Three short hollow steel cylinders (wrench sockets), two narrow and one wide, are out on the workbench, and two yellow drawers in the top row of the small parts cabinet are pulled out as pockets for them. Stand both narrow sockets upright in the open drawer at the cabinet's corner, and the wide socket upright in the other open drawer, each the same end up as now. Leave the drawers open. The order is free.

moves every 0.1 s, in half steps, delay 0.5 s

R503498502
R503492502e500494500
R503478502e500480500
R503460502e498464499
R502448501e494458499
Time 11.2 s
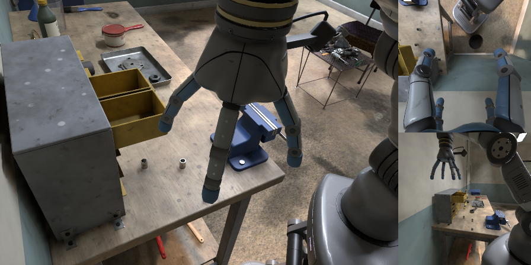C542 R512553307500600500471500404126t500427623i572500623m500572623r428500623e568531324

R502446501e494456499
R502452501e498456499
R503462502e508452502
R503478502e512460503
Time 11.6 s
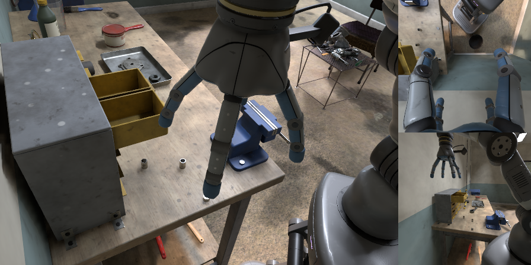C542 R512550307500600500471500404126t500427623i572500623m500572623r428500623e568530324

hold
hold
hold
hold
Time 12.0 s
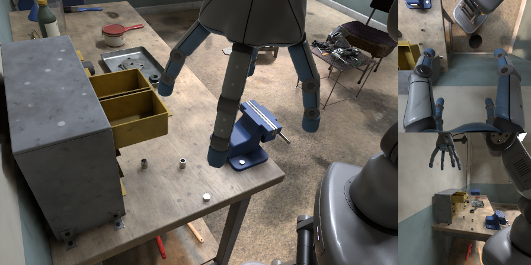C542 R512539307500600500471500404126t500427623i572500623m500572623r428500623e567521324

Rt500501500i499500500m500502499r498500499
Rt500504500i495500501m500515492r485500492
Rt500508502i480500505m500518490r482500490
Rt500509502i480500505m500517489r483500489
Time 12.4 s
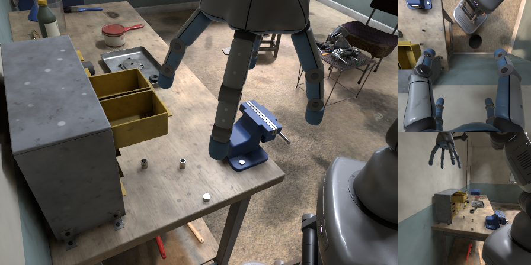C542 R512538307500600500471500404126t500427623i572500623m500572623r428500623e568515324

Rt500510501i480500503m500514489r486500489
Rt500508500i480500501m500510491r490500491
Rt500507500i480500500
Rt500507500i481500499m500503497r497500497
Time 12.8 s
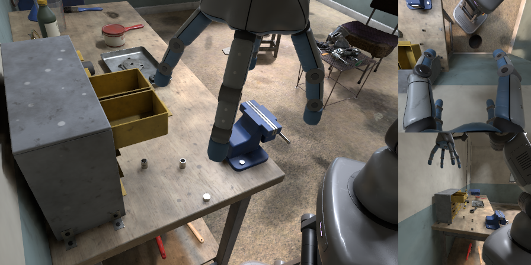C542 R512538307500600500471500404126t500430623i569500624m500580620r420500620e568516324

Rt500507500i482500498
Rt500507499i484500497
Rt500506499i485500497
Rt500506498i486500497
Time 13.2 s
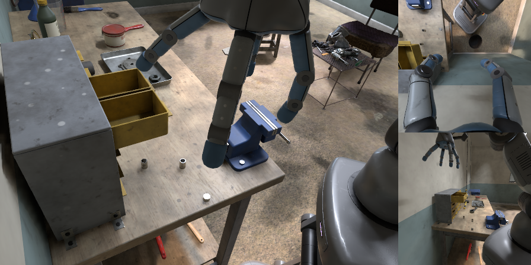C542 R512538307500600500471500404126t500442625i544500628m500596608r404500608e568516324

Rt500507498i489500497
Rt500506498i493500498
Rt500503499
R505496503
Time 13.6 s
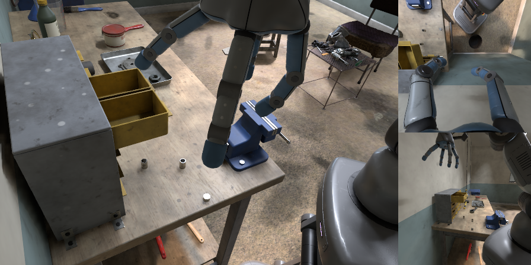C542 R512538307500600500471500404126t500451624i521500626m500596608r404500608e568516324

Rt500499500
R505496503t500498500
Rt500498501
hold
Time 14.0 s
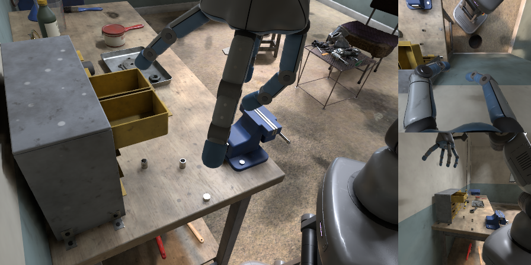C542 R512538307500600500471500404124t500459622i511500623m500596608r404500608e568516324

hold
R504514512499516502500t500499500
R503534525500534504500
R505554538500554504500
R506570548497568505500
R505586557494580506500t500501500
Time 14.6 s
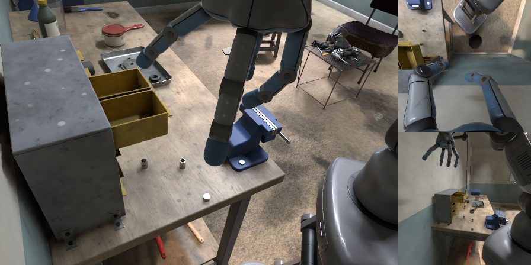C542 R512538307500600500471500404126t500456623i510500623m500596608r404500608e569516324

R507594565494588506500
R509598569494592506500
R514600569492594505500
R516600569491594504500
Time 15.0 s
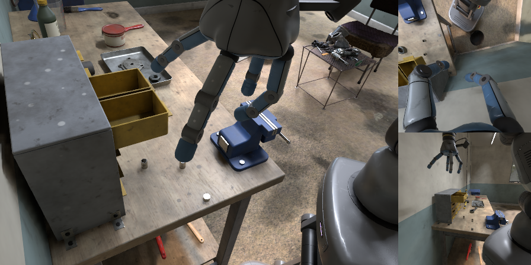C542 R512549314497600499438498421126t500456623i510500623m500596608r404500608e578510329

R519600568491594504500
R520598566489592503500
R523600566488592504500
R525602562486592503500
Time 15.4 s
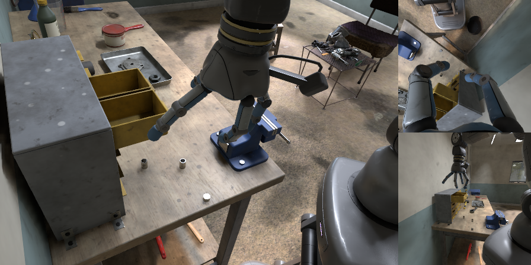C542 R513568326493600497405493469126t500456623i510500623m500596608r404500608e585508333

R526602561485592502500
R527604559485594502500
R526604556483590501500
R521614550480588502500
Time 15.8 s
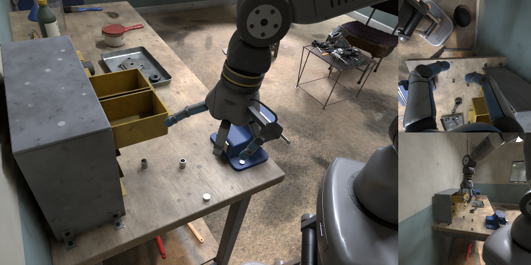C542 R517590341489599495408491538126t500456623i510500623m500596608r404500608e586507336

R512618545478582505500
R504608535480566506500
R499592528482550506500
R495576520485534505500
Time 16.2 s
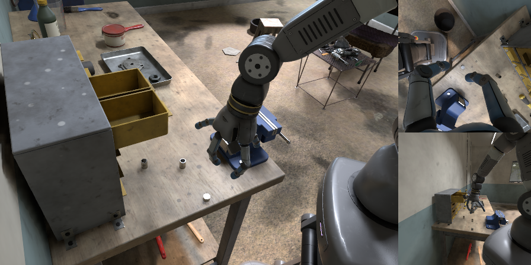C542 R522613353484598493454499589126t500456623i510500623m500596608r404500608e580510341

R492562514488524504500
R492542509492516505500
R494524506495510504500
R498510503
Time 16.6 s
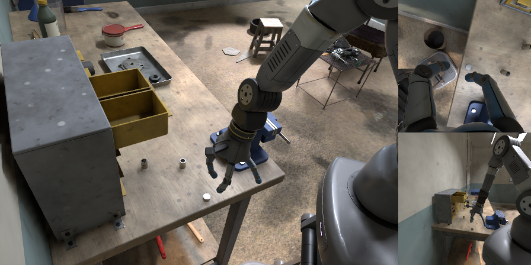C542 R524637362477597489508514599126t500456623i510500623m500596608r404500608e566519353

R500502500499502502500
hold
hold
hold
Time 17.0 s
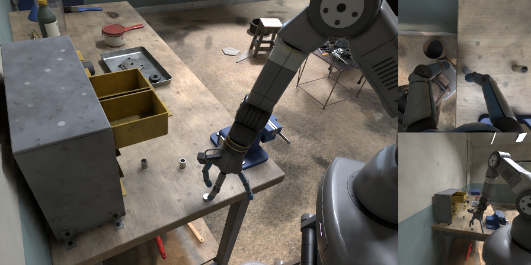C542 R522650365472595485524522595126t500456623i510500623m500596608r404500608e558530362

R502496501
R502498504t500502499
R504502512
R505510515t500502499
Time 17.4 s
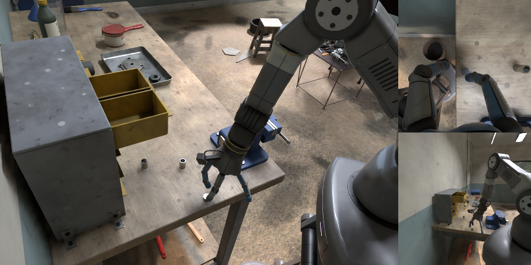C542 R522651365471595485526523594126t500456623i510500623m500596608r404500608e557532363

R505522515t500502499
R504528512t500501500
R503526507
R502520501
R503512499
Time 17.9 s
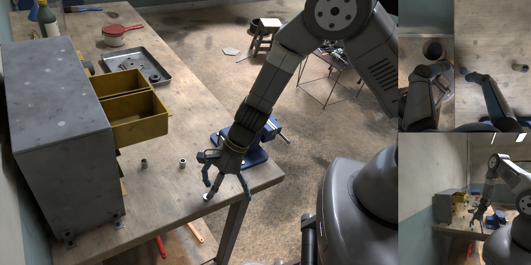C542 R522652367471595485526523594124t500459622i510500623m500596608r404500608e557533364

R503506499
R502500501
hold
hold
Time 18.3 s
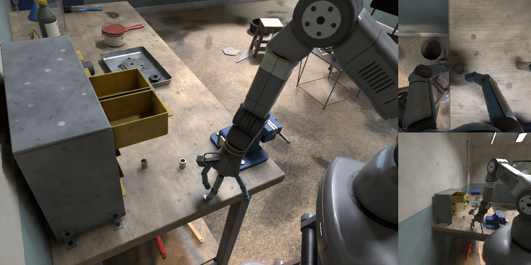C542 R522658368471595485526523594123t500460622i510500623m500596608r404500608e555538367

hold
hold
hold
R501498498
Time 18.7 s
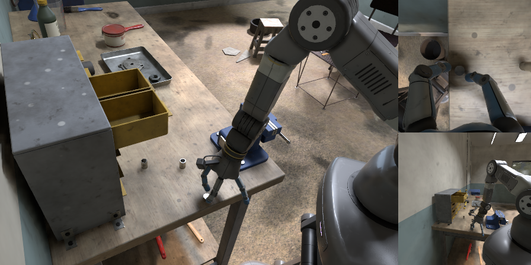C542 R522659368471595485526523594123t500460622i510500623m500596608r404500608e554539367

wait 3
Rt500508500
Rt500504502
Rt500504502
Rt500504501
Rt500506500
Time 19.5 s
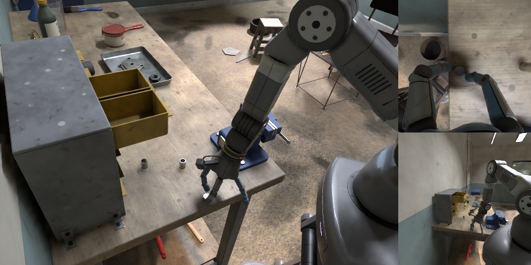C542 R522659368471595485526523594123t500460622i510500623m500596608r404500608e554539367

Rt500507500
Rt500507500
Rt500507499
Rt500507499
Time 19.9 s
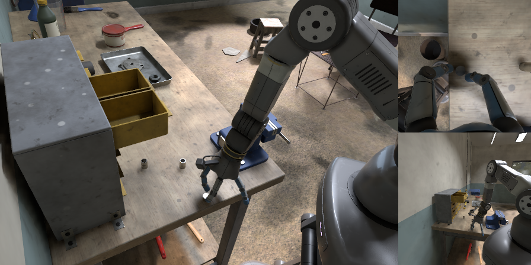C542 R522659368471595485526523594118t500465624i510500623m500596608r404500608e554539367

Rt500507499
Rt500506499
Rt500506499
hold
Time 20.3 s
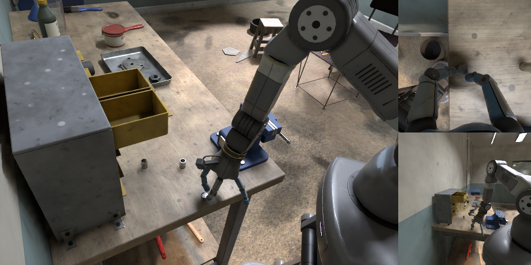C542 R522659368471595485526523594109t500474623i510500623m500596608r404500608e554539367

Rt500502500
hold
hold
hold
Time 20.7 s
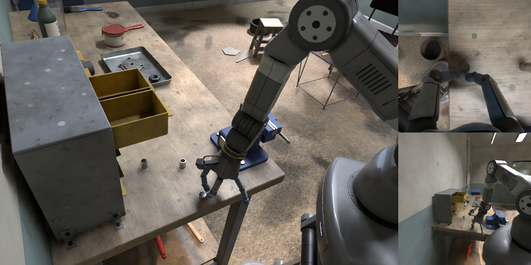C542 R522659368471595485526523594102t500480622i510500623m500596608r404500608e554539367

Rt500495500
hold
Rt500492502
Rt500491502
Rt500492502
Rt500493501
Rt500493500
Rt500494500
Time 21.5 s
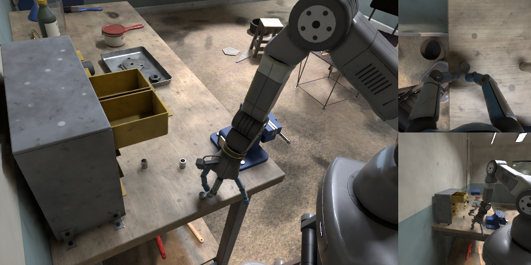C542 R522659368471595485526523594104t500479622i510500623m500596608r404500608e554539367

Rt500494500
Rt500494500
Rt500494499
Rt500495499
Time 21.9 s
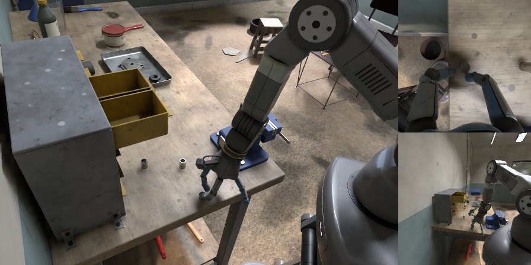C542 R522659368471595485526523594112t500470624i510500623m500596608r404500608e554539367

Rt500495499
R500498504t500494499
R496498510t500494499
R493498512
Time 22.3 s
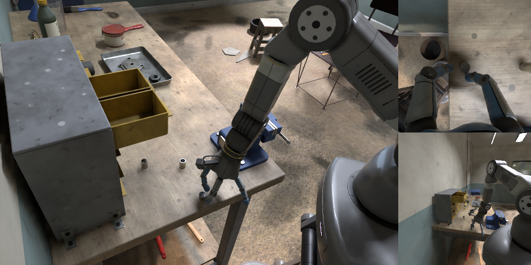C542 R522659368471595485526523594120t500463624i510500623m500596608r404500608e554539367

R488498509
R489498503
R492498498
Rt500501500
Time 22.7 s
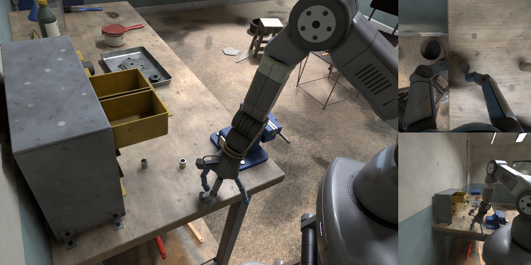C542 R522659368471595485525523594126t500455623i510500623m500596608r404500608e554539367

hold
hold
R500498500
hold
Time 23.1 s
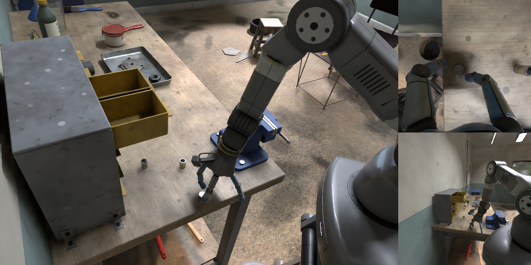C542 R519659370471595485526523594126t500452623i510500623m500596608r404500608e554540367

hold
hold
Rt500509500
Rt500508500
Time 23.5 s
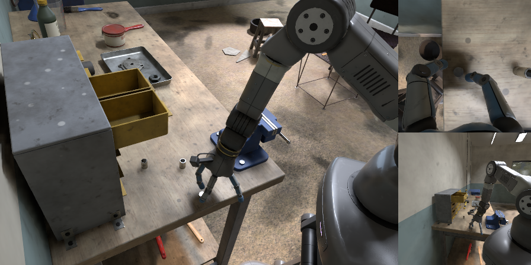C542 R519659369471595485526523594126t500453623i510500623m500596608r404500608e553540367

Rt500507500
Rt500506500
Rt500506501
Rt500506501
Rt500506500
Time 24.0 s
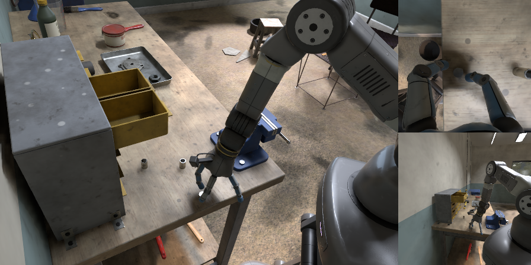C542 R518659369471595485526523594126t500457623i510500623m500596608r404500608e553540367

Rt500507500
Rt500509499
Rt500509498i498500500
Rt500509498
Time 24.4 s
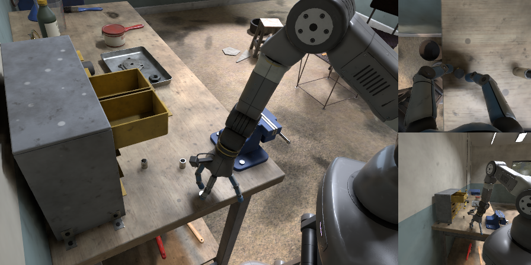C542 R518659369471595485526523594118t500465623i510500623m500596608r404500608e553540367

hold
Rt500509498i496500499
R503496499
R503490499
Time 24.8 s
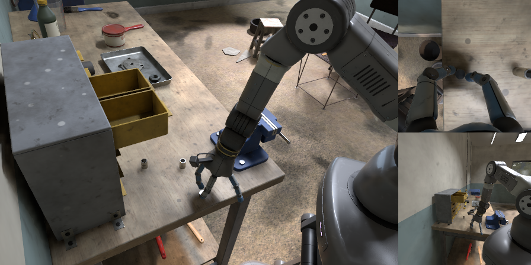C542 R518659369471595485526523594114t500469624i512500623m500596608r404500608e553540367

R502476501
R501462503
R498450511499502502500
R495440520499504502500
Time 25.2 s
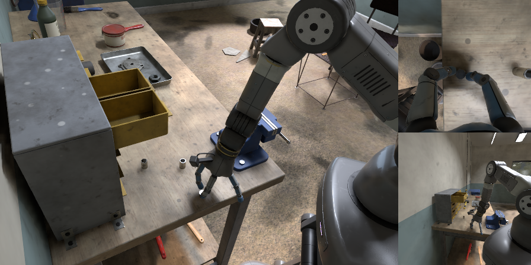C542 R518659369471595485526523594112t500471624i513500625m500596608r404500608e553540367

R491430534499506502500
R486422545499508502500
R483416551497508501500
R480408551499508502500
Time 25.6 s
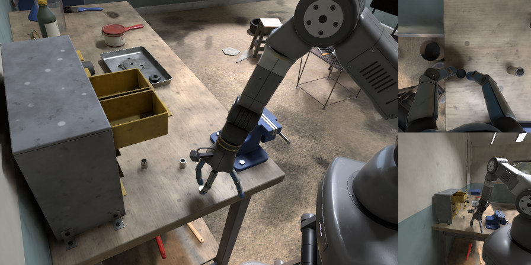C542 R518653370471595485526523594112t500471624i513500625m500596608r404500608e555536366

R480404548500508500500
R478402543500506500500
R479402541499504502500
R479402539499504502500
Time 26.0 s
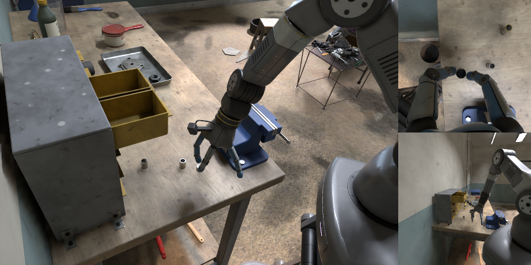C542 R514635379469594485530524592112t500471624i513500625m500596608r404500608e564526364

R478400540499504502500
R476402539499504502500
R470402538498502503500
R462410531
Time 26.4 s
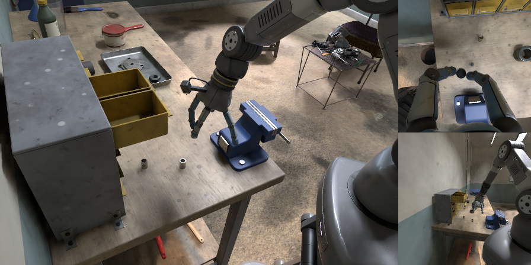C542 R509615389467594487534525591112t500471624i513500625m500596608r404500608e571520362

R445430518500496504500
R430452504499492506500
R424474493499490506500
R429488489499492506500
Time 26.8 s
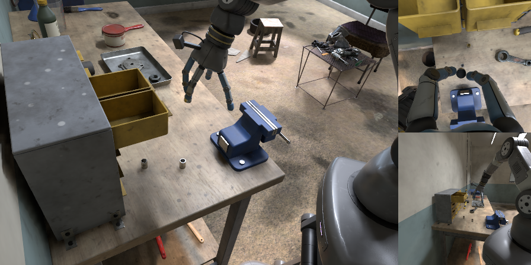C542 R504596396466593487536526590112t500471624i514500625m500596608r404500608e572519362

R439492488498492503500
R451492488498492503500
R463494491500494504500
R474496493500496504500
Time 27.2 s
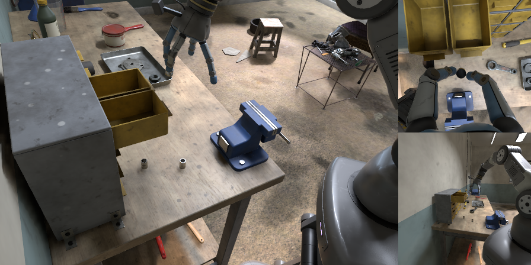C542 R489583399464592484531528591112t500471624i514500625m500596608r404500608e564527366

R488496497
hold
hold
hold
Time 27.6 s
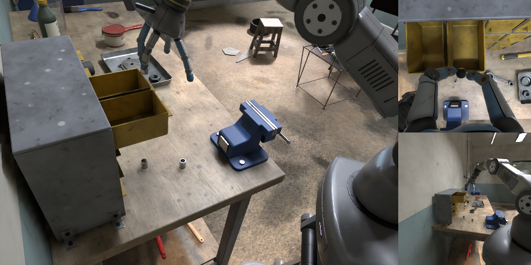C542 R478582396463591481525530592112t500471624i514500625m500596608r404500608e555539369

R503498499
Ri497500499
R501506503i496500498
R500516504501500498500
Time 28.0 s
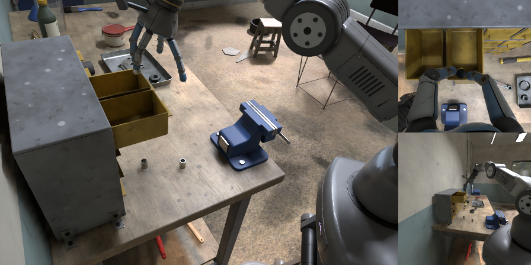C542 R476582396462591480524530592112t500471624i514500625m500596608r404500608e553542369

R498528503502500497500
R497536501503500495500i494500498
R498542499503500495500
R497546498504500493500
R498542496503500495500
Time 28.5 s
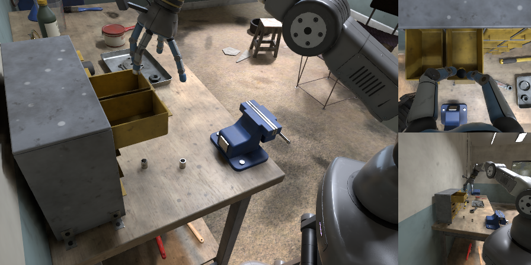C542 R476583396462591480524530592111t500472624i515500626m500596608r404500608e553543370

R498536496503502495500
R501528498
R501522498501500498500
R503512499
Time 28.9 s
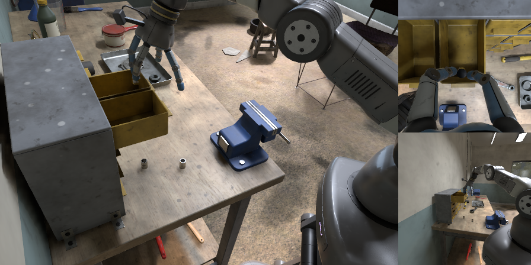C542 R475592397466592482526527593111t500472624i515500626m500596608r404500608e551547369

R502506501
hold
hold
Rt500493500i497500498
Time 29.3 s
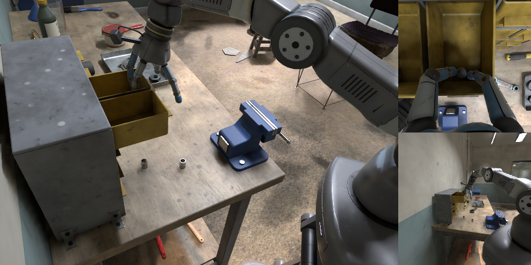C542 R474599396469594484527524593111t500472624i515500626m500596608r404500608e550548369

Ri496500498
Rt500492501
Rt500492500i497500499
Rt500492500
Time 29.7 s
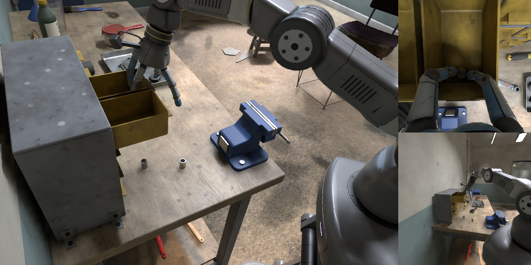C542 R474601396469594484527524593111t500472624i515500626m500596608r404500608e549549369

Rt500494500
Rt500497500
hold
hold
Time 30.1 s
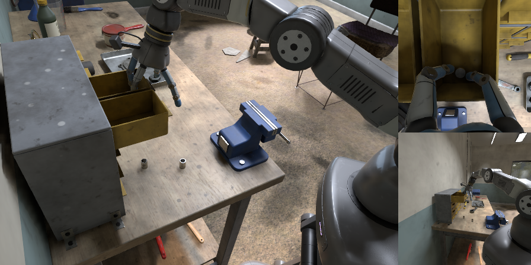C542 R473601396470594484527524593118t500465624i512500624m500596608r404500608e549549369

R503490499
R506480499t500500499
R507468500499500502500
R508456502497500505500
R510444504496500507500
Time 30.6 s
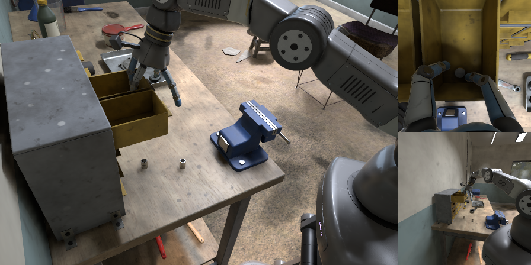C542 R473601396469594484527524593126t500457624i510500624m500596608r404500608e549549369

R515436507495500509500
R537442516496504507500
R561456526498510503500t500501500
R585480534501516498500
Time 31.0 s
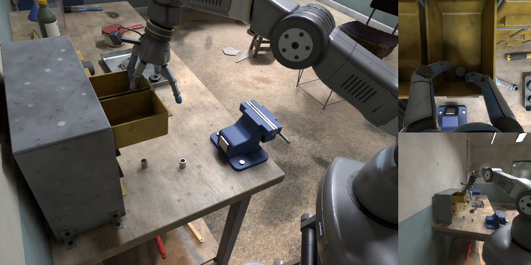C542 R474597396469594484527525593126t500457623i510500624m500596608r404500608e550548369

R596506538502518497500
R586542532502522497500
R566572522501524498500
R540594508500522500500
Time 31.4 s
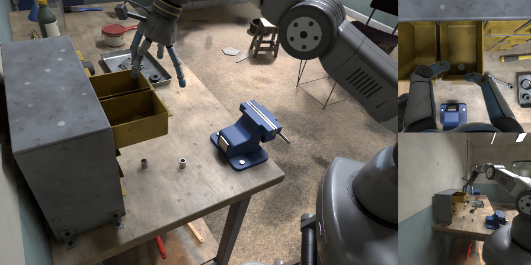C542 R479585399463591482527529592126t500457623i510500624m500596608r404500608e557537369

R520602498499522502500
R510606495499522502500
R510604495501520503500
R510596495500518504500
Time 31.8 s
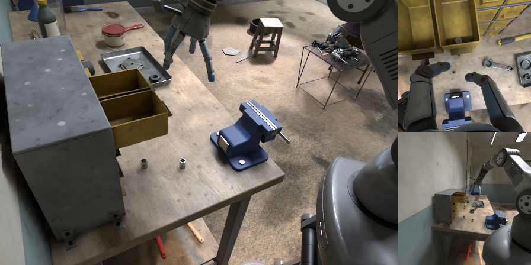C542 R495587406463592488539528588125t500458623i510500624m500596608r404500608e567526368

R509588494500518504500
R509578494501516503500
R508568495501514503500
R505558496501512503500
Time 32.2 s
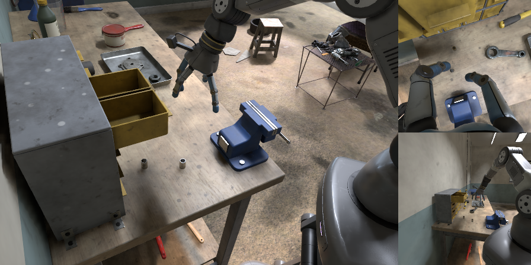C542 R501612406460591494555529579125t500458623i510500624m500596608r404500608e567527369

R505550496501510503500
R505540496499508502500
R506530499500506500500
R503516499
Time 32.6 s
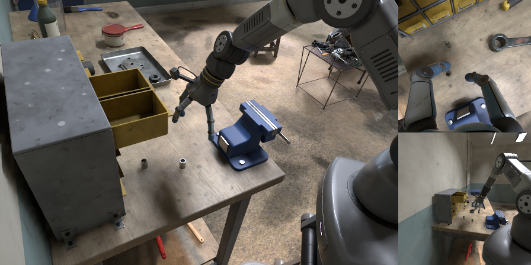C542 R502631405457590499563530571125t500458623i510500624m500596608r404500608e563533372

hold
hold
hold
Rt500501500i499500499m500490509r510500509
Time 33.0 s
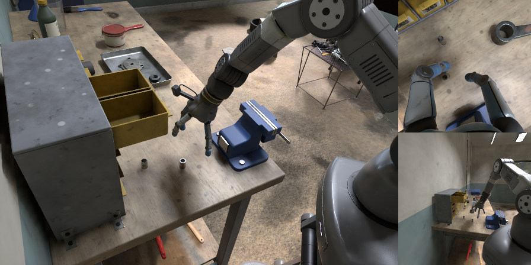C542 R503641405456590502567531567125t500458623i510500624m500596608r404500608e561537374

Rm500485511r515500511
Rm500483512r517500512
Rm500482511r518500511
Ri501500500m500481508r519500508
Rm500481507r519500507
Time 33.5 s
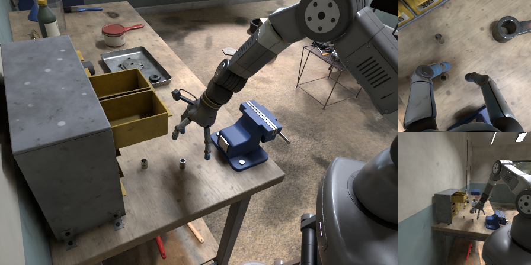C542 R503643405457590503568531566124t500458623i510500624m500596608r404500608e560538374

Rm500480506r520500506
Rm500480504r520500504
Rm500480503r520500503
Rm500480501r520500501
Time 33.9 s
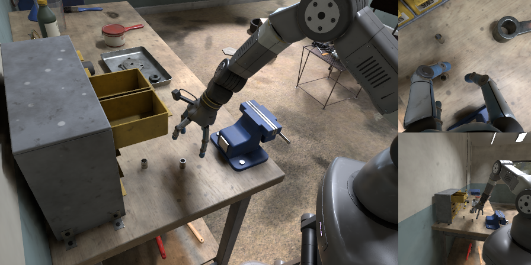C542 R503643405457590503568531566102t500459623i509500623m500575623r425500623e560538374

Rm500480500r520500500
Rm500480498r520500498
R501498498m500482497r518500497
R493502493m500487497r513500497
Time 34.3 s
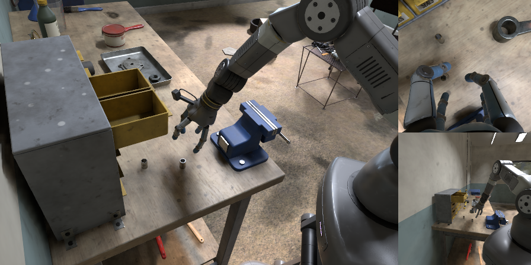C542 R503643405457590503568531566078t500459623i510500623m500551629r449500629e560538374

R481504488m500490496r510500496
R471508482m500493496r507500496
R461510476
R451514470
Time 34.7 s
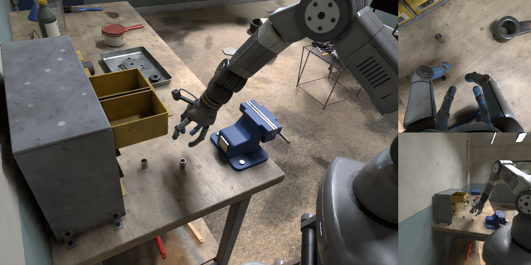C542 R503643405457590503568531566058t500459623i510500623m500530628r470500628e560538374

R443514467
R447514467
R454512472
R463510477
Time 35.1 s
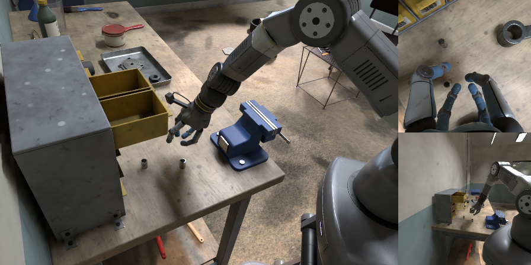C542 R498645402457590503568531566045t500459623i510500623m500518624r482500624e558540373

R471508482501498503500
R480506487
R485502491
R491500495
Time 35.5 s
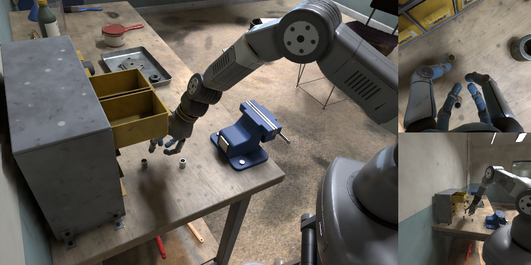C542 R486648395457590503568531566044t500459623i510500623m500517623r483500623e551546369

hold
hold
hold
R500508504
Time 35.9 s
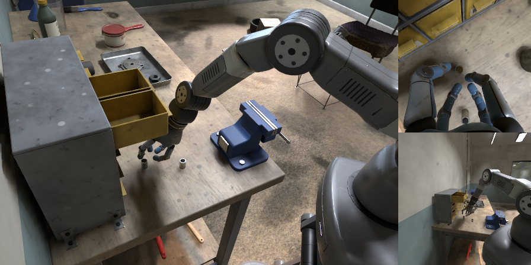C542 R480650391456590503568531567044t500459623i510500623m500517623r483500623e547550367

R499522506
R500532504
R501532503
R502526501
R502514501
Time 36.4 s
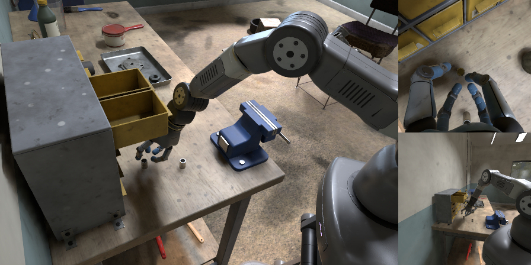C542 R479651391456590503568531567044t500459623i510500623m500517623r483500623e547552366

R503504499
hold
hold
hold
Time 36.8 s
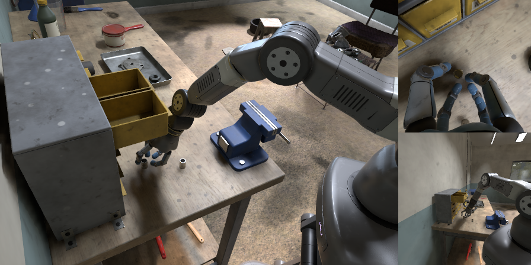C542 R478658392456590503568531567044t500459623i510500623m500517623r483500623e545557367

R504498498
R503498495
hold
hold
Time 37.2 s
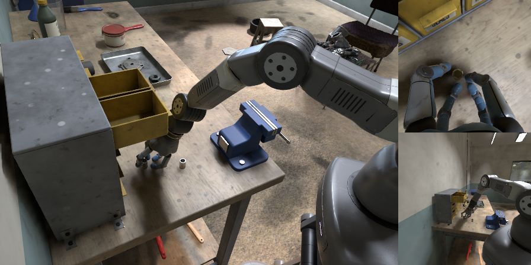C542 R478659392456590503568531567044t500459623i510500623m500517623r483500623e545558367

hold
Rt500505501
Rt500503502
Rt500503502
Rt500503501
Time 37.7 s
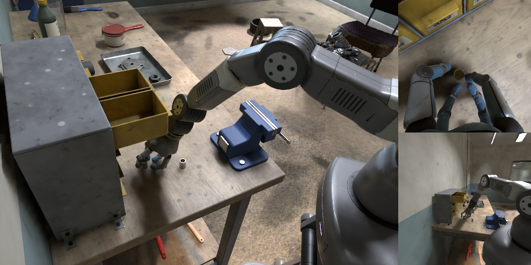C542 R478659391456590503568531567044t500459623i510500623m500517623r483500623e545558367

Rt500504501
Rt500505501
Rt500505500
Rt500506500
Rt500507499
Rt500506499
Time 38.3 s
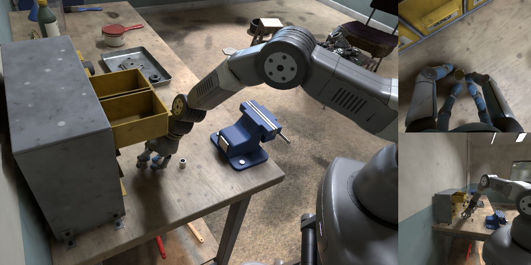C542 R478659391456590503568531567039t500464625i510500623m500517623r483500623e545558367

Rt500506499
Rt500506499i499500500
Rt500505500i498500500
hold
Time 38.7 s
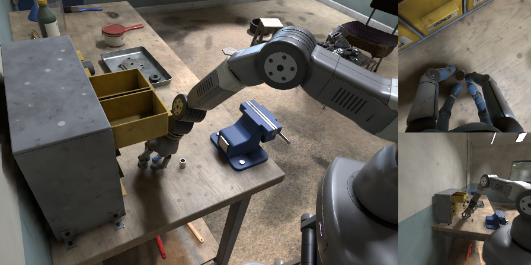C542 R478659391456590503568531567033t500470626i510500623m500517623r483500623e545558367

Ri497500499
hold
hold
hold
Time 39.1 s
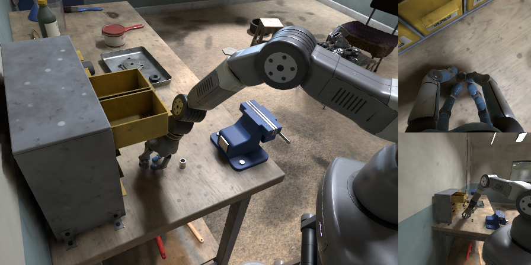C542 R478659391456590503568531567030t500473626i511500623m500517623r483500623e545558367

hold
hold
hold
hold
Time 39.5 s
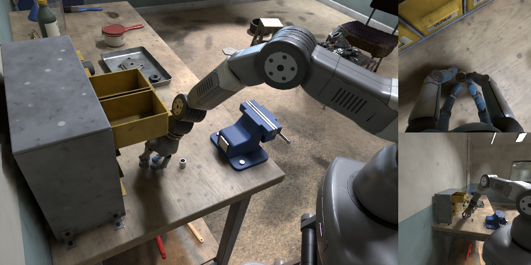C542 R478659391456590503568531567029t500474626i511500624m500517623r483500623e545558367

Rt500496499i499500499
Rt500497499
Rt500497499
Rt500497498
Rt500495500
Rt500493500
Rt500491500
Rt500492500
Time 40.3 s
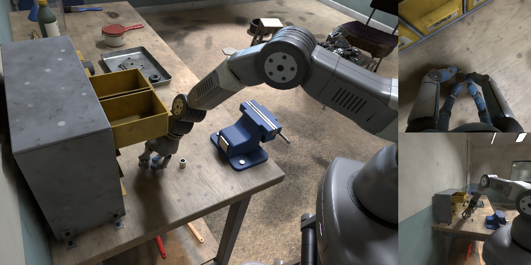C542 R478659391456590503568531567033t500470626i510500623m500517623r483500623e545558367

Rt500494500
hold
hold
hold
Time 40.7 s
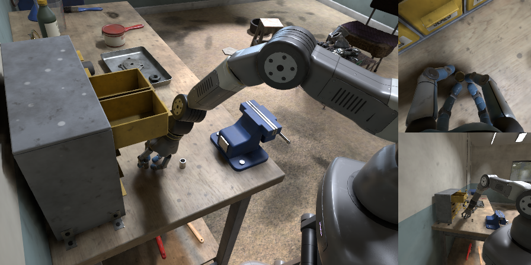C542 R478659391456590503568531567037t500466625i510500623m500517623r483500623e545558367

R506498499
R509498496
hold
R506496499
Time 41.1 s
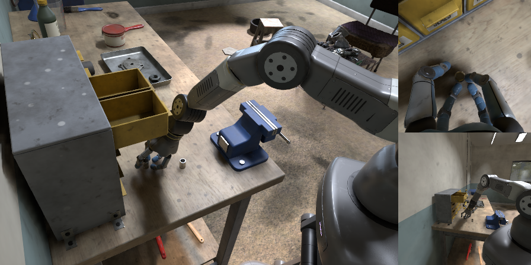C542 R478659391456590503568531567046t500457625i510500623m500517623r483500623e545558367

hold
hold
Rt500510498
Rt500505501
Rt500504501
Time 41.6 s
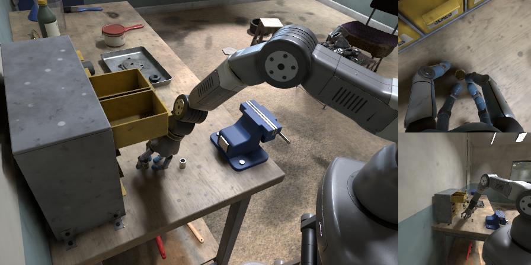C542 R479659391456590503568531567046t500457625i510500623m500517623r483500623e545557367

Rt500503501
Rt500505500
Rt500505500
Rt500505500
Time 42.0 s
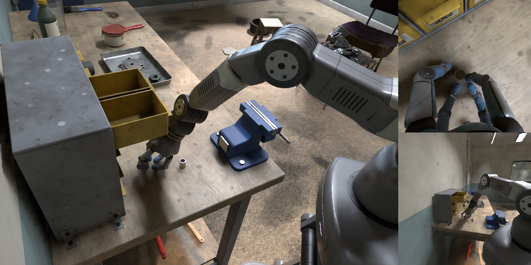C542 R479659390456590503568531567041t500462624i510500623m500517623r483500623e545557367

Rt500505500
Rt500505500
Rt500506500
Rt500506500i501500501
Rt500506499
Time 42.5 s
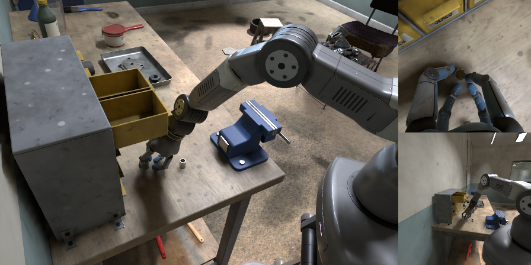C542 R479659390456590503568531567035t500468626i510500623m500517623r483500623e545557367

Rt500508499
hold
hold
Ri498500499
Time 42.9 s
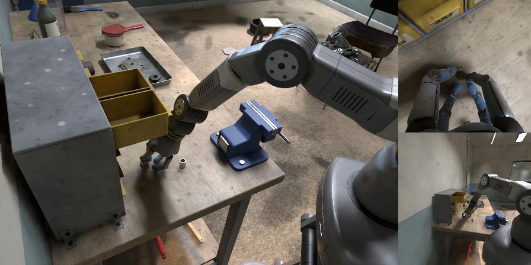C542 R479659390456590503568531567031t500472626i510500623m500517623r483500623e545557367

hold
hold
R502496501
R502492501
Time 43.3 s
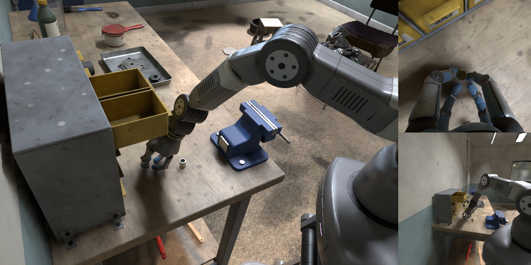C542 R479659390456590503568531567028t500475627i511500624m500517623r483500623e545557367

R504484500
R509474501
R523470505
R537468509
R552466511
R560466513499500502500
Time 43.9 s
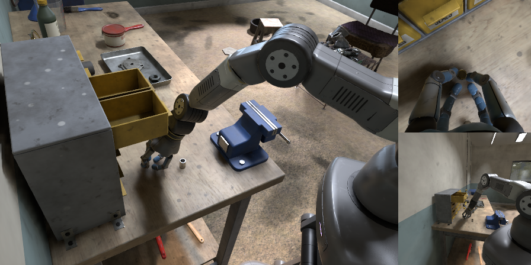C542 R479658391456590503568531567028t500475627i511500624m500517623r483500623e545556367

R558468512
R554472512
R546476509500498500500
R537480509
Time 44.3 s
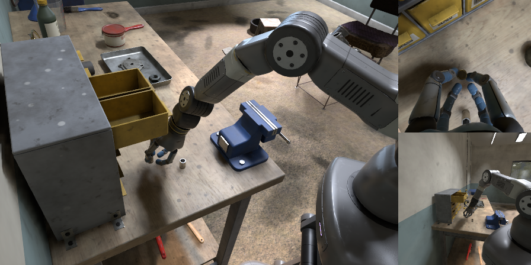C542 R483653391456590503568531567028t500475627i511500624m500517623r483500623e548550367

R529484506
R524488503
R513492501
R506496501
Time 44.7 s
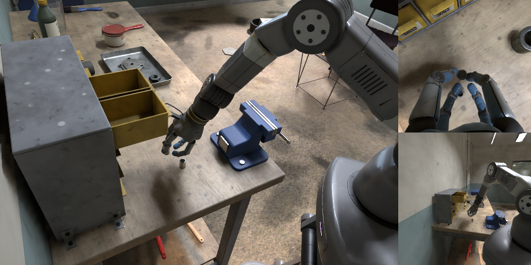C542 R495646394455589503567532567028t500475627i511500624m500517623r483500623e555540369

hold
R503498499
Rm500502499r498500499
Ri497500499
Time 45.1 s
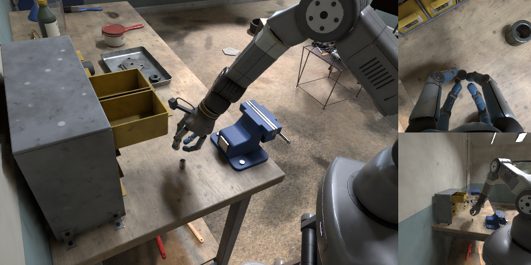C542 R501643396455589502567532567028t500475627i511500624m500517623r483500623e558536370

Ri496500498m500506502r494500502
Rm500506502r494500502
Ri495500498m500506502r494500502
Ri495500498m500506502r494500502
Rm500506501r494500501
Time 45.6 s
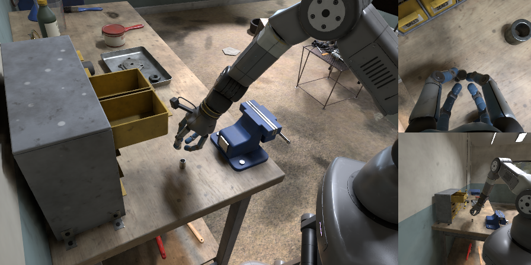C542 R502643396455589502567532567029t500475627i511500624m500518622r483500622e559536370

Rm500506501r494500501
Rm500506501r494500501
Ri497500498m500506501r494500501
Rm500506501r494500501
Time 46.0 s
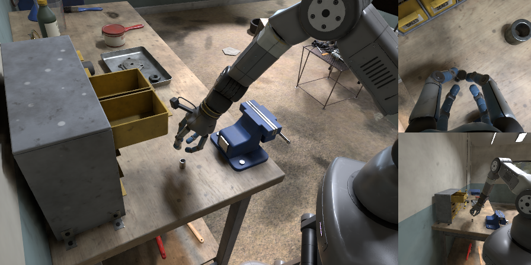C542 R502643396455589502567532567036t500475627i510500623m500524625r476500625e559536370

Rm500506501r494500501
hold
Ri499500500m500502499r498500499
Rm500506500r494500500
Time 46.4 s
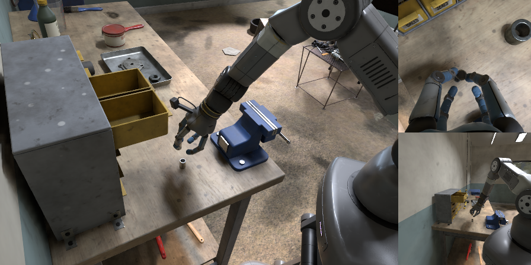C542 R502643396455589502567532567043t500475627i510500623m500531626r469500626e559536370

hold
Rm500506500r494500500
Ri497500499m500506500r494500500
Ri496500498m500506500r494500500
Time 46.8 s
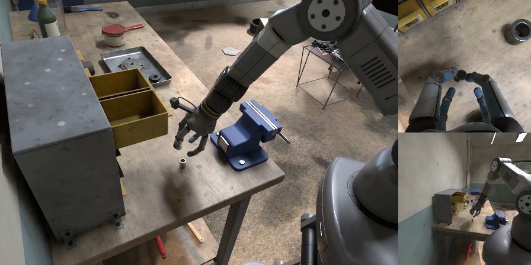C542 R502643396455589502567532567048t500475627i510500623m500536627r464500627e559536370

Rm500506500r494500500
Ri496500498m500506500r494500500
Ri495500498m500506500r494500500
Rm500506499r494500499
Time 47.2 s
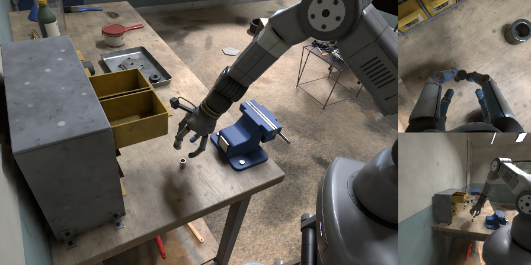C542 R502643396455589502567532567054t500475627i511500624m500543626r457500626e559536370

Rm500506499r494500499
hold
hold
Ri501500500m500506499r494500499
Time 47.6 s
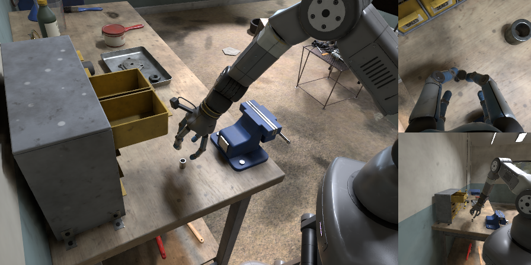C542 R502643396455589502567532567060t500475627i510500623m500549627r451500627e559536370

Rm500506499r494500499
Ri501500500m500506499r494500499
Ri500500499m500506498r494500498
Ri498500498m500506498r494500498
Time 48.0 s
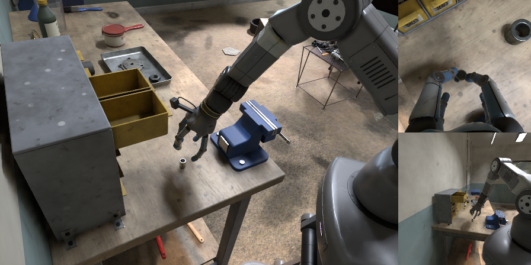C542 R502643396455589502567532567067t500475627i510500623m500555626r445500626e559536370

Ri495500498m500506499r494500499
Ri496500498m500506498r494500498
Ri497500499m500506498r494500498
Ri497500500m500506498r494500498
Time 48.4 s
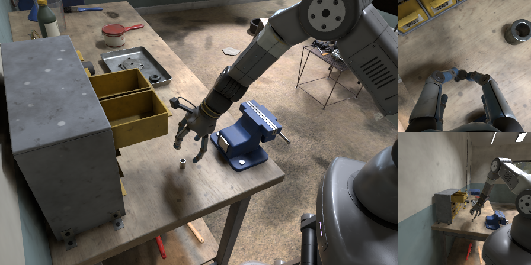C542 R502643396455589502567532567072t500475627i513500624m500561625r439500625e559536370

hold
hold
Ri496500498m500504499r496500499
Ri495500498m500506498r494500498
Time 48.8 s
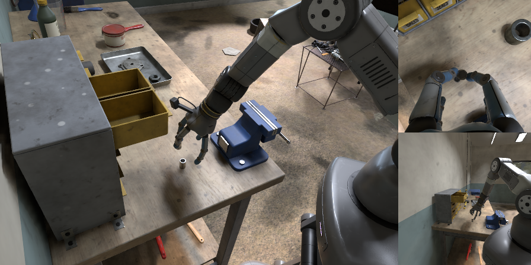C542 R502643396455589502567532567079t500475627i512500623m500568623r432500623e559536370

Rm500506497r494500497
Ri495500497m500506497r494500497
Rm500506497r494500497
Rm500506497r494500497
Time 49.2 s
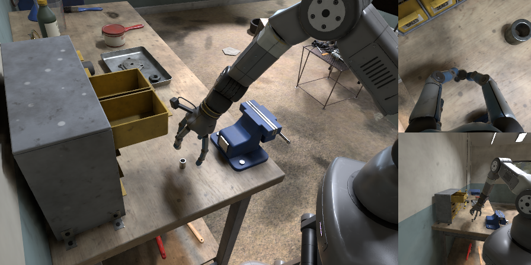C542 R502643396455589502567532567084t500475627i512500624m500573621r427500621e559536370

Ri495500498m500506497r494500497
Rm500506496r494500496
hold
hold
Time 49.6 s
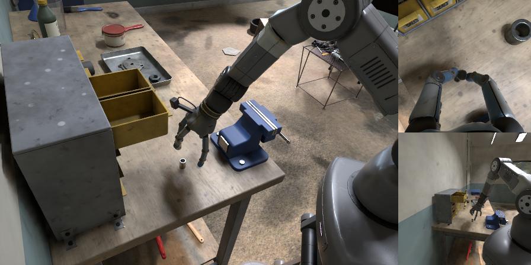C542 R502643396455589502567532567091t500475627i511500624m500579619r421500619e559536370

R503486499501498503500i500500499m500506496r494500496
R504472498501496503500i501500500
R504458493500494500500
R505448491500492500500i499500499m500504497r496500497
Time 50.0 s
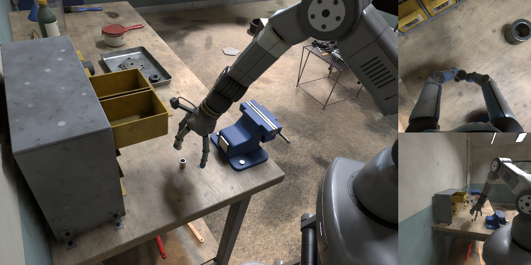C542 R502643396455589502567532567098t500475627i510500623m500587614r413500614e559536370

R506434490500488500500i497500499
R506422490500486500500i496500499m500503498r497500498
R507410488500486500500
R508404486499484502500
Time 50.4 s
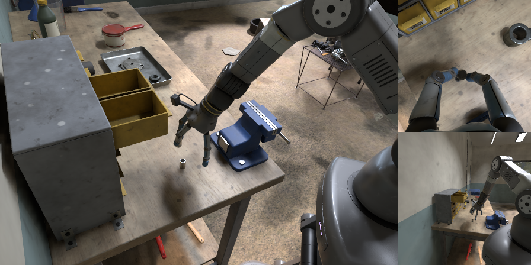C542 R502639395454589502565532569103t500475627i512500624m500592611r408500611e560534370

R507402485499484502500
R506402487500484500500
R506402487498484499500
R502404485498482499500
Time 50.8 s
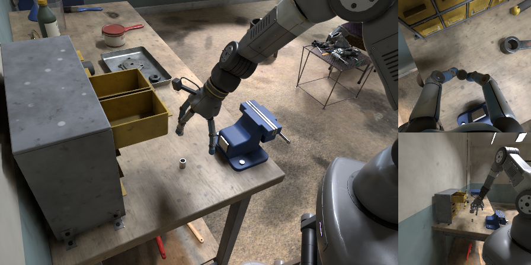C542 R503622393454589497558532575107t500475627i511500624m500596608r404500608e568523364

R489408477499480502500
R472418469500480504500
R455446463498480503500
R440470461498482503500
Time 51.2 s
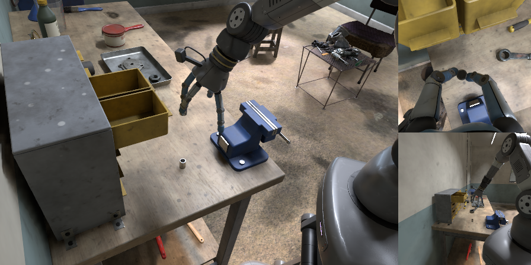C542 R503604390454588493550533581107t500475627i511500624m500596608r404500608e574517359

R439486462498486503500
R444492465497488505500
R454494472497488505500
R464494478500490504500
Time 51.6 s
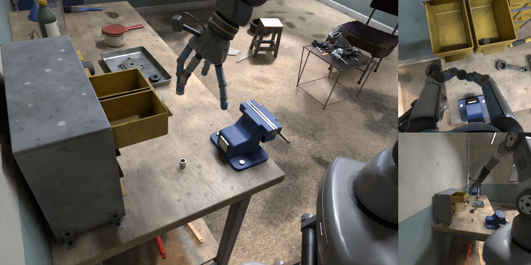C542 R499585384454588486537533587107t500475627i511500624m500596608r404500608e578513354

R474496482501494503500
R481496486499496502500
R491498492
R498496499499498502500
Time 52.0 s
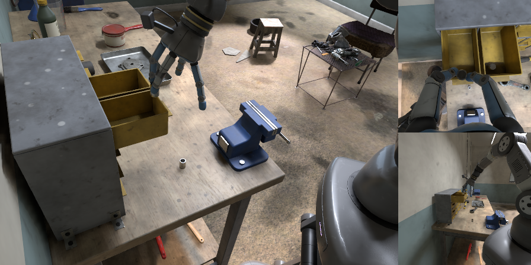C542 R486583376455587479527536589107t500475627i511500624m500596608r404500608e571517354

hold
hold
hold
hold
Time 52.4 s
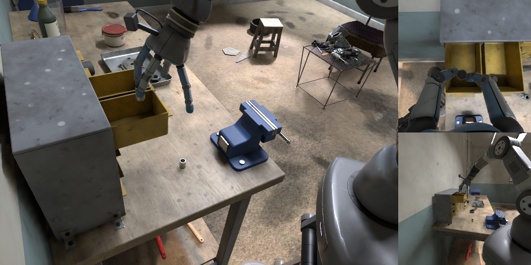C542 R480583372455586477522536591107t500475627i511500624m500596608r404500608e566520354

R502508501500502500500i498500499m500502498r498500498
R502518501501502498500
R503528499502500497500
R501536498503500495500i497500498
R500542500503502495500
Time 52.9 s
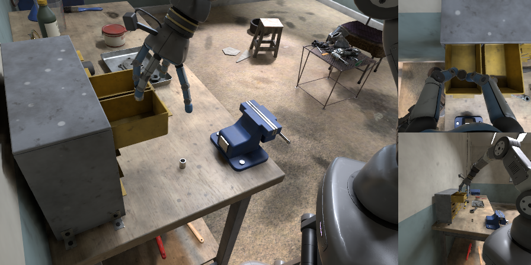C542 R480582372454586476522537591107t500475627i511500624m500596608r404500608e566520355

R500544500503500495500i496500498
R501542498503500495500
R501534498503500495500
R502528501502500497500
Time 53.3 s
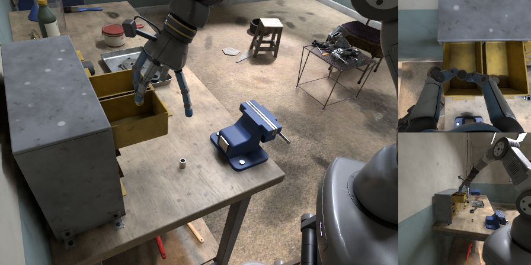C542 R480587372456587477523535591108t500475627i511500624m500597607r403500607e564521355

R503520502501500498500
R504512500
R502506501
hold
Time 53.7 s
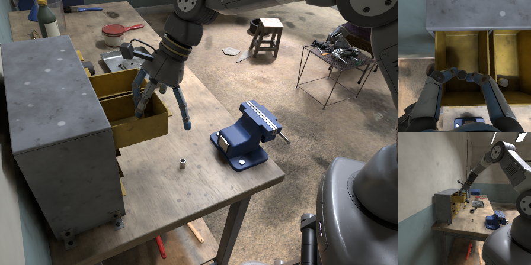C542 R480596372459589479524533591109t500475627i511500623m500597607r403500607e562523355

hold
hold
Rt500496499i499500500
hold
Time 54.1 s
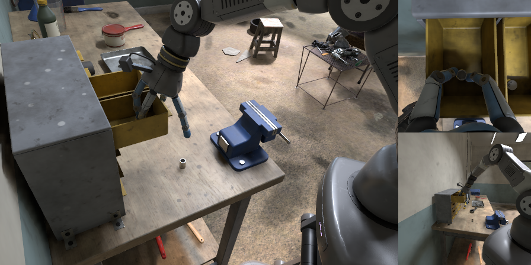C542 R480601372461590480525531592109t500475627i511500623m500597607r403500607e560525356

Rt500496499
Rt500495499
Rt500494499m500501499r499500499
Rt500492500
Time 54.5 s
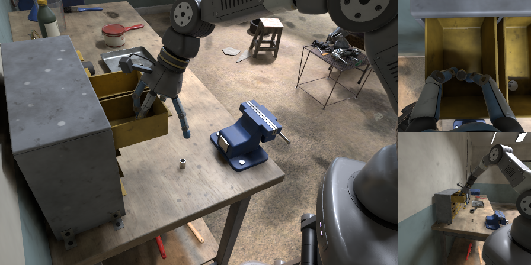C542 R479601372460590480525531592109t500475627i510500623m500597607r403500607e560525356

Rt500491500
Rt500490500i501500500
Rt500491500
Rt500496499
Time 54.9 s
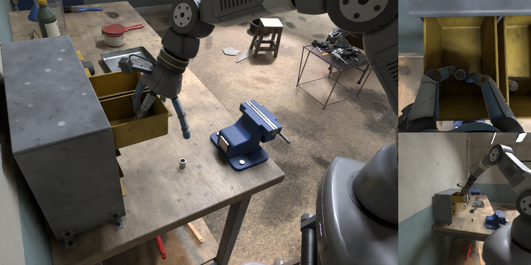C542 R479602372461590480525531592115t500469626i510500623m500597607r403500607e560525356

hold
Rt500499499
R503496499t500498499
R503490499
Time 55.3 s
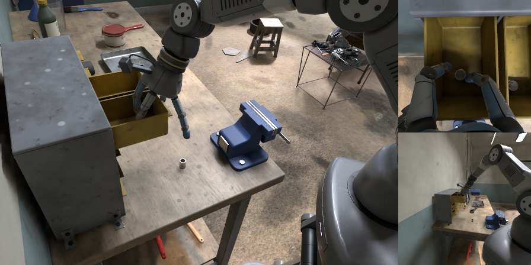C542 R479602372461590480525531592126t500458626i510500623m500597607r403500607e560525356

R503480499
R504468500499500502500
R504458500498500503500
R506448501496500507500
R510440504496500510500
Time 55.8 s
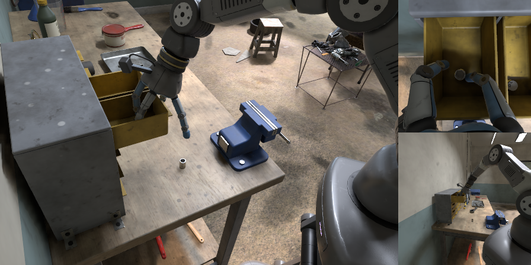C542 R479601372461590480525531592126t500454624i510500623m500597607r403500607e560525356

R529442513498504508500
R553452525497508505500
R573474538498514499500
R588498545500518496500
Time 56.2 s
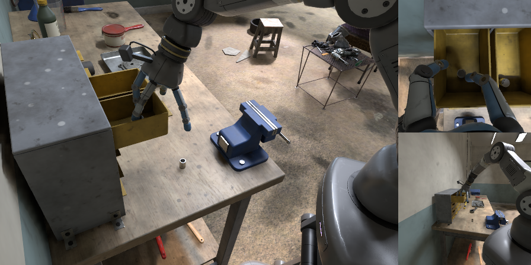C542 R480593372458588479524533591126t500453624i510500623m500597607r403500607e563522355

R587520546501516494500
R579538544501514494500
R554564534502510492500
R529586522502504492500
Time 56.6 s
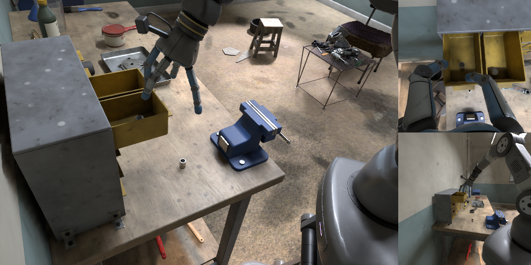C542 R489583377454586480529536589126t500453624i510500623m500597607r403500607e572516354

R509596515504500493500
R503598514504500493500
R503600511501500494500
R501598510501500494500
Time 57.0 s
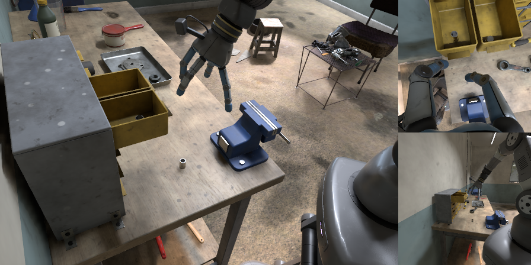C542 R504590385455588485538534586126t500453624i510500623m500597607r403500607e579513354

R503592511503500495500
R503588511503500495500
R502578508503500495500
R502570508503498495500
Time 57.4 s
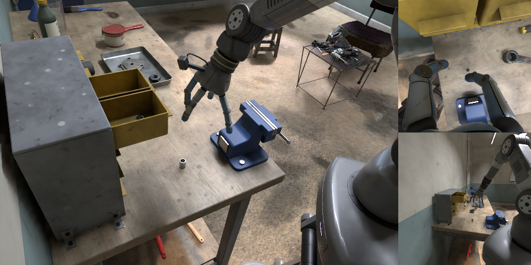C542 R506614389460591487541530586126t500453624i510500623m500597607r403500607e571520362

R502560508502500497500
R502552508502500497500
R500544507502500497500
R501536506
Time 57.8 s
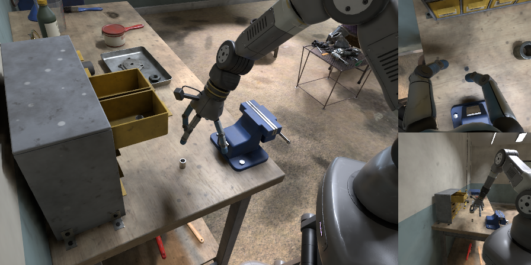C542 R506633391465593489542526587126t500453624i510500623m500597607r403500607e563530368

R502526504501500498500
R502516504501500498500
R502508501
hold
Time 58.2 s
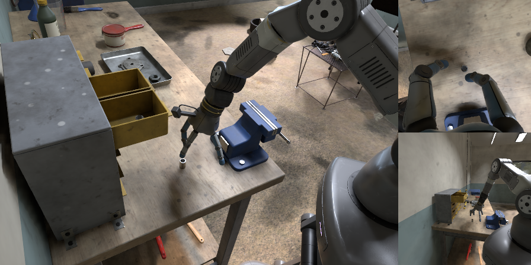C542 R506646393468594490542524587126t500453624i510500623m500597607r403500607e558538372

hold
hold
R499510502
R495524504
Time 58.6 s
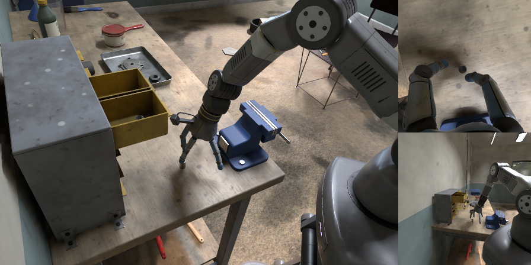C542 R506650393469594490542523588126t500453624i510500623m500597607r403500607e557541373

R495532504
R499534502
R502526501
R502514501
hold
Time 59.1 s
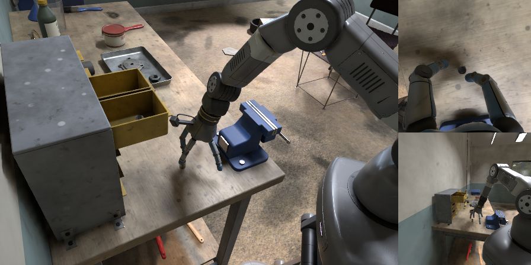C542 R506653394469594490542523588126t500453624i510500623m500597607r403500607e556544374

hold
R503498499
hold
Rt500498499
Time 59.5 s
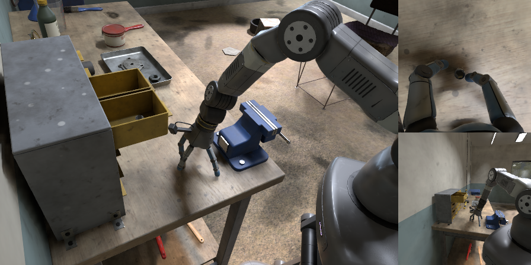C542 R505659394469595490542523588126t500453624i510500623m500597607r403500607e554548375

Rt500509500
Rt500508500
Rt500507501
Rt500506500
Rt500506500
Rt500506500
Rt500505500
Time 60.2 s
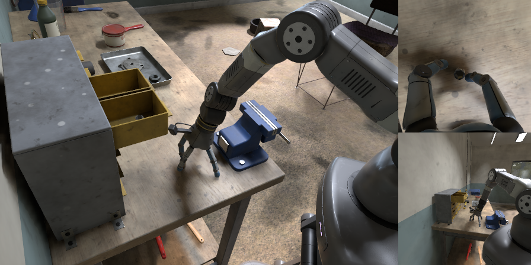C542 R505659394469594490542523588126t500454624i510500623m500597607r403500607e554549375

Rt500505500
Rt500505500
Rt500505500
Rt500505500
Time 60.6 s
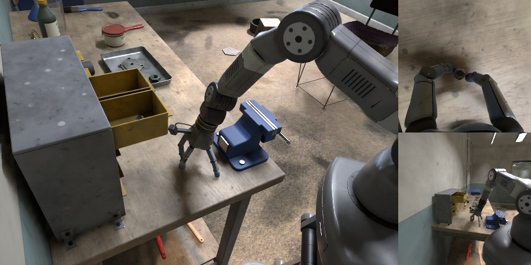C542 R505659394469594490542523588119t500464624i510500623m500597607r403500607e554549375

Rt500505500
Rt500505500i499500500
Rt500506500
Rt500506499i498500500
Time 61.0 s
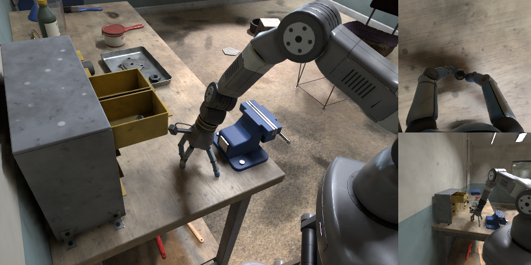C542 R505659394469594490542523588113t500470624i510500623m500597607r403500607e554549375

Rt500508498i497500500
Rt500509497
Ri497500498
R502496501i497500498
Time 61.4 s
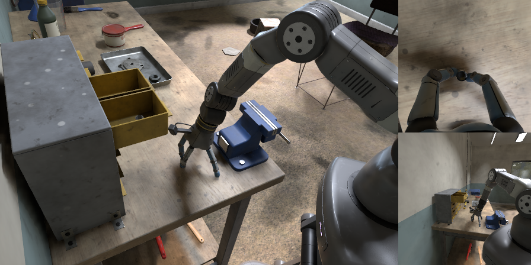C542 R505659394469594490542523588109t500475625i511500623m500597607r403500607e554549375

R502490501
R503478499
R503464499
R504448498
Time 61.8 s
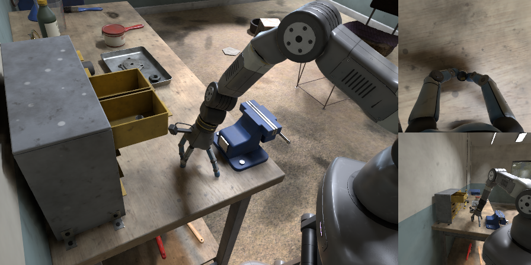C542 R505659394469594490542523588107t500476625i511500624m500597607r403500607e554549375

R509436496
R513420494499502502500
R514406492
R513398490499502502500
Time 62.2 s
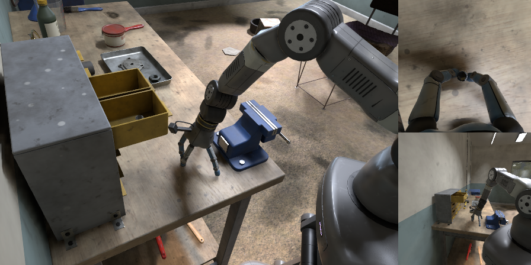C542 R505656394469594490542523588107t500477625i511500624m500597607r403500607e555546374

R511392490499500502500
R506392490499500502500
R505390489499500502500
R505390489
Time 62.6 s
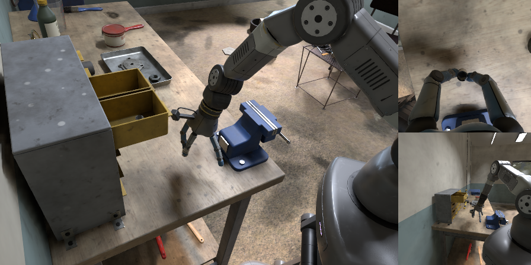C542 R507641393468594491543524587107t500477625i511500624m500597607r403500607e561533370

R505390489499498502500
R501390487498498503500
R493394484498498503500
R474412477498494503500
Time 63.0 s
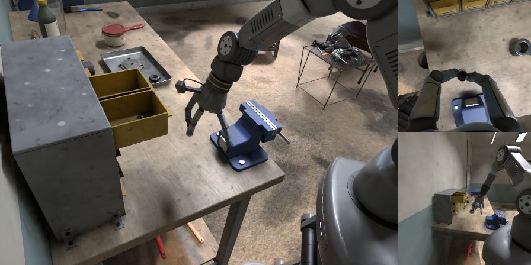C542 R508618391466594490543524587107t500477625i511500624m500597607r403500607e570520362

R452436468498488503500
R440462463498486503500
R439482465497486505500
R445490471497488505500
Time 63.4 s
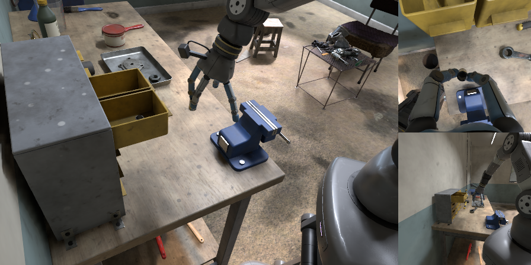C542 R508595388464593489542526587107t500477625i511500624m500597607r403500607e578513355

R455494477498490503500
R467494482498492503500
R476496485500494504500
R488496493501496503500
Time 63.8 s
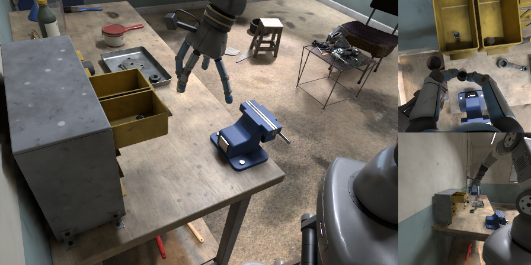C542 R498583381463592486534528590107t500477625i511500624m500597607r403500607e574515354

R497496498
R503498499
R504498500499500502500
hold
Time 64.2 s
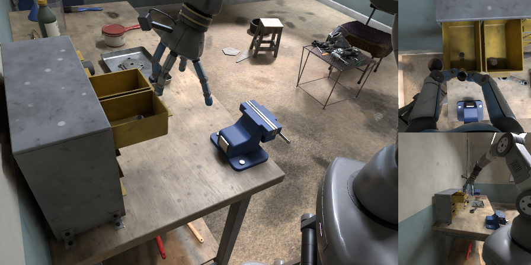C542 R489582376463591482528530591107t500477625i511500624m500597607r403500607e569518354

hold
R502506501501500498500t500508498i498500499
R499518502501498498500t500509497i497500498
R497528501502498497500
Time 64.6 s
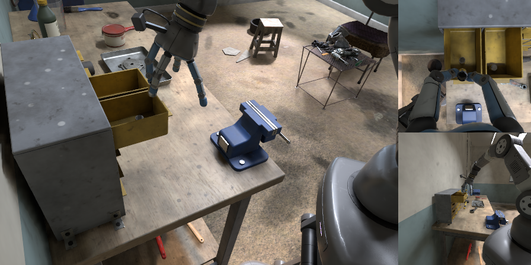C542 R487582375462591481526529592107t500477625i511500624m500597607r403500607e568518354

R498534499501500494500t500509497i494500497
R499540497503500495500
R500546500503500495500t500509497
R502542501503500495500
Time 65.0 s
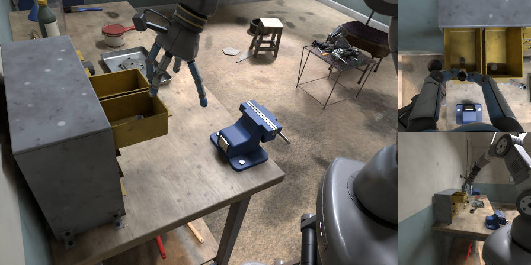C542 R487584375463591481526529592106t500477625i512500624m500597607r403500607e567519354

R502534501503500495500
R503526499
R503520499501500498500
R503514499
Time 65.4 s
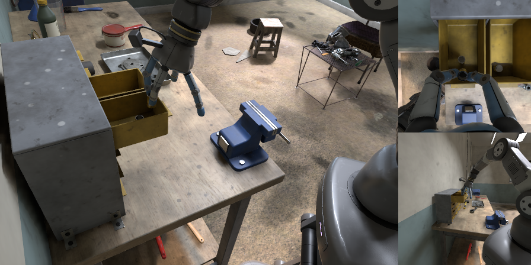C542 R486591375466592482526527593106t500478625i512500624m500597607r403500607e565521355

R502506501
hold
hold
R504498500t500496499i497500499
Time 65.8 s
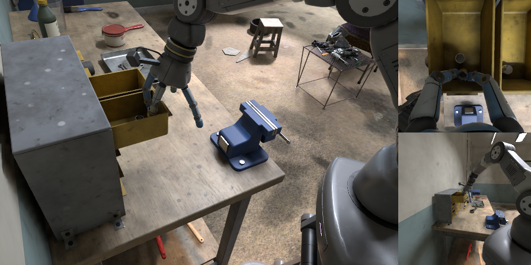C542 R486600375469594484527524593106t500478625i512500624m500597607r403500607e561524356

Ri496500499
Rt500496499
R502498501t500495499i496500498
Rt500495499
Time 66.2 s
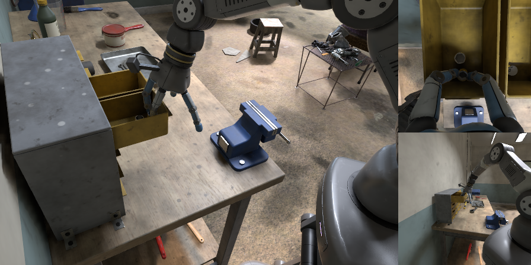C542 R486601375469594484527524593106t500478625i512500624m500597607r403500607e561524356

Rt500494499i499500499
Rt500492501i501500501
Rt500493500i502500501
Rt500495499i502500501
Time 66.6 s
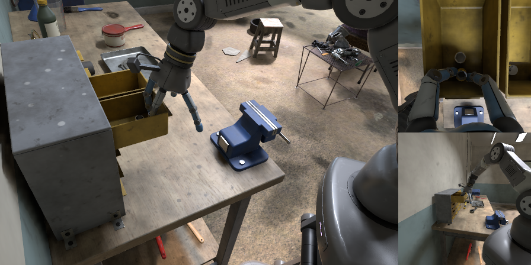C542 R486601375469594484527524593111t500473625i509500623m500597607r403500607e561524356

Rt500495499
Rt500498499
Rt500500499
R503496499t500499500
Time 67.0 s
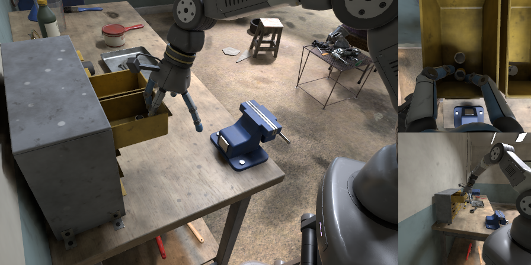C542 R486601375469594484527524593119t500464624i508500622m500597607r403500607e561524356

R503490499
R504480500
R503468502499500502500t500501499
R503456502497500505500t500501500
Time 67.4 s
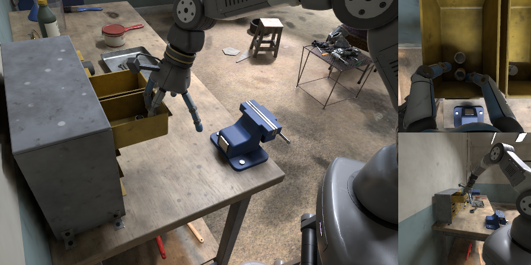C542 R486601375469594484527524593124t500460623i510500623m500597607r403500607e561524356

R506444501496500507500
R511436505496500507500
R526432516497508505500t500499500
R542434528500518500500
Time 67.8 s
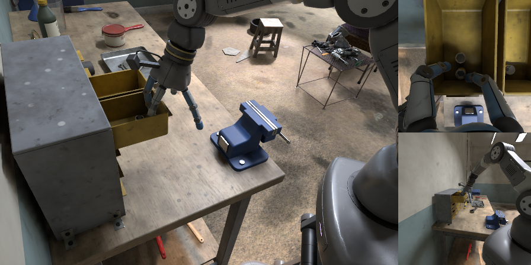C542 R486598375469594484527524593124t500459623i510500623m500597607r403500607e562523355

R551446536503524495500
R552462537502526492500
R549474535504524490500
R542478531504520490500
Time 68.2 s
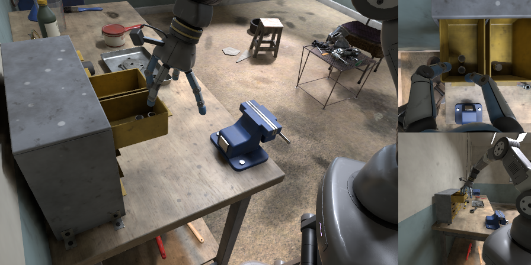C542 R487587376465592482526528592124t500460623i510500623m500597607r403500607e566520355

R538480526502518492500
R531482522501514494500
R526486516500510496500
R519490512500508496500
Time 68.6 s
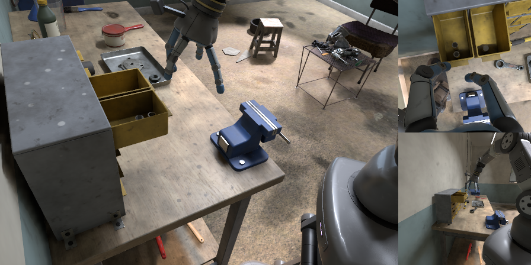C542 R497577383465593490543525587125t500459623i510500623m500597607r403500607e574515353

R512494507
hold
hold
hold
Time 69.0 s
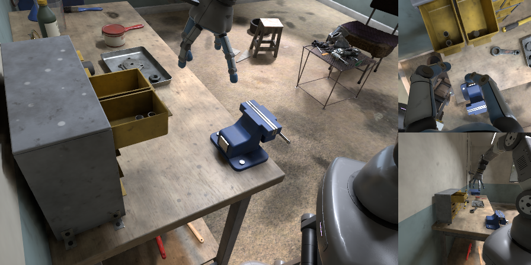C542 R505573389470595495555522581125t500459623i510500623m500597607r403500607e578513353

hold
hold
hold
hold
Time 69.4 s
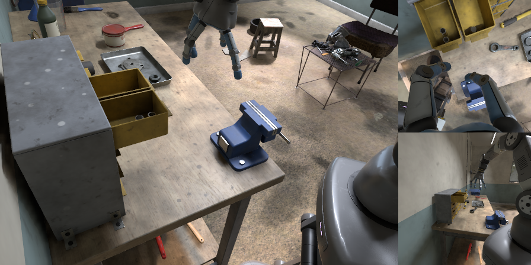C542 R506572390471596496557521580125t500459623i510500623m500597607r403500607e578513353

hold
hold
hold
hold
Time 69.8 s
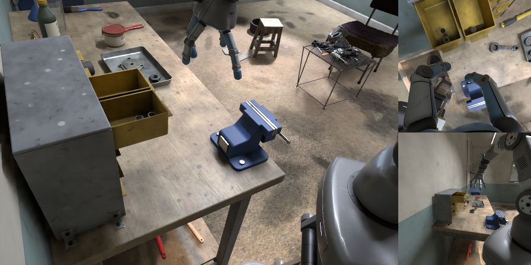C542 R506572390471596496557521580125t500459623i510500623m500597607r403500607e578513353

hold
hold
hold
hold
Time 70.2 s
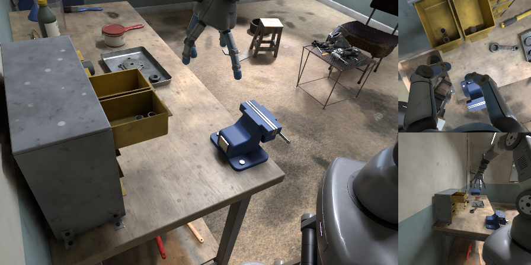C542 R506572390471596496557521580125t500459623i510500623m500597607r403500607e578513353

done
